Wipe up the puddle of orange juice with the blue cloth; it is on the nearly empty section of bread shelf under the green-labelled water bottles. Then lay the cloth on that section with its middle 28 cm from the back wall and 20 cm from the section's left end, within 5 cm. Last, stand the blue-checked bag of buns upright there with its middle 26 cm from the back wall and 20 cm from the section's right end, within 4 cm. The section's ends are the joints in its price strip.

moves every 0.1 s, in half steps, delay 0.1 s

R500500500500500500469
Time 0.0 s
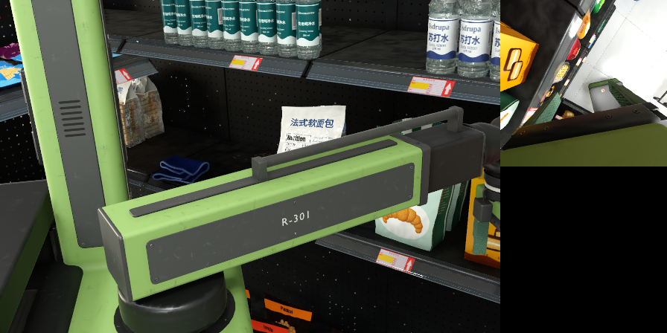C523 R605665492500600500512500401110e583598480

R486500508501496498500
R465500522501488494500
R434498541502478488500
R408498559504468484500
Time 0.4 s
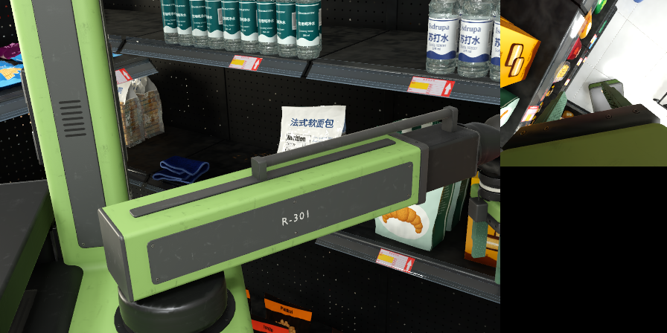C523 R602665493502600500515500401079e581598480

R393496576506462481500
R389494587506458481500
R392494598509458480500
R397492605508458481500
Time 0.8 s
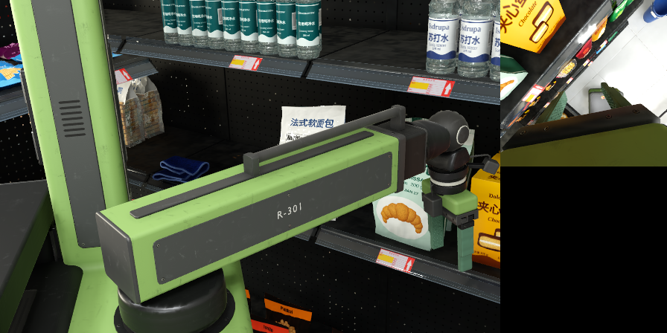C523 R586664505512599504535500406079e561598486

R402490613511458481500
R406490617511458483500
R409488621513460484500
R411486625515460485500
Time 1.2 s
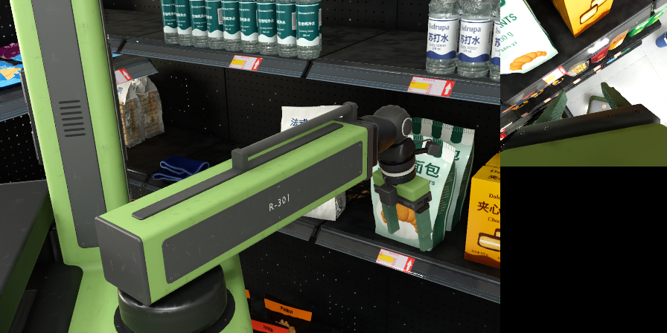C523 R571663523520597512555499417079e542598495

R413486626515460485500
R413484626517460486500
R411482622517462486500
R405480619518462487500
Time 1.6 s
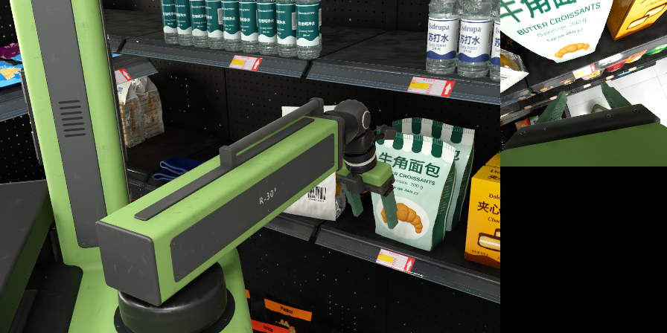C523 R557661542524594524572499430079e528598504

R402478617519464485500
R397476613521464486500
R394472611522466489500
R390470606522468489500
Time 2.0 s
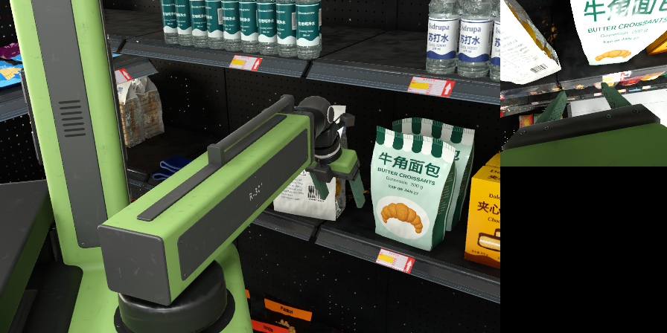C523 R541657561526589538584499446079e515598512

R387468602524468490500
R384466596524468490500
R381466592525470491500
R377464588527470492500
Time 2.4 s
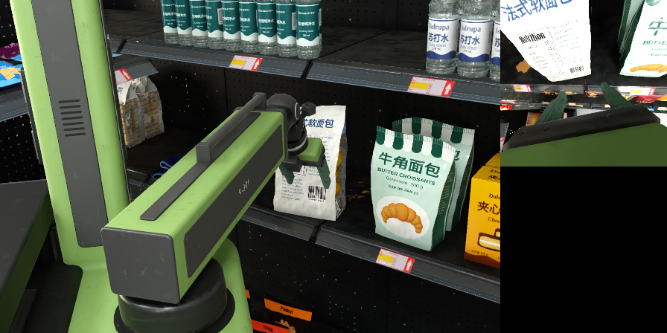C523 R523653577523582552592499461079e502598517

R374460584526470494500
R372458580526470494500
R370454575528470495500
R367452569527470497500
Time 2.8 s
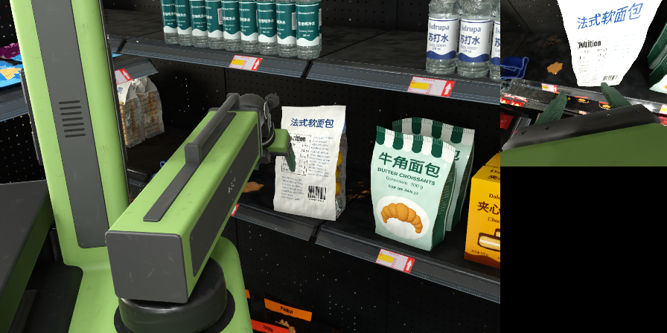C523 R503647590517573566597499476079e489598520

R377454563526472498500
R392458560523474499500
R415464552519480499500
R437472541513484500500
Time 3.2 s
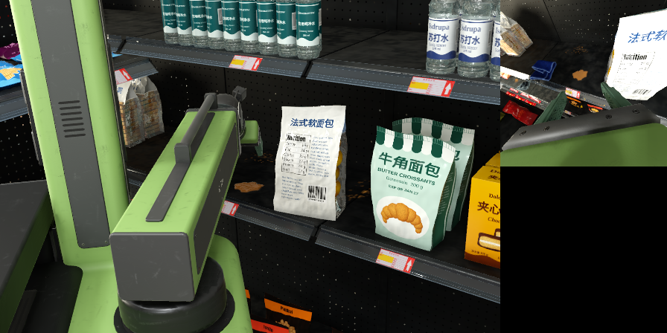C523 R484640600508563577600500490079e478598523

R460482528509490500500
hold
R492494507
hold
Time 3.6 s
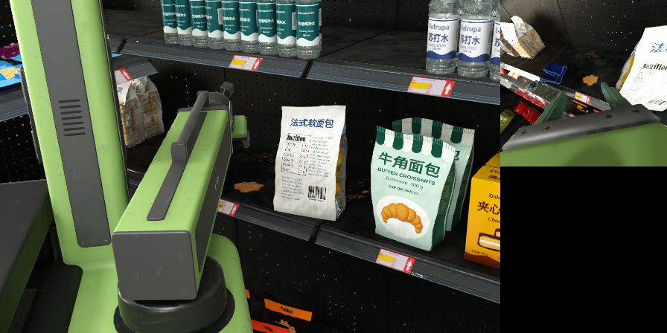C523 R478637604503560580600500496079e474598525

hold
hold
R501502498
R503508499e501510498
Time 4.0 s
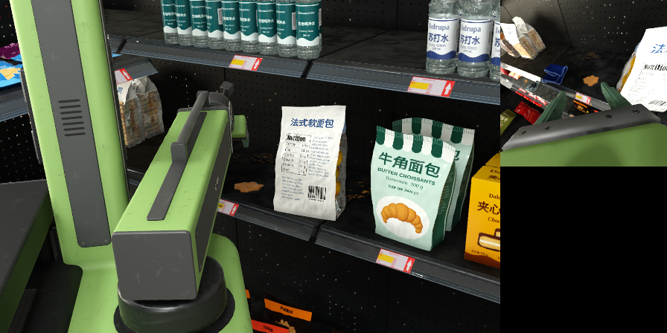C523 R477637604503559581600500496079e474598525

R501520498e501522498
R500536500e501538498
R500552500e502548501
R500566500e502558505
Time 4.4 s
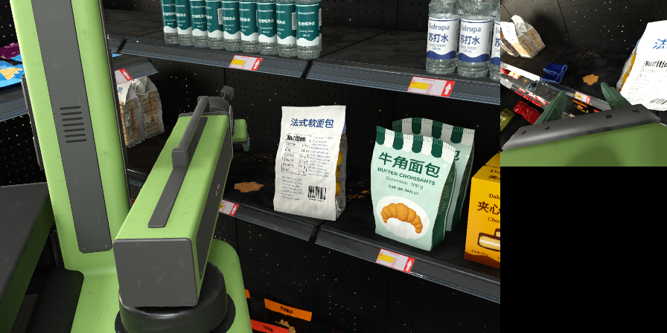C523 R477641604503559581600500496079e474600525

R502572501e502560505
R502572501e502562505
R502568501e501562503
R500568500e501562503
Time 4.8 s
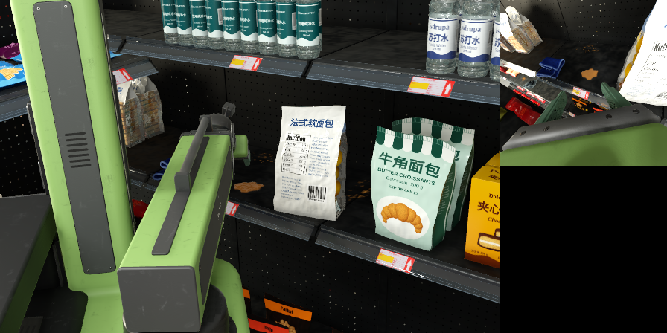C523 R478651604503560580600500496079e474609526

R500566500e500562500
R500566500e500562500
R500566500e500562500
R501568498e502562501
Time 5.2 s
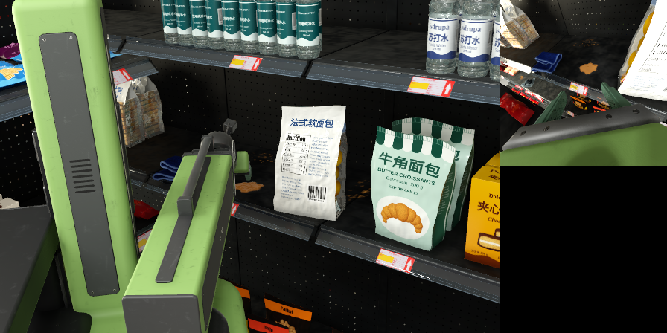C523 R478661604503560580600500496079e474619526

R501566498e502562501
R500566500e502562501
R500562500e501562498
R500550500e500558496
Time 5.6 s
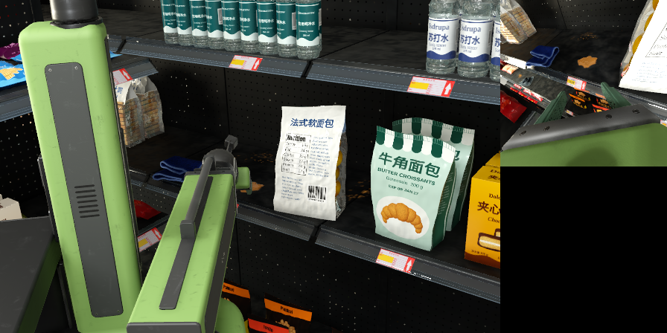C523 R478671604503560580600500496079e474629526

R500536500e500542496
hold
hold
hold
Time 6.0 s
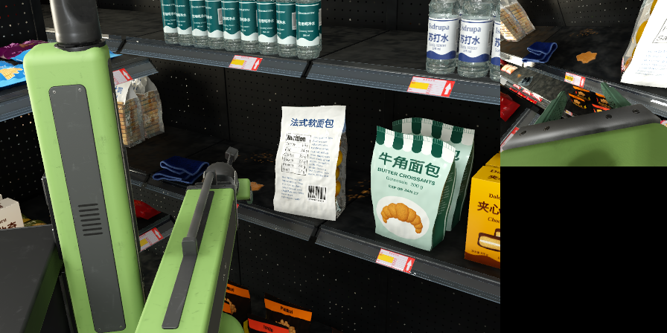C523 R477677604503559581600500496079e474637525

hold
R488498523500498500500
R470498550500496500500
R452498583500494500500
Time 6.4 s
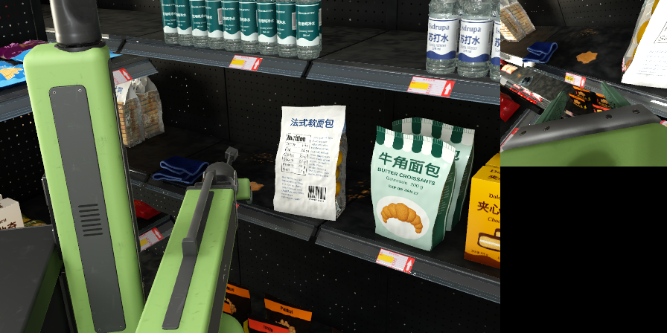C523 R477677605503559581600500496079e474637526

R437498607500492500500
R429498621502492501500
R426498626502492501500
R423498629502490501500
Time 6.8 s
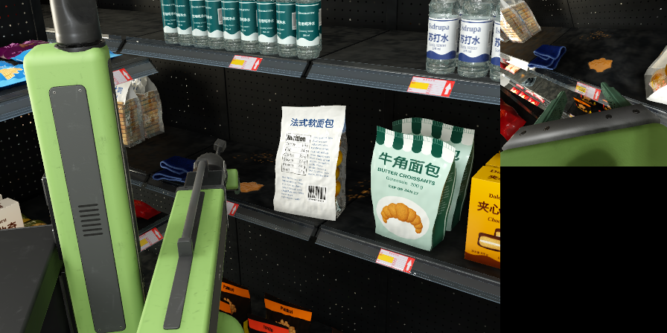C523 R467677622500559581600500500079e469637540

R425498630502490501500
R423498629502490501500
R426498628500492500500
R426500628500492500500
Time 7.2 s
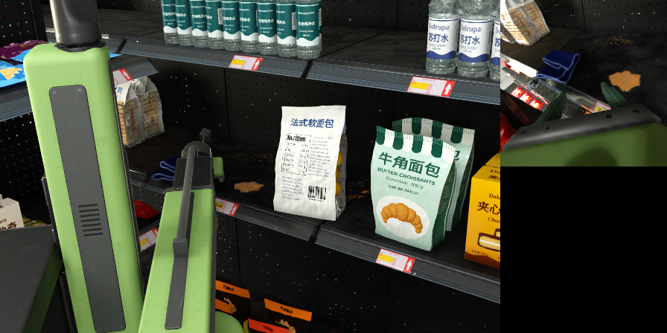C523 R455677642496559581600500505079e461637561

R427502629498492499500
R429506630496492500500
R431512626494492499500
R439514615491494500500
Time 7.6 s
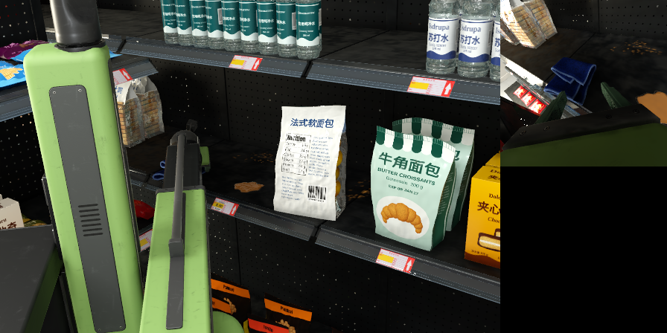C523 R444677663493560580600500509079e452637582

R451516598491494500500
R462514577493496501500
R474510556494496499500
R484506534
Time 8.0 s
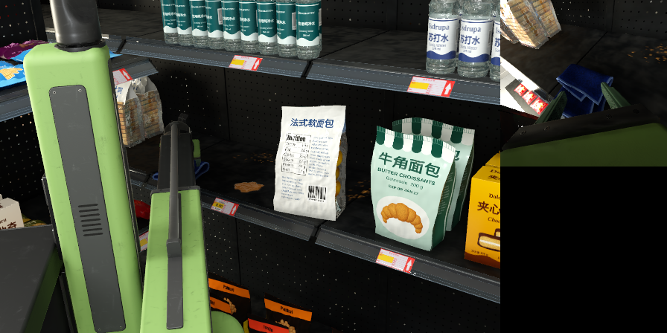C523 R436680678491564577599500512079e446637601

hold
hold
hold
hold
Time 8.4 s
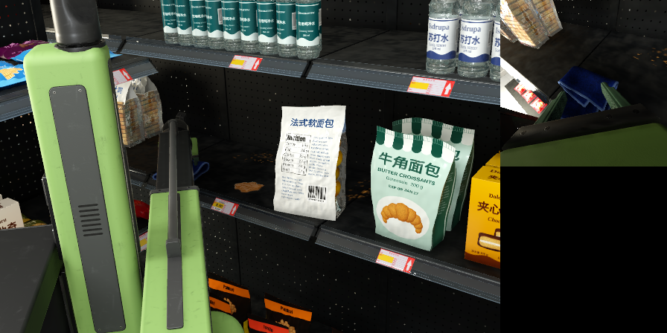C523 R435680681490565576599500513079e444637606

R500502500497500501500
R500508500496500500500
R501512498493500501500
R503514499491500500500
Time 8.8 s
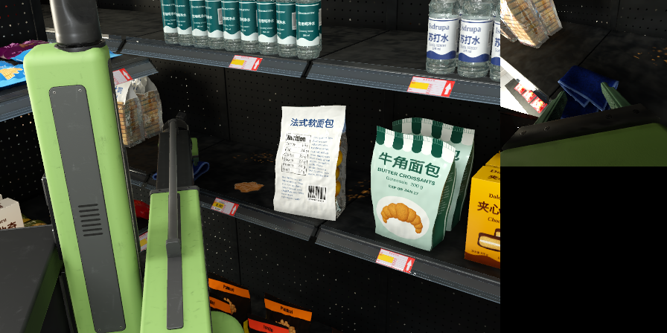C523 R434681681490565575599500513079e444637606

R502516501491500500500
R502516501492500498500
R500516500490500497500
R500516500492500498500
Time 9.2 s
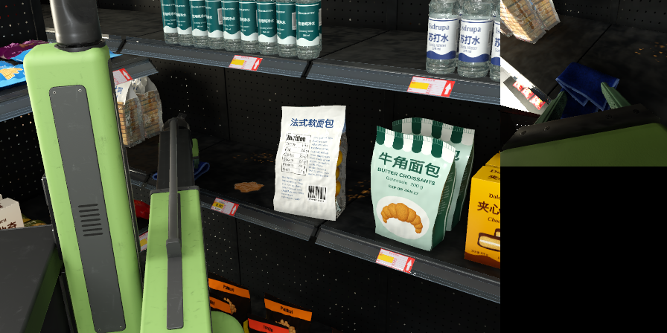C523 R435683681491569572599500513079e444637608

R500516500491500500500
R500516500489500499500
R500516500489500499500
R501516498489500499500
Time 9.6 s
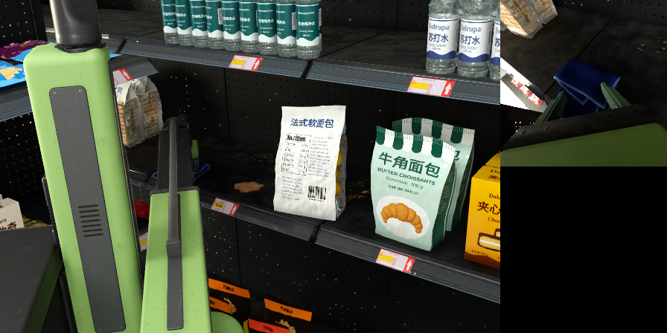C523 R435686681491573568599500513079e444637610

R501516498489500499500
R501518498491500500500
R501500503500500500500
hold
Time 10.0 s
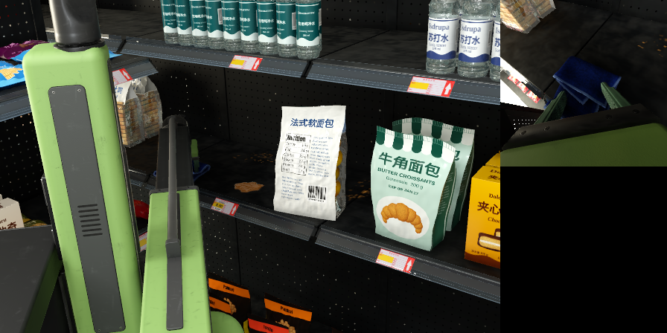C523 R435687681492575566599499513079e443637613

R500500504
hold
hold
hold
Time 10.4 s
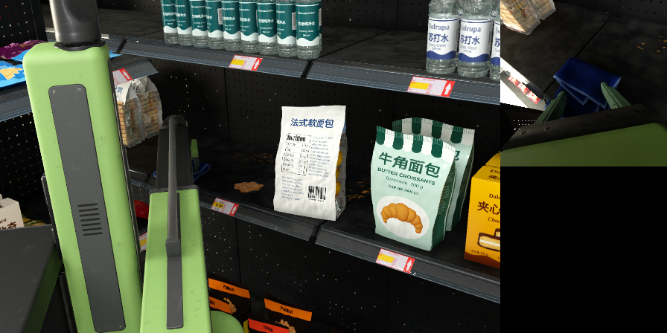C523 R435686681492574567599499513079e443637612

R501502503499500502490
R501502503499500502490
R501502503499500502490
R500502500499500502490
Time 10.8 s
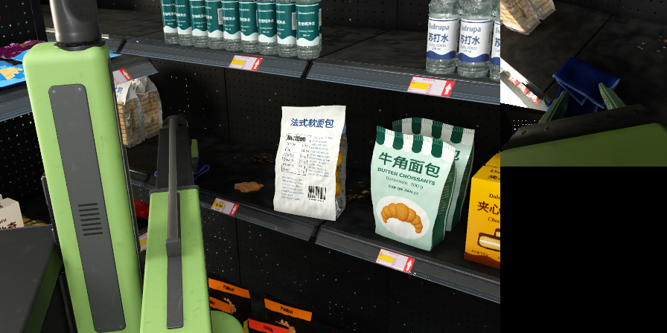C523 R435686681492574567599499513069e443637612

R499502502499500502490
R499502502500500500490
R499502502500500500490
R499502502500500500490
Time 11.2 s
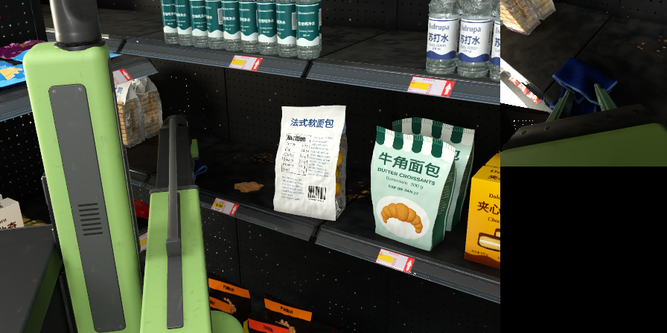C523 R435686681492574567599499513048e443637612

R500502500499500502490
R500502500499500502490
R500504500499500502490
R499504502499500502490
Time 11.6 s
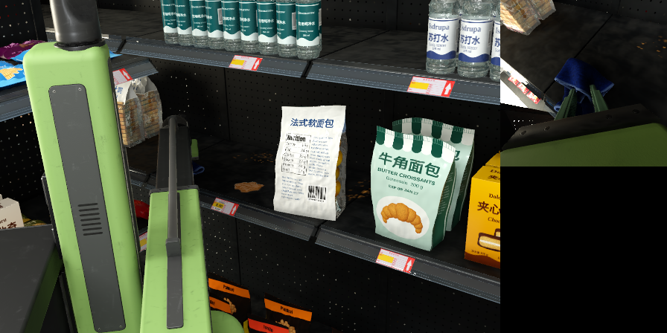C523 R435686681492574567599499513029e443637612

R499504502500500500490
R499502502500500500490
R499502502500500500490
R499502502499500502491
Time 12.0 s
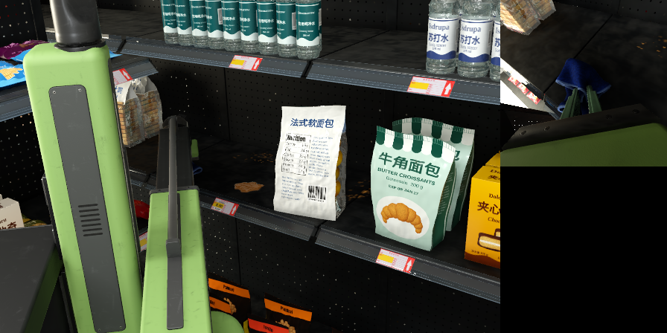C523 R435686681492574567599499513017e443637612

R499502502499500502492
R499502502497500501492
R500500500500500500492
R505486498508502502493
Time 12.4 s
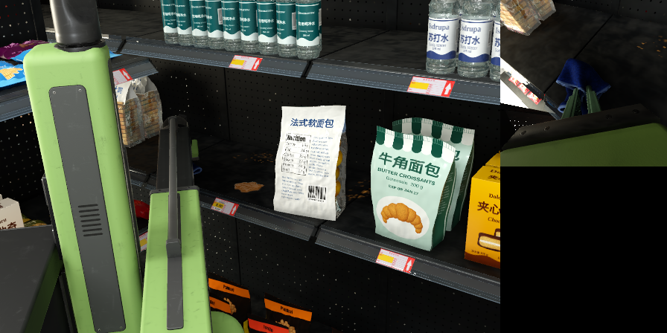C523 R435686681492574567599499513015e443637612

R513470493519506503500
R530450487530512503500
R547436476538518502500
R571442461532530499500
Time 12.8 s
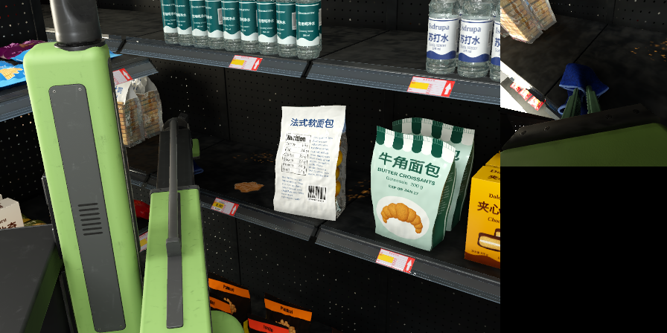C523 R437682680493567574600499509014e444637607

R589456450523540499500
R602474442512546500500
R610488437505550498500
R613500432500552500500
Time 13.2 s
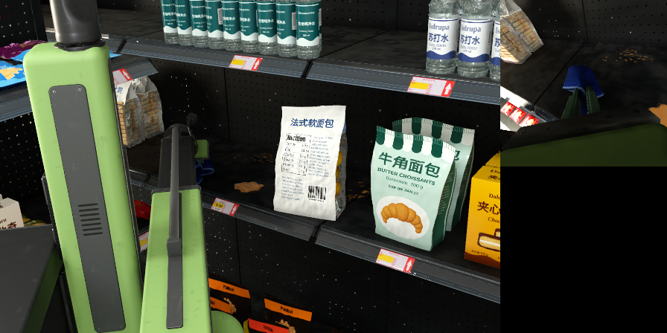C523 R451675673509558581599499490014e447637594

R613510427496554500500
R610522419489552503500
R606530414486550504500
R593534417483544507500
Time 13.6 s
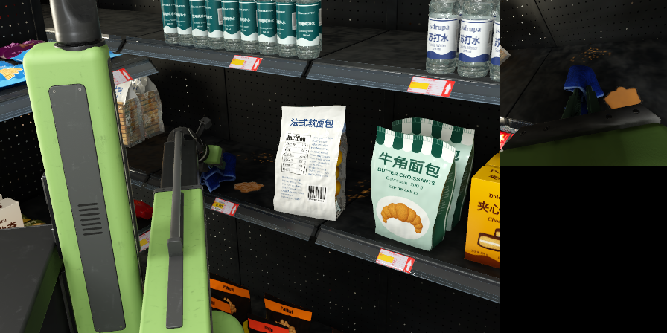C523 R468677661529560575593500463014e450637587

R578534424483538507500
R559528441485528506500
R542520457488520505500
R525514475494512503500
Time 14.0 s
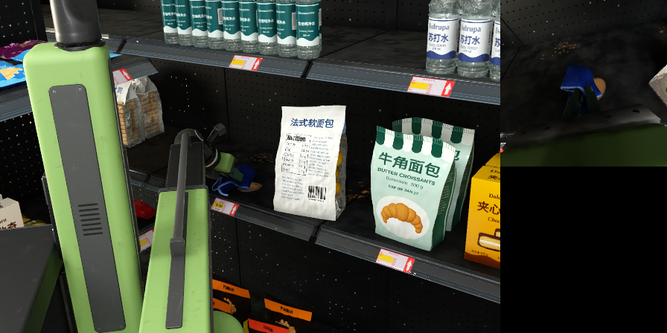C523 R480682650540567563584499446014e454637583

hold
R505504496497504501500
hold
hold
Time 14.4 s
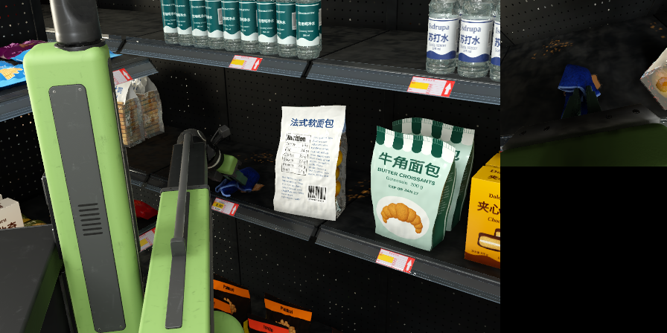C523 R482683647542569560582499443014e456637582

R500500500500502500500
hold
R502502496
R505510487494502503500
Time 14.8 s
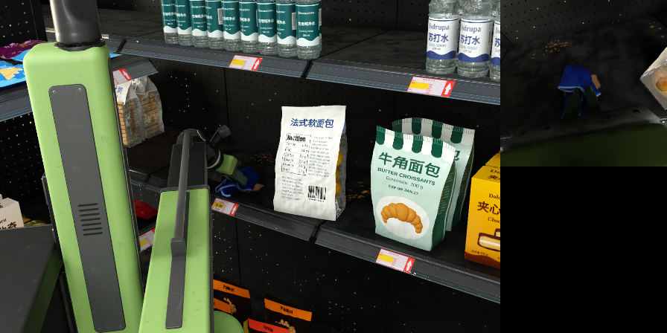C523 R482683647542569559582499443014e456637583

R512520477490502506500
R528522474489502508500
R545518477490500506500
R565512494
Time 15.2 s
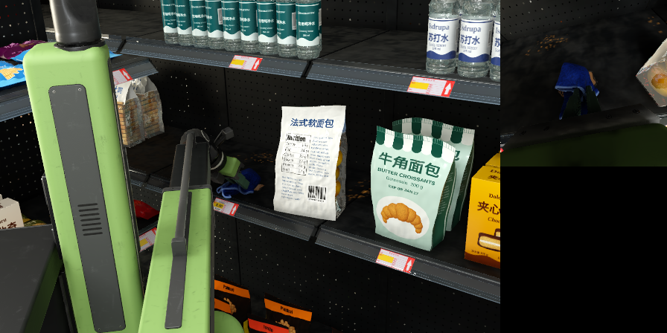C523 R484685644540572556582499443014e458637582

R575508518
R568508551
R544506574
R507506583
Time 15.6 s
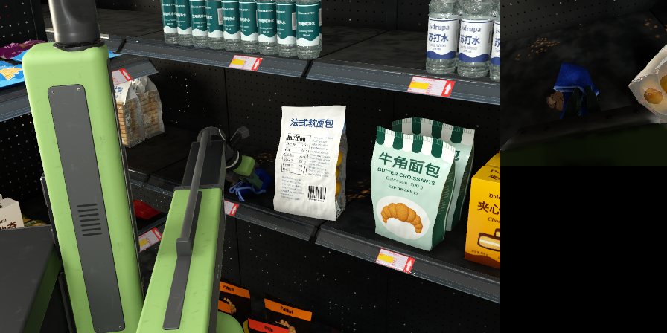C523 R494686647539574556582499443014e467637584

R472506580
R438506555
R419506524
R421506482499500502500
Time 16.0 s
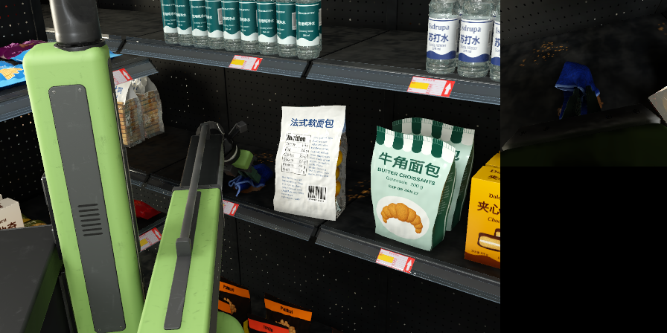C523 R490686657540573555582498443014e465637595

R437506449
R474506427
R509506421
R548506437
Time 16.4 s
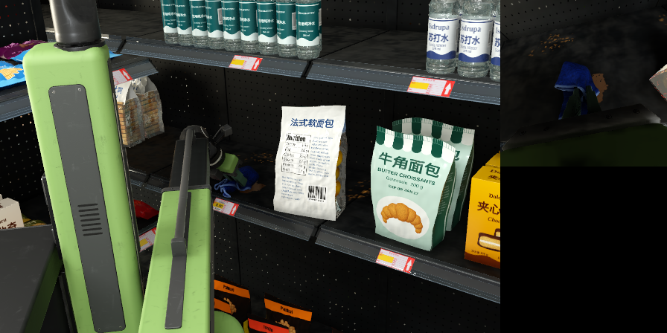C523 R482686650539573556582499443014e457637589

R575506463
R584506505
R576506539
R548506570
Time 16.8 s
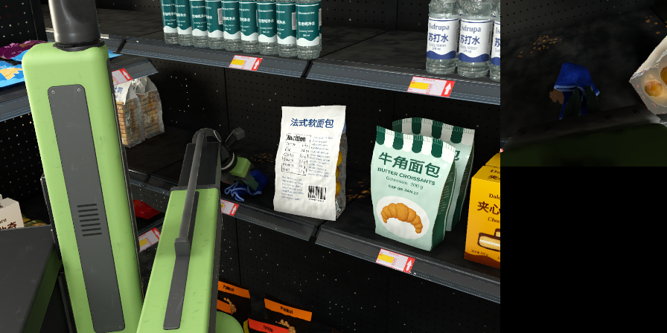C523 R491686644539574556582500443014e464637582

R515504586
R474504581
R440504563
R420506525
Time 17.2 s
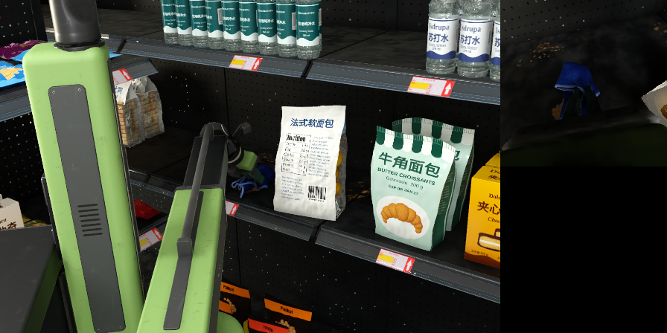C523 R493686655540574555582499443014e468637593

R418506487
R437506449
R467506427
R508506422
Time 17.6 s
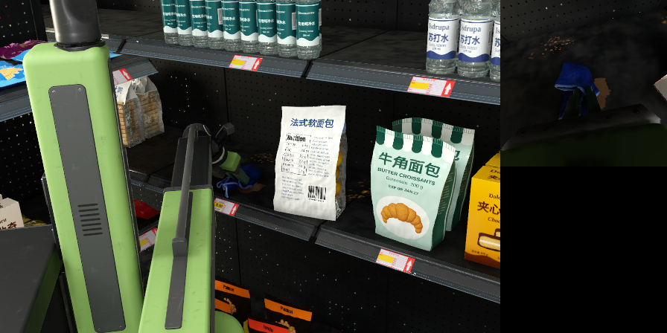C523 R482686653540573556582499443014e458637593

R544506433
R572506464
R583506498
R575506539
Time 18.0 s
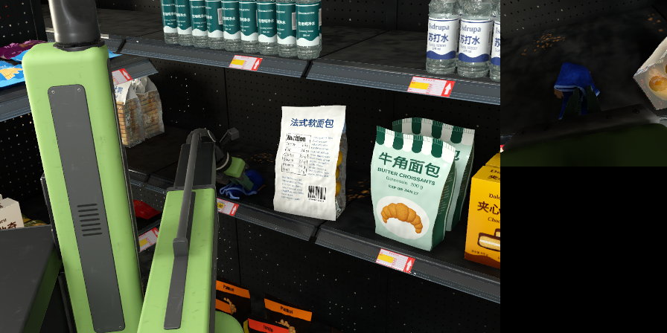C523 R487686644539573556582500443014e461637582

R555506566
R518504585
R484504584
R456504567
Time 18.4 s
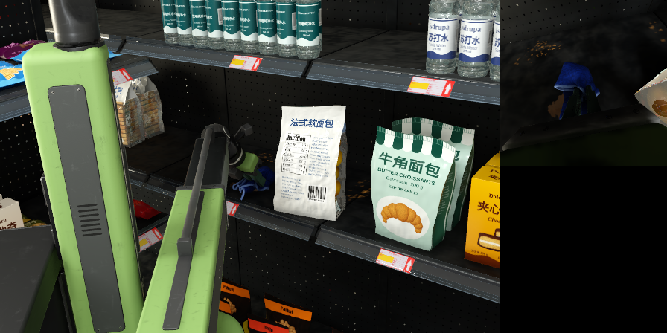C523 R495686652539574555582499443014e469637589

R448506545
R457506524
hold
hold
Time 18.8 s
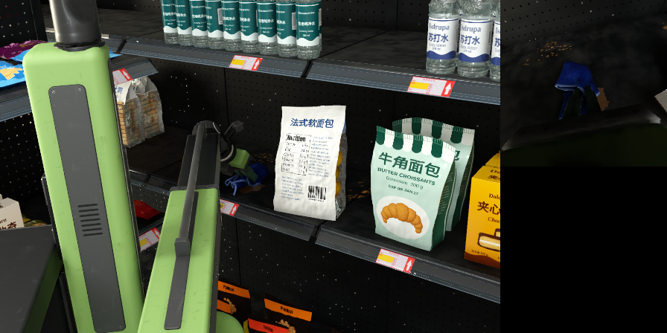C523 R489686659540573555582499443014e463637597

hold
hold
R489492508505496496500
R478476511514492492500
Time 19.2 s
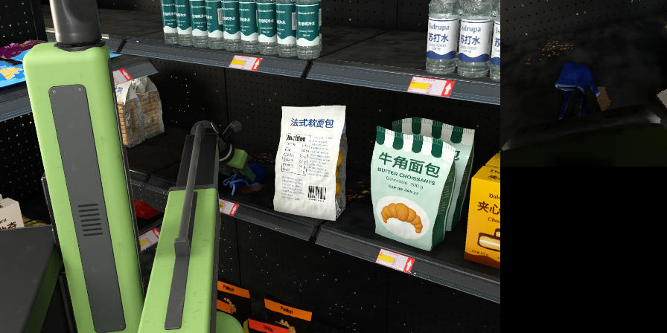C523 R488686659540573555582499443014e462637597

R458462518520482488500
R442456523523472487500
R423462529519460490500
R409476533512454495500
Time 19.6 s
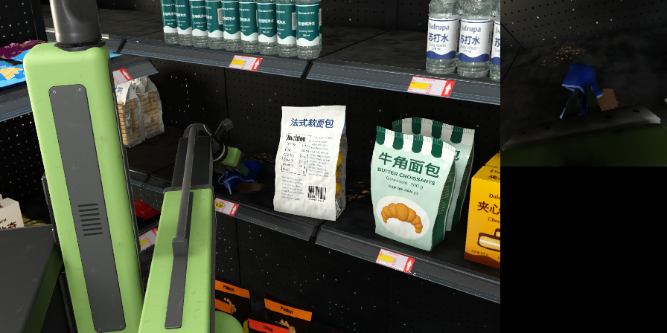C523 R481681661538565565587499451014e458637593

R402496533503450499500
R406512531494452503500
R428524524486460504500
R450532516481472506500
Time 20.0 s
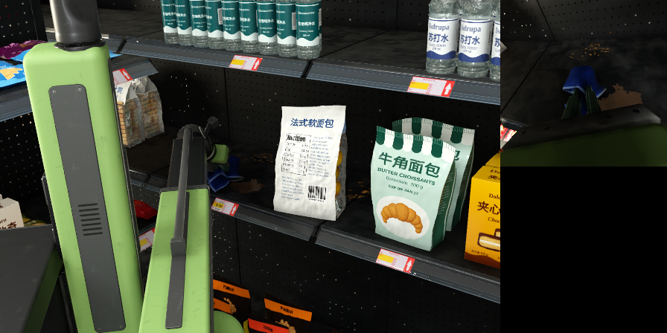C523 R467680666521564574597499474013e455637592

R472532510481484506500
R484528505484492505500
R492518502489494503500
hold
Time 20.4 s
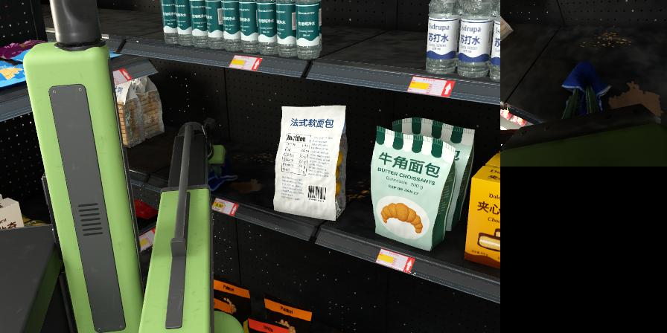C523 R462684668513571569599499483013e455637596

hold
R500506500
hold
hold
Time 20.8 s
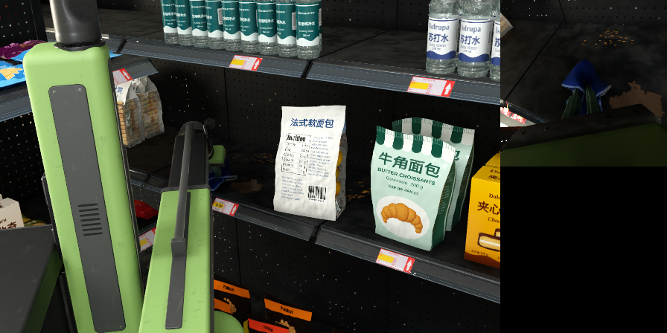C523 R462685668512572569599499485013e456637597

hold
hold
hold
hold
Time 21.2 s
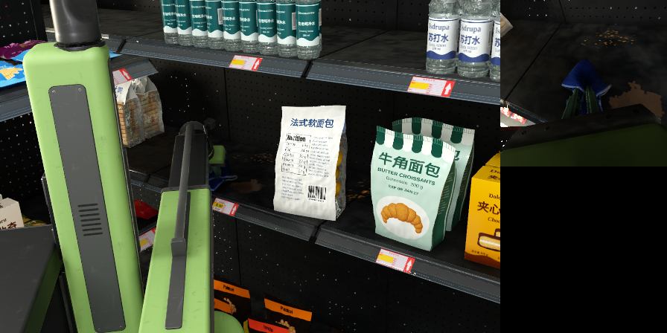C523 R462685668512572569599499485013e456637597

R501502503500500500500
hold
hold
hold
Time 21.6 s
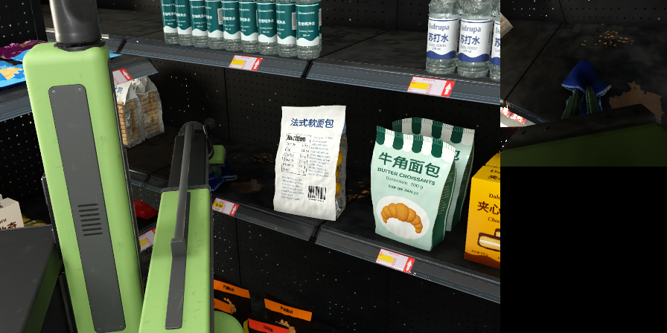C523 R462685668512572569599498485013e456637597

R500502500499500502540
R500502500499500502540
R499502502499500502540
R504502502500500500532
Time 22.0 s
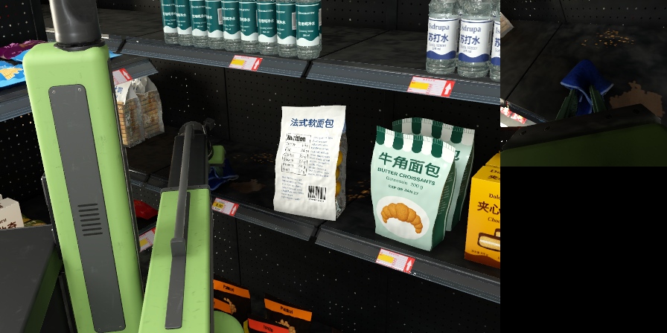C523 R461685668512572569599499485036e455637597

hold
hold
hold
hold
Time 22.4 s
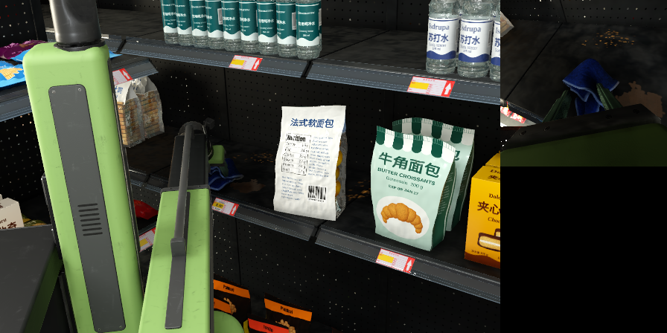C523 R461685668512572569599498485060e455637597

hold
R502492501e502488501
R502474501e502472501
R502454501e501456498
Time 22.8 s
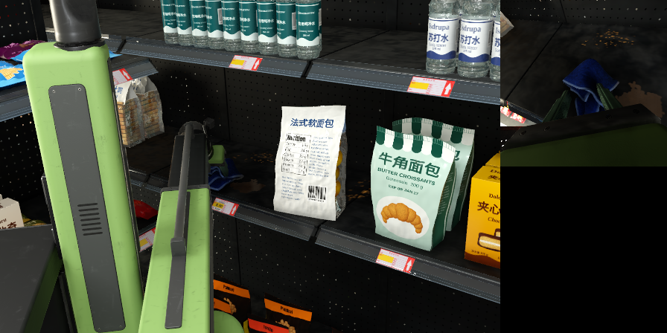C523 R461684668512572569599498485060e455637597

R502436501e502444496
R503426499e501438494
R503426499e501438494
R502436501497500501500e500438500
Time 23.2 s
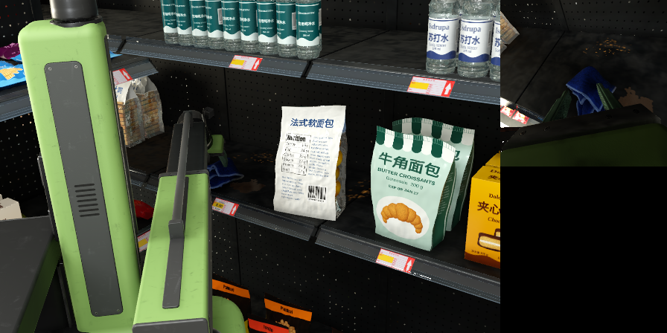C523 R461675668512571570599498485060e455629597

R500452500e501446507
R500472500
hold
hold
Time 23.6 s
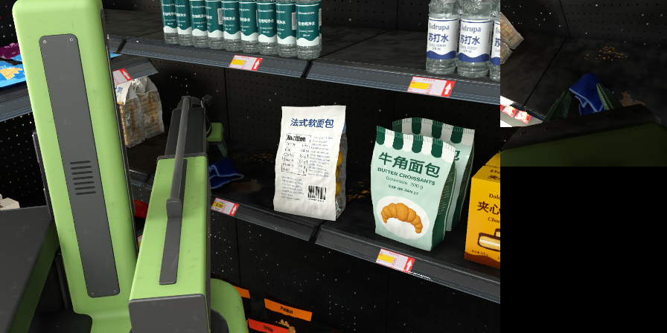C523 R462668668512572569599499485060e456620597

hold
R512486482507506499540
R524472461515510497540
R541452433528518495540
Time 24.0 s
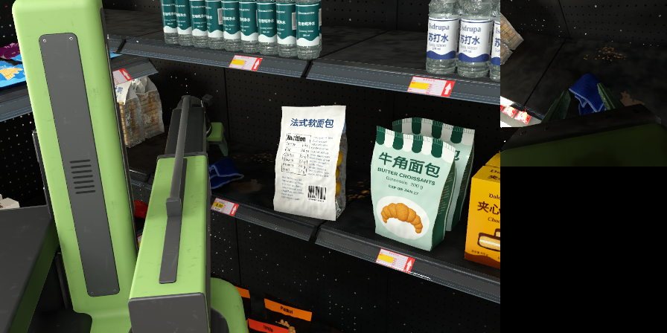C523 R462667667512571569599499484071e456620597

R552436412534522491531
R558424402540526490500
R561418397541526488500
R560416398539528487500
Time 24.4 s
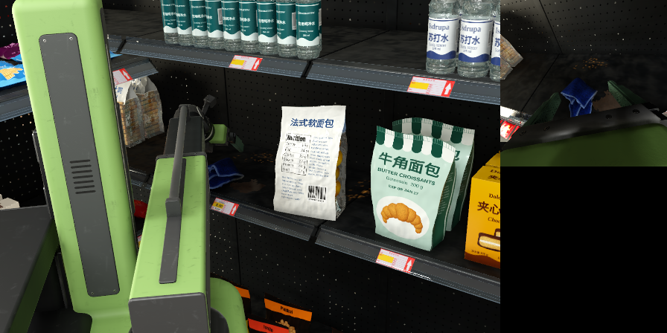C523 R470658654524557579596499472110e456620579

R561414401538530484500
R559418409535534485500
R558420418532538483500
R555428428529540484500
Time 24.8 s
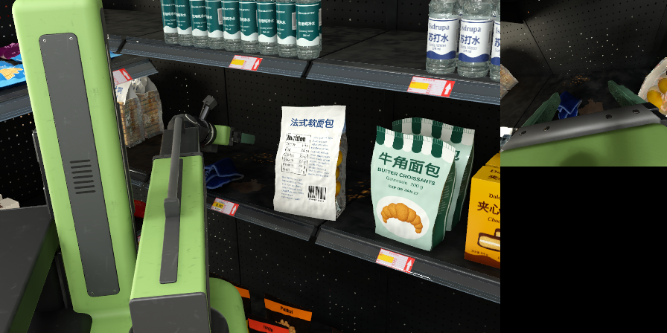C523 R480645639541538583590499457110e455620560

R556432435525542484500
R554440443522544485500
R551442448520546484500
R554442455519546483500
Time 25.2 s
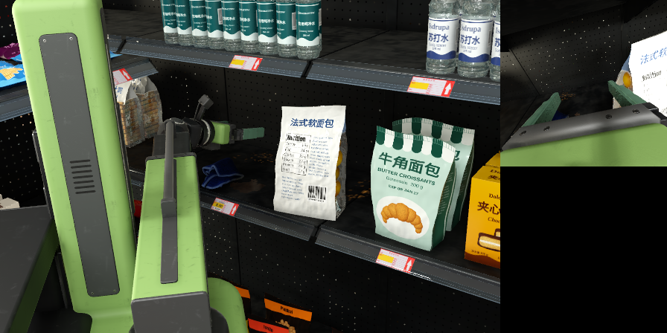C523 R488636628561524576578499438110e451620553

R560442457517546482500
R563446464516548484500
R560452469513548484500
R552460476509548487500
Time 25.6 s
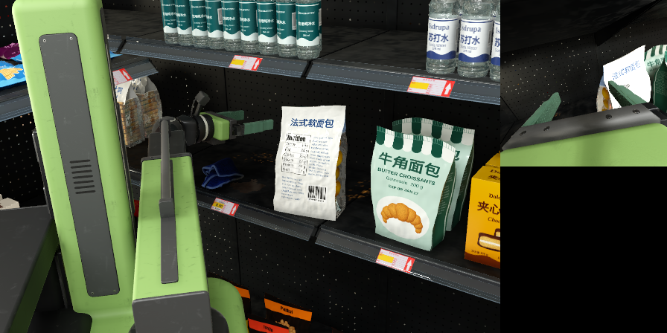C523 R497627622579511560560499420110e448620556

R544466478507550488500
R533474482505550491500
R523482483504550493500
R513490484502550496500
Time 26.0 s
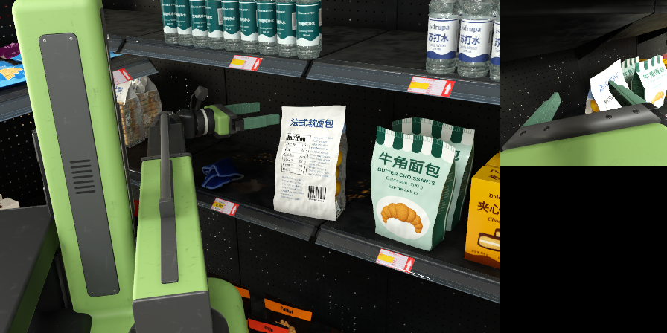C523 R504622618593504537537499407110e446620567

R508494486501550498500
R505496487501546498500
R501498489500540500500
R502498492500532500500
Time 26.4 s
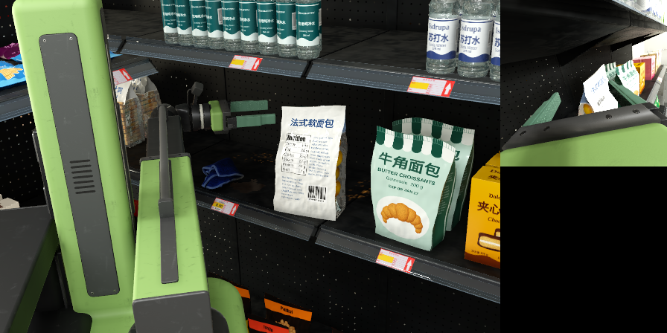C523 R506621616599502512512500401110e443620582

R501498494500522500500
R502498496500514500500
hold
R501500498
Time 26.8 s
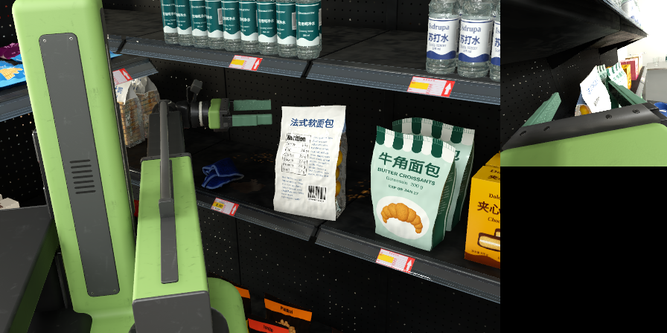C523 R506621615600502499499500400110e442620590

hold
R500500500
hold
R512502500
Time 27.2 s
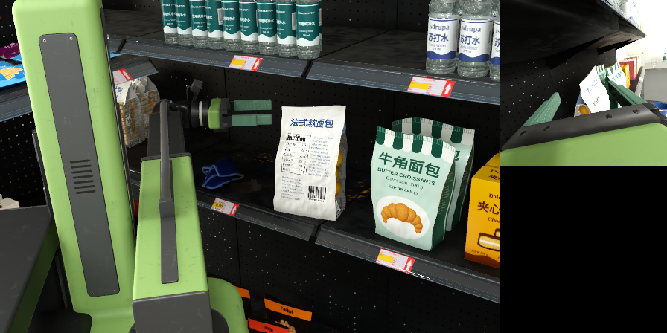C523 R506621615600502498498500400110e442620591

R530506498501500503500
R557510497502500505500
R582512492
R598512487500500504500
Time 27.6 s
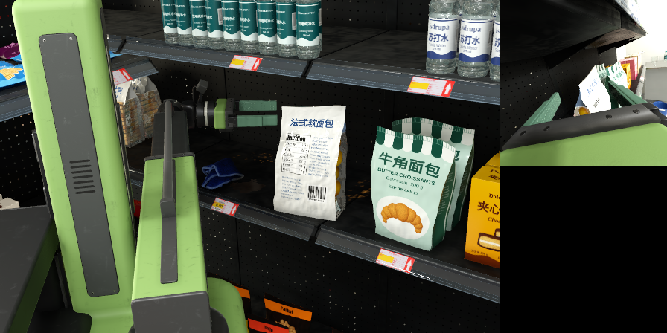C523 R511622615600504499499500400110e445620591

R607510483500500504500
R603508483500500504500
R588508484
R568506489
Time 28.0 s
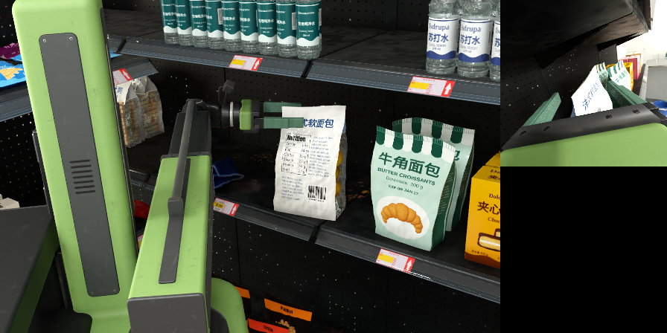C523 R527624612600506498498500400110e459620589

R549504490
R531502494499500502500
R518502496
hold
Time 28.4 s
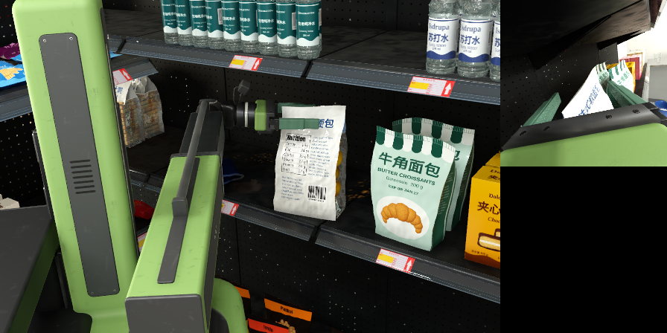C523 R534624611600507498498500400110e467620587

hold
hold
R500500500500500500460
R500500500500500500460
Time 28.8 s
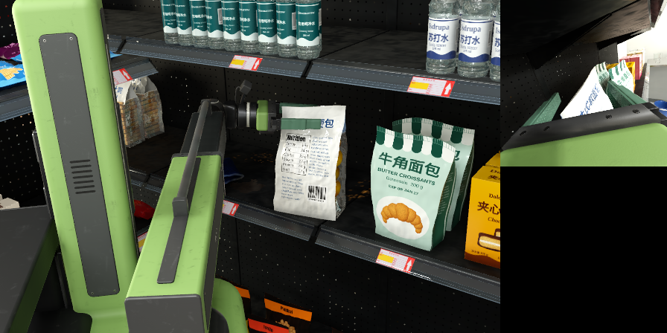C523 R535625611600507498498500400110e468620587

R500500500500500500460
R500500500500500500460
R500500500500500500460
R500500500500500500460
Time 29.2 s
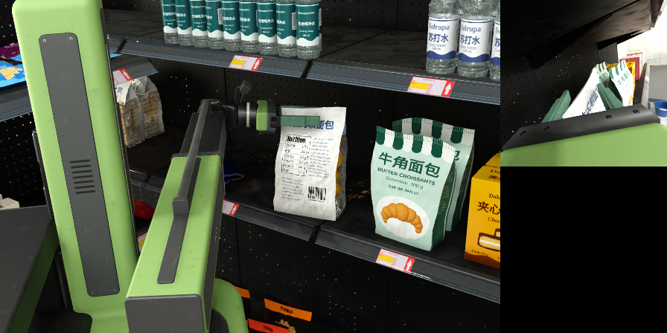C523 R535625611600507498498500400055e468620587

R500498500500500500462
hold
hold
R502500501500500500497
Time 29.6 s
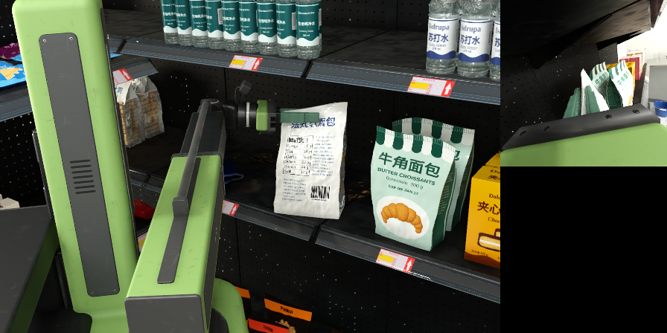C523 R535625611600507498498500400011e468620587

hold
hold
hold
hold
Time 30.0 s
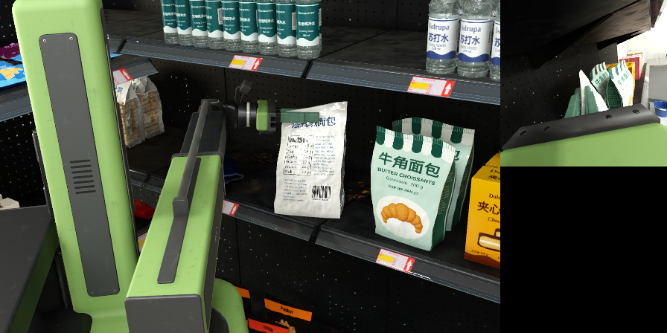C523 R535625611600507498498500400008e468620587

hold
hold
hold
hold
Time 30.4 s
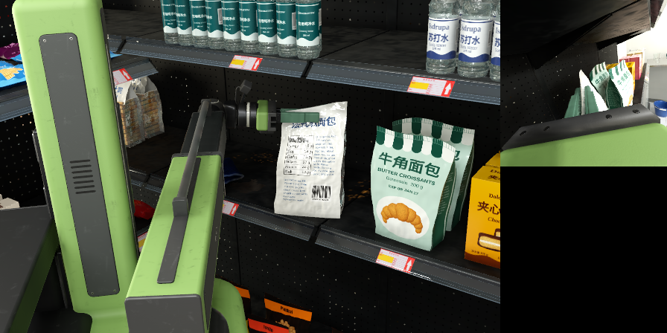C523 R535625611600507498498500400008e468620587

hold
hold
hold
hold
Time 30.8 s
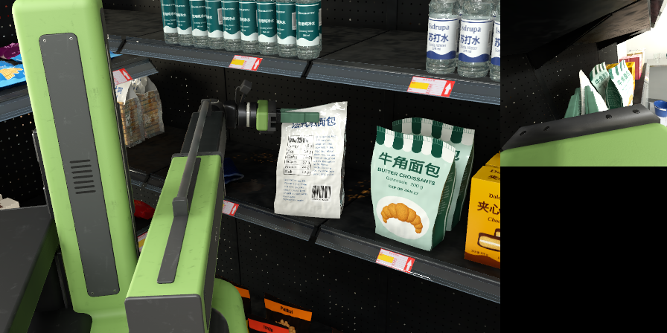C523 R535625611600507498498500400008e468620587

hold
hold
hold
hold
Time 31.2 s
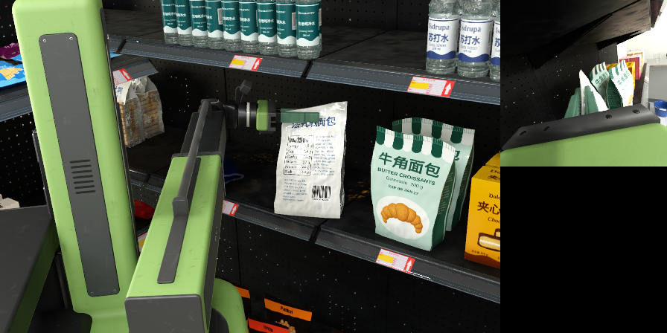C523 R535625611600507498498500400008e468620587

hold
hold
hold
hold
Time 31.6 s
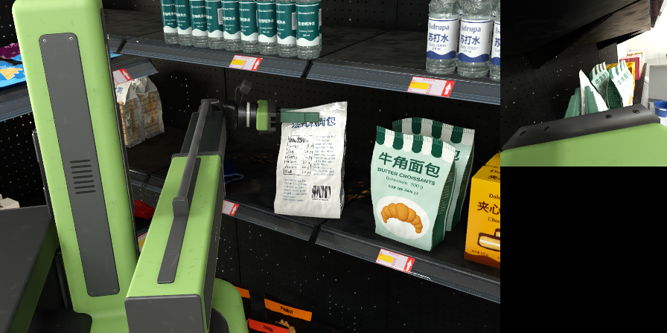C523 R535625611600507498498500400008e468620587

hold
hold
hold
hold
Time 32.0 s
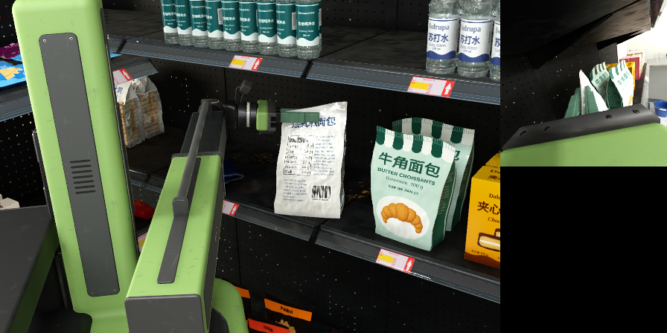C523 R535625611600507498498500400008e468620587

hold
hold
hold
hold
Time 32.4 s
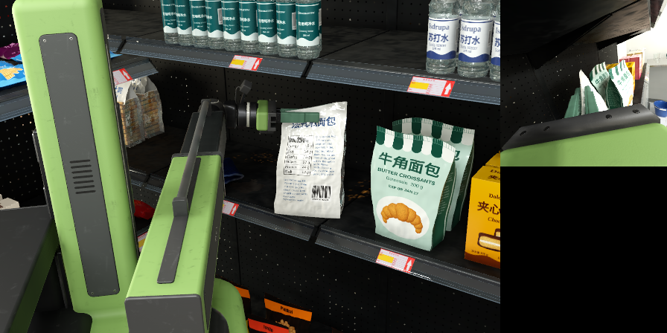C523 R535625611600507498498500400008e468620587

hold
hold
hold
hold
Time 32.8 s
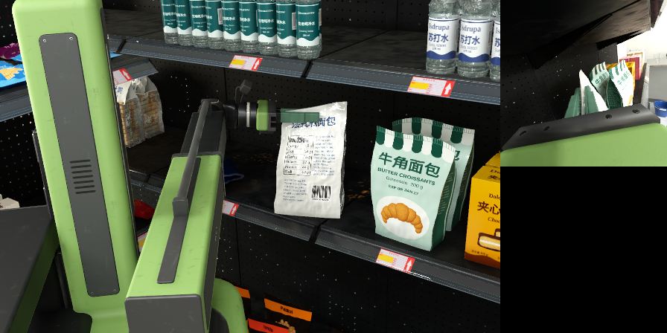C523 R535625611600507498498500400008e468620587

hold
hold
hold
hold
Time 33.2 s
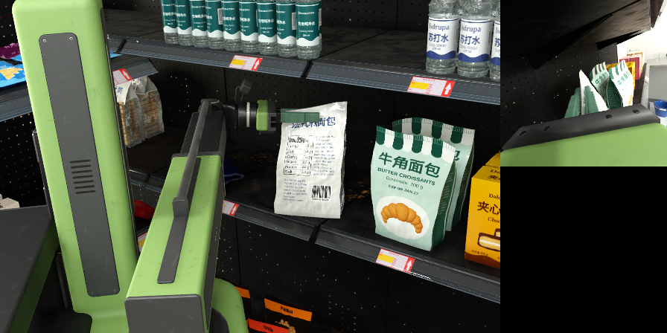C523 R535625611600507498498500400008e468620587

hold
hold
hold
hold
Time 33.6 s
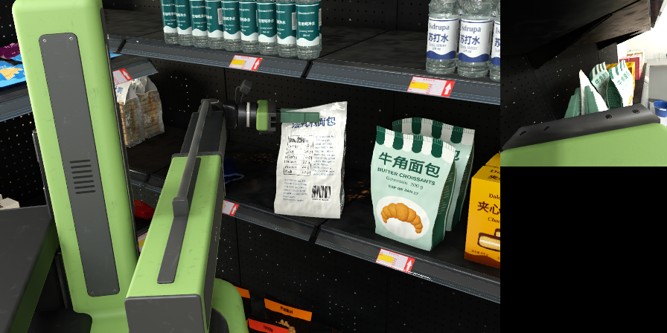C523 R535625611600507498498500400008e468620587

hold
hold
hold
hold
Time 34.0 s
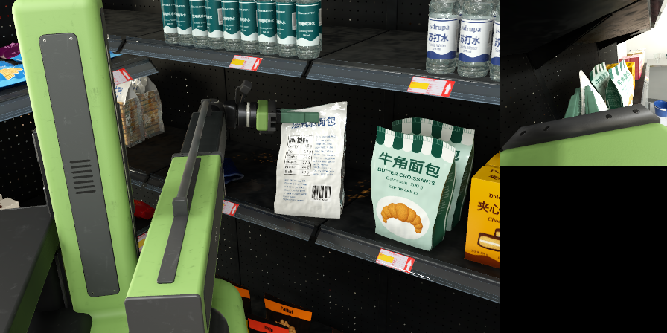C523 R535625611600507498498500400008e468620587

hold
hold
hold
hold
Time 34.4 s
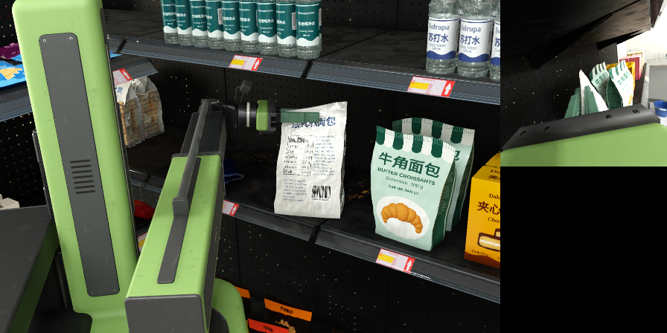C523 R535625611600507498498500400008e468620587

hold
hold
hold
hold
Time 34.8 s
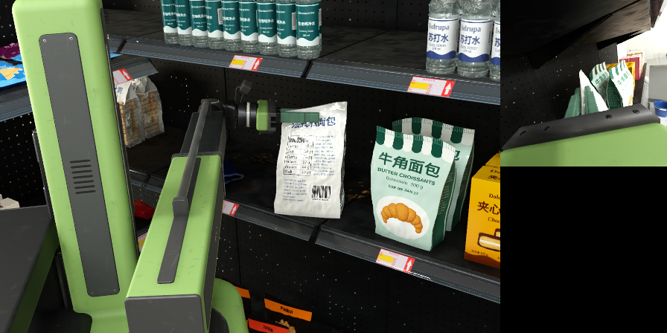C523 R535625611600507498498500400008e468620587

hold
hold
R500496500501500498500
R500486500501500494500
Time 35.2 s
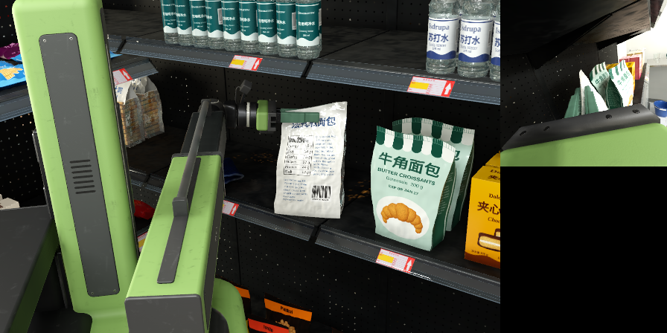C523 R535625611600507498498500400008e468620587

R500476500500500491500
R501468498500498487500
R501464498499498486500
R501466498500500487500
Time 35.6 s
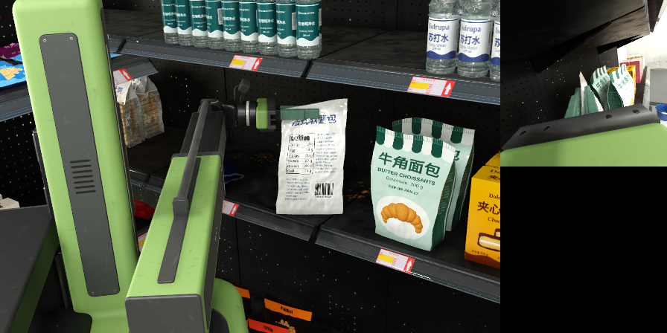C523 R535621611600502498498500400008e468620587

R500472500500500488500
R500482500
hold
hold
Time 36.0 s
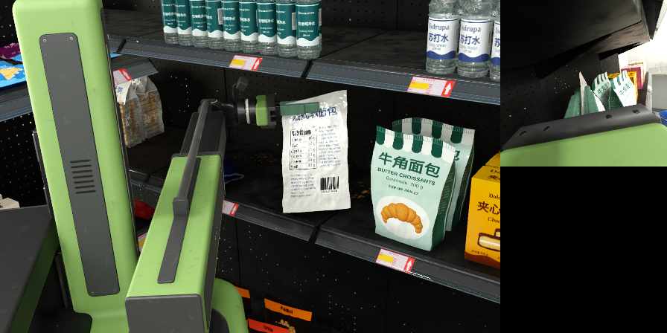C523 R535618611600497498498500400008e468620587

hold
hold
hold
hold
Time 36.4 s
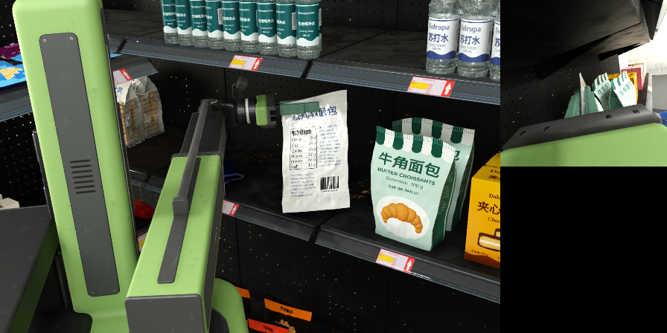C523 R535617611600496498498500400008e468620587

hold
hold
hold
hold
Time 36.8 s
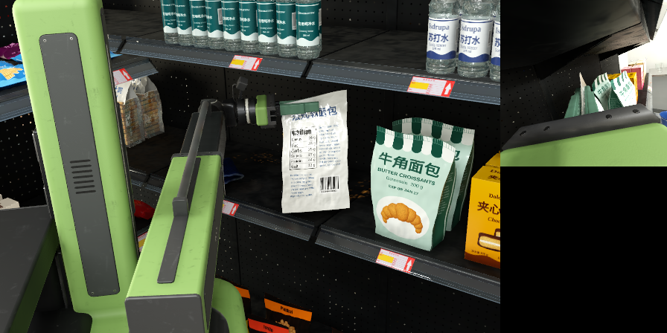C523 R535617611600496498498500400008e468620587

hold
hold
hold
hold
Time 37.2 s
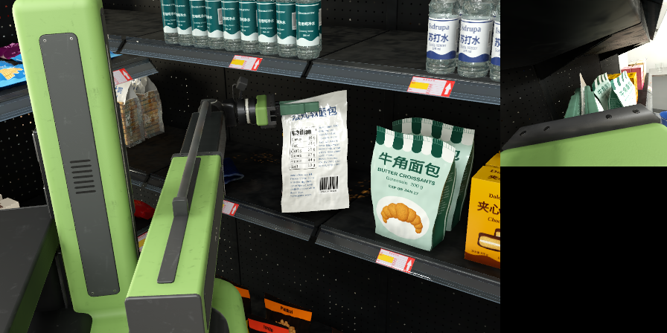C523 R535617611600496498498500400008e468620587

hold
hold
hold
hold
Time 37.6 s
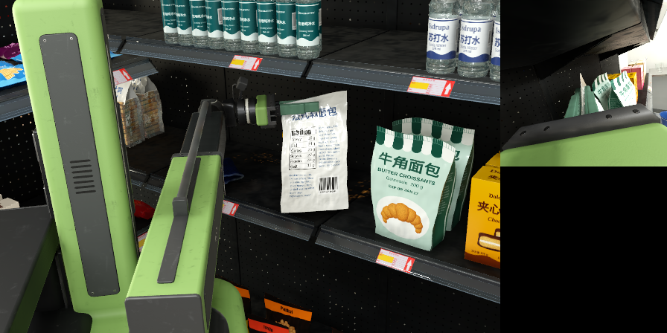C523 R535617611600496498498500400008e468620587

hold
hold
hold
hold
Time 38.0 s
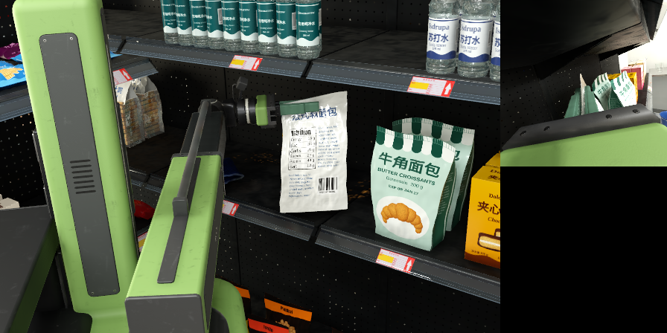C523 R535617611600496498498500400008e468620587

hold
hold
hold
hold
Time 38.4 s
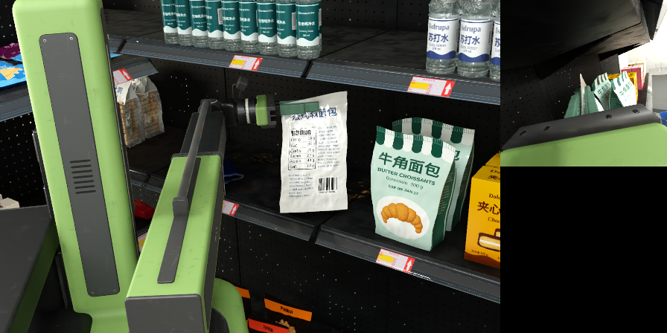C523 R535617611600496498498500400008e468620587

hold
hold
hold
hold
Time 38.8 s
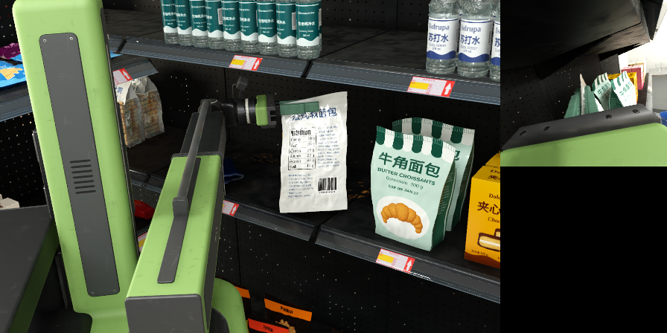C523 R535617611600496498498500400008e468620587

hold
hold
hold
hold
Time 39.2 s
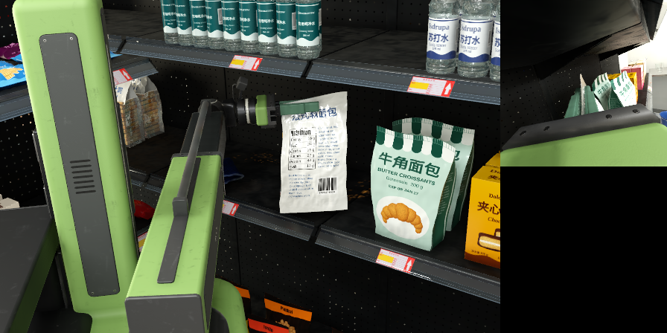C523 R535617611600496498498500400008e468620587

hold
hold
hold
hold
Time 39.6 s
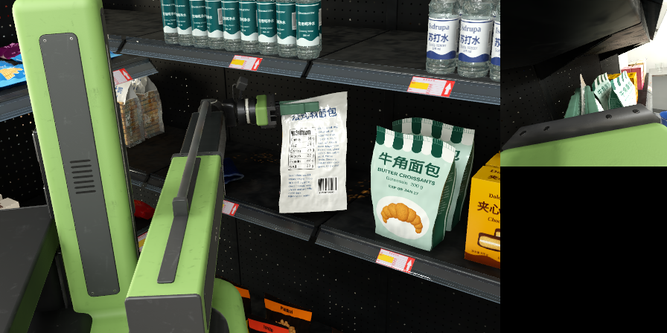C523 R535617611600496498498500400008e468620587

hold
R500498500500500500497
hold
R501498498500500500497
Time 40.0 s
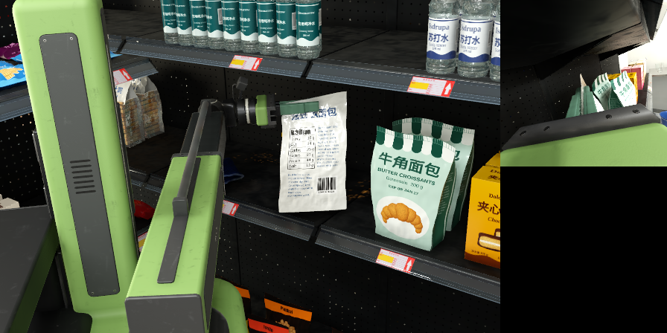C523 R535617611600496498498500400004e468620587

hold
hold
hold
hold
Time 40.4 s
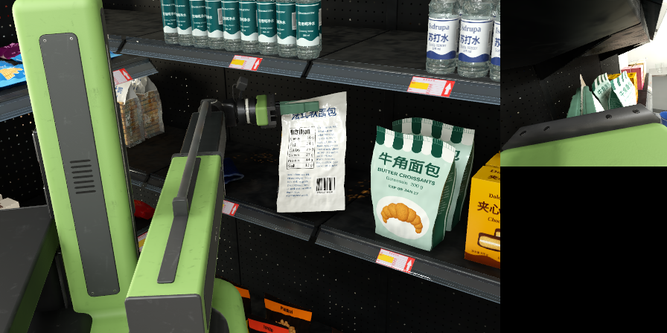C523 R535617611600496498498500400002e468620587

R499498502
R497498505
R491500513500496500500
R483500523500494500500
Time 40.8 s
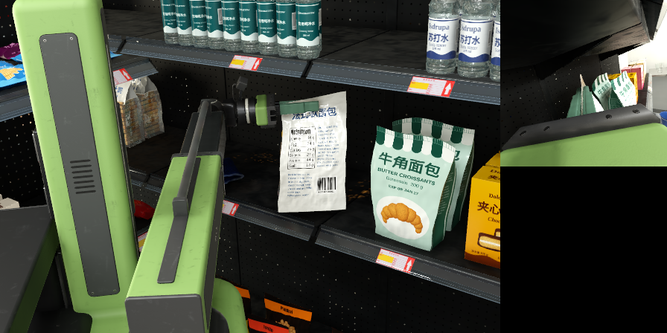C523 R535617611600496498498500400002e468620587

R475498537500490500500
R465498552500488500500
R457498566500484500500
R448500574500482500500
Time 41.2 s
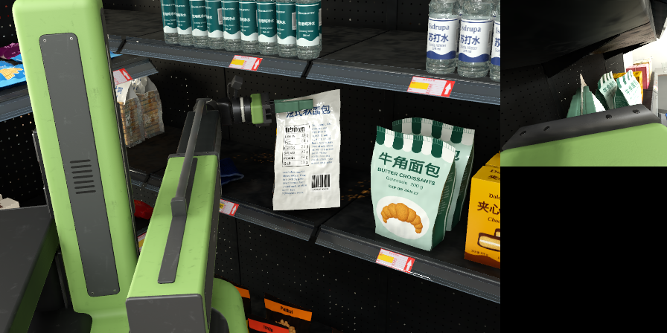C523 R531617617600496503503500400002e465620589

R444498581500480500500
R443500583500480500500
R448500579500480500500
R450504571501482503500
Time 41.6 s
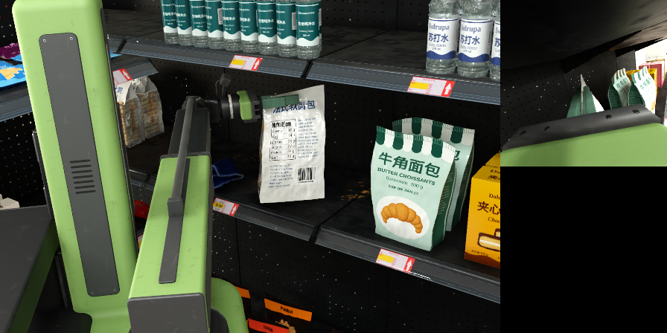C523 R522617630599496513513500401002e458620595

R459512558499484506500
R468520546497488510500
R478528531498492512500
R487532520497496514500
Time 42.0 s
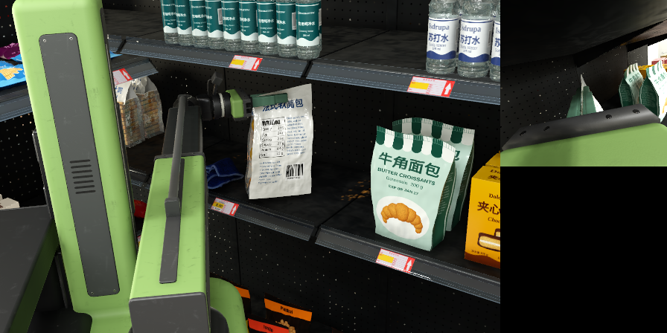C523 R516619639598499521521500402002e453620599

R493532508497498514500
R498528504498498512500
R500518500
hold
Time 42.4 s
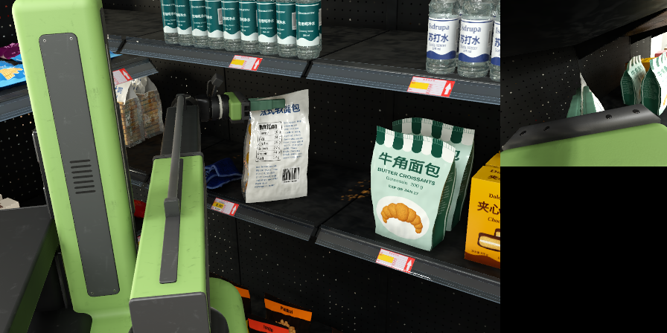C523 R515624641597506523523500403002e452620601

hold
hold
hold
hold
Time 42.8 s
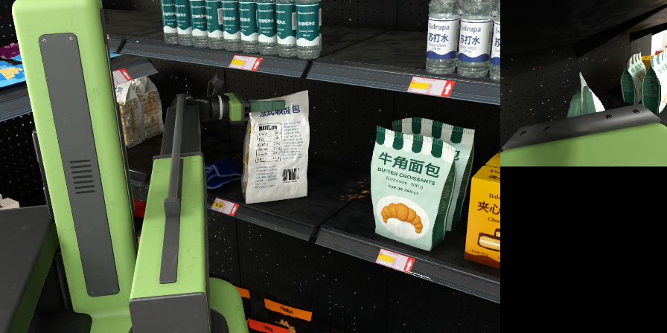C523 R515625641597508523523500403002e452620600

hold
hold
hold
hold
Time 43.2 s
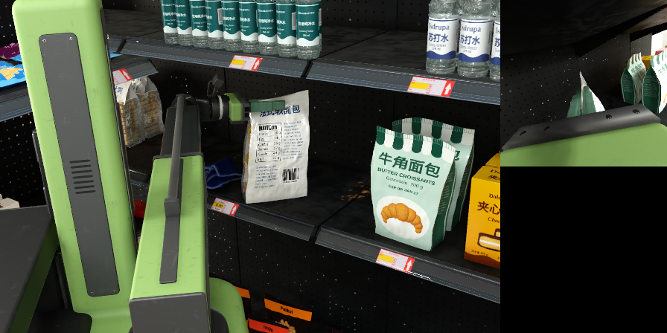C523 R515625641597508523523500403002e452620600

hold
hold
hold
hold
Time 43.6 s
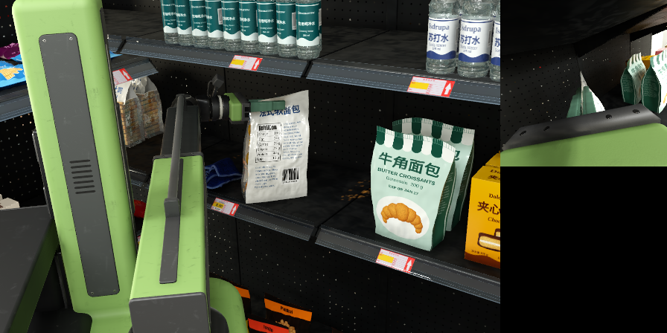C523 R515625641597508523523500403002e452620600

hold
hold
hold
hold
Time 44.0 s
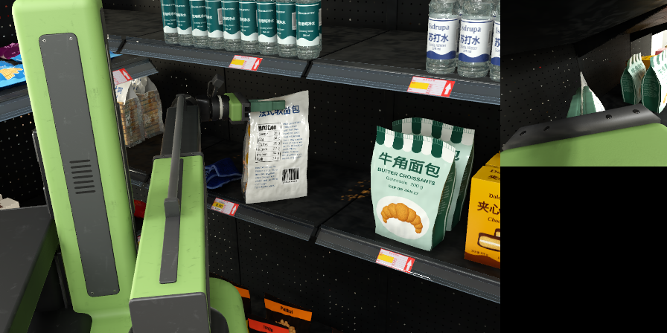C523 R515625641597507523523500403002e452620600

hold
hold
hold
hold
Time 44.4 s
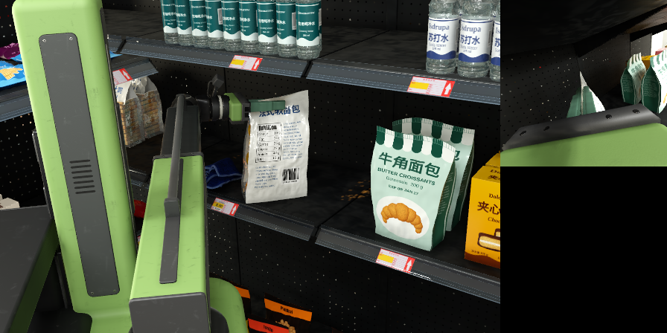C523 R515625641597507523523500403002e452620600

hold
hold
hold
hold
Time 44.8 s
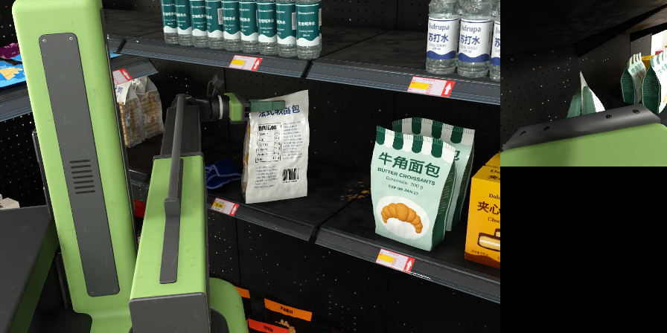C523 R515625641597508523523500403002e452620600

hold
hold
hold
hold
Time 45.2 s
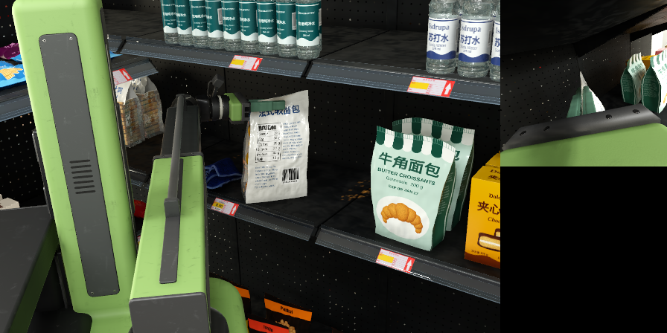C523 R515625641597508523523500403002e452620600

hold
hold
hold
hold
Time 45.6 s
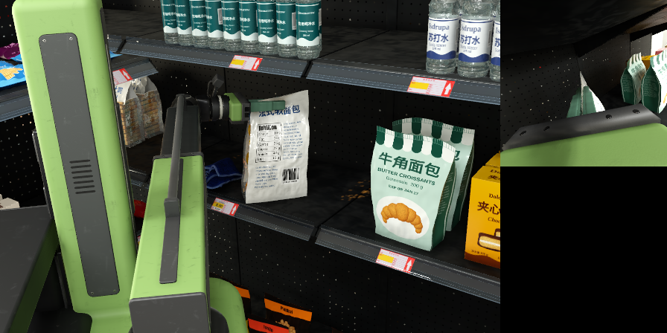C523 R515625641597508523523500403002e452620600

hold
hold
hold
hold
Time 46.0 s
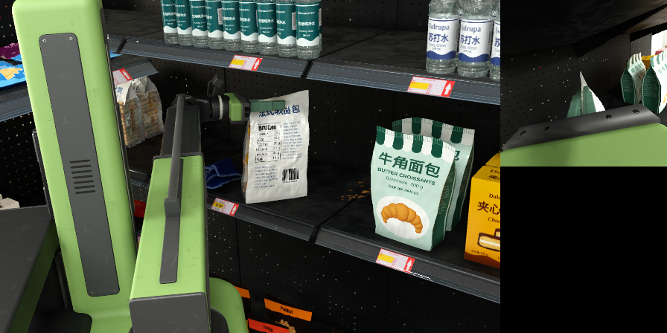C523 R515625641597507523523500403002e452620600

hold
hold
R500502500499502502540
R498502499499502502540
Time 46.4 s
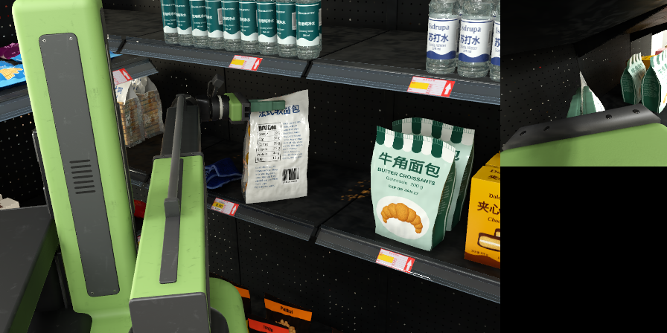C523 R515625641597508523523500403002e452620600

R496502498499500502540
R494500499500498500540
R489498499500494500540
R481496501500488500540
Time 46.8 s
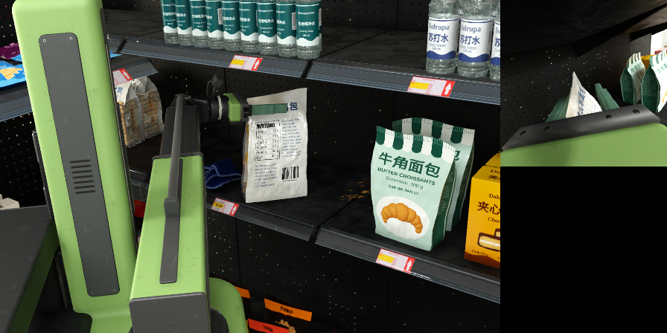C523 R514625641597508523523500403060e451620600

R469496499500480500540
R456496497500472500529
R444498490500464500500
R432498486500456500500
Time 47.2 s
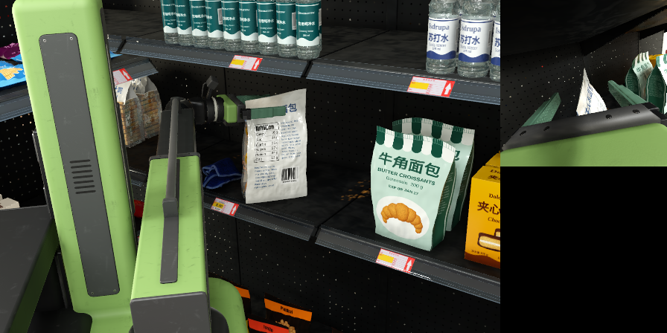C523 R509625641594507533533500406110e449620595

R427500479500452500500
R424498472500450500500
R429500463500450500500
R433500456500450500500
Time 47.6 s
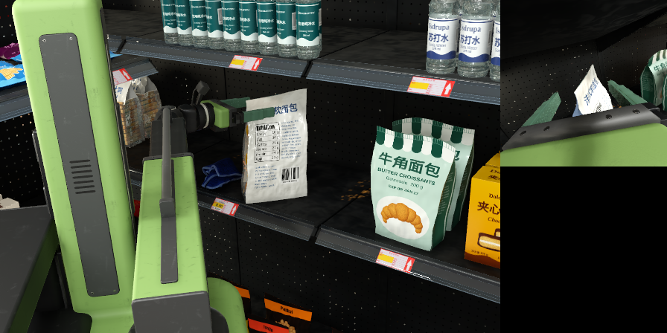C523 R498625637583507556556500417110e446620577

R440500442500450500500
R447500430500452500500
R455500423500456500500
R461500426500462500500
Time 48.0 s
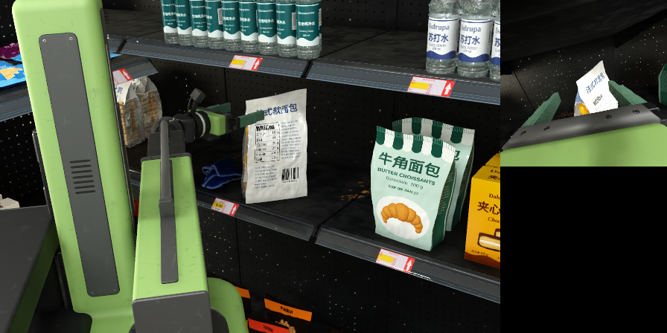C523 R488625628565507576576500435110e448620556

R470500438500470500500
R478500454500478500500
R488500473
hold
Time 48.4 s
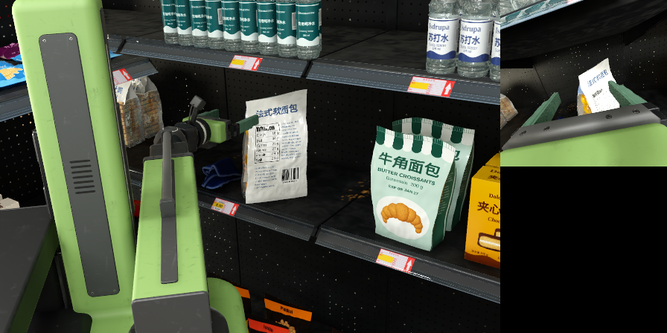C523 R483625619551507586586500449110e452620538

hold
hold
hold
hold
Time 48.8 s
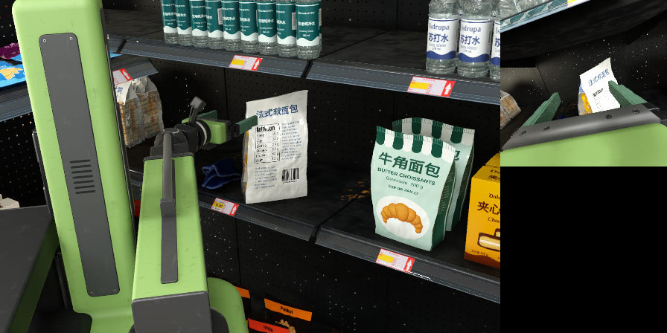C523 R482625618550507586586500450110e452620535

hold
hold
hold
hold
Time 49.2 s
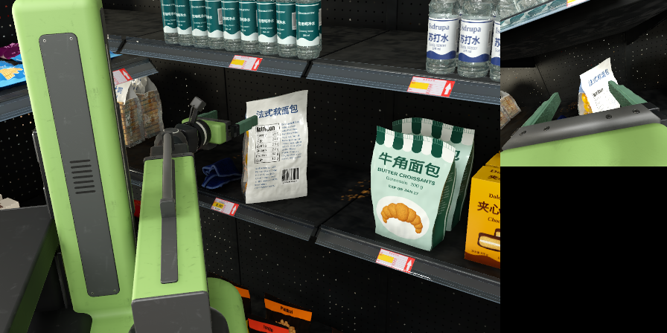C523 R483625618550507586586500450110e452620535

hold
hold
hold
hold
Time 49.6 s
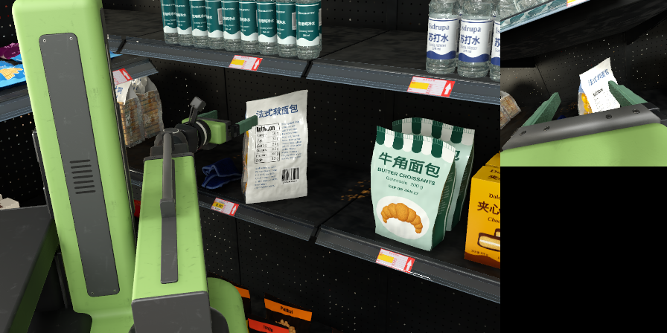C523 R483625618550507586586500450110e452620535

hold
hold
hold
hold
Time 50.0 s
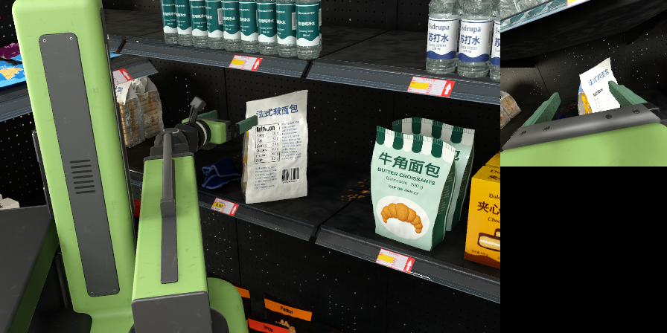C523 R483625618550507586586500450110e452620535

done
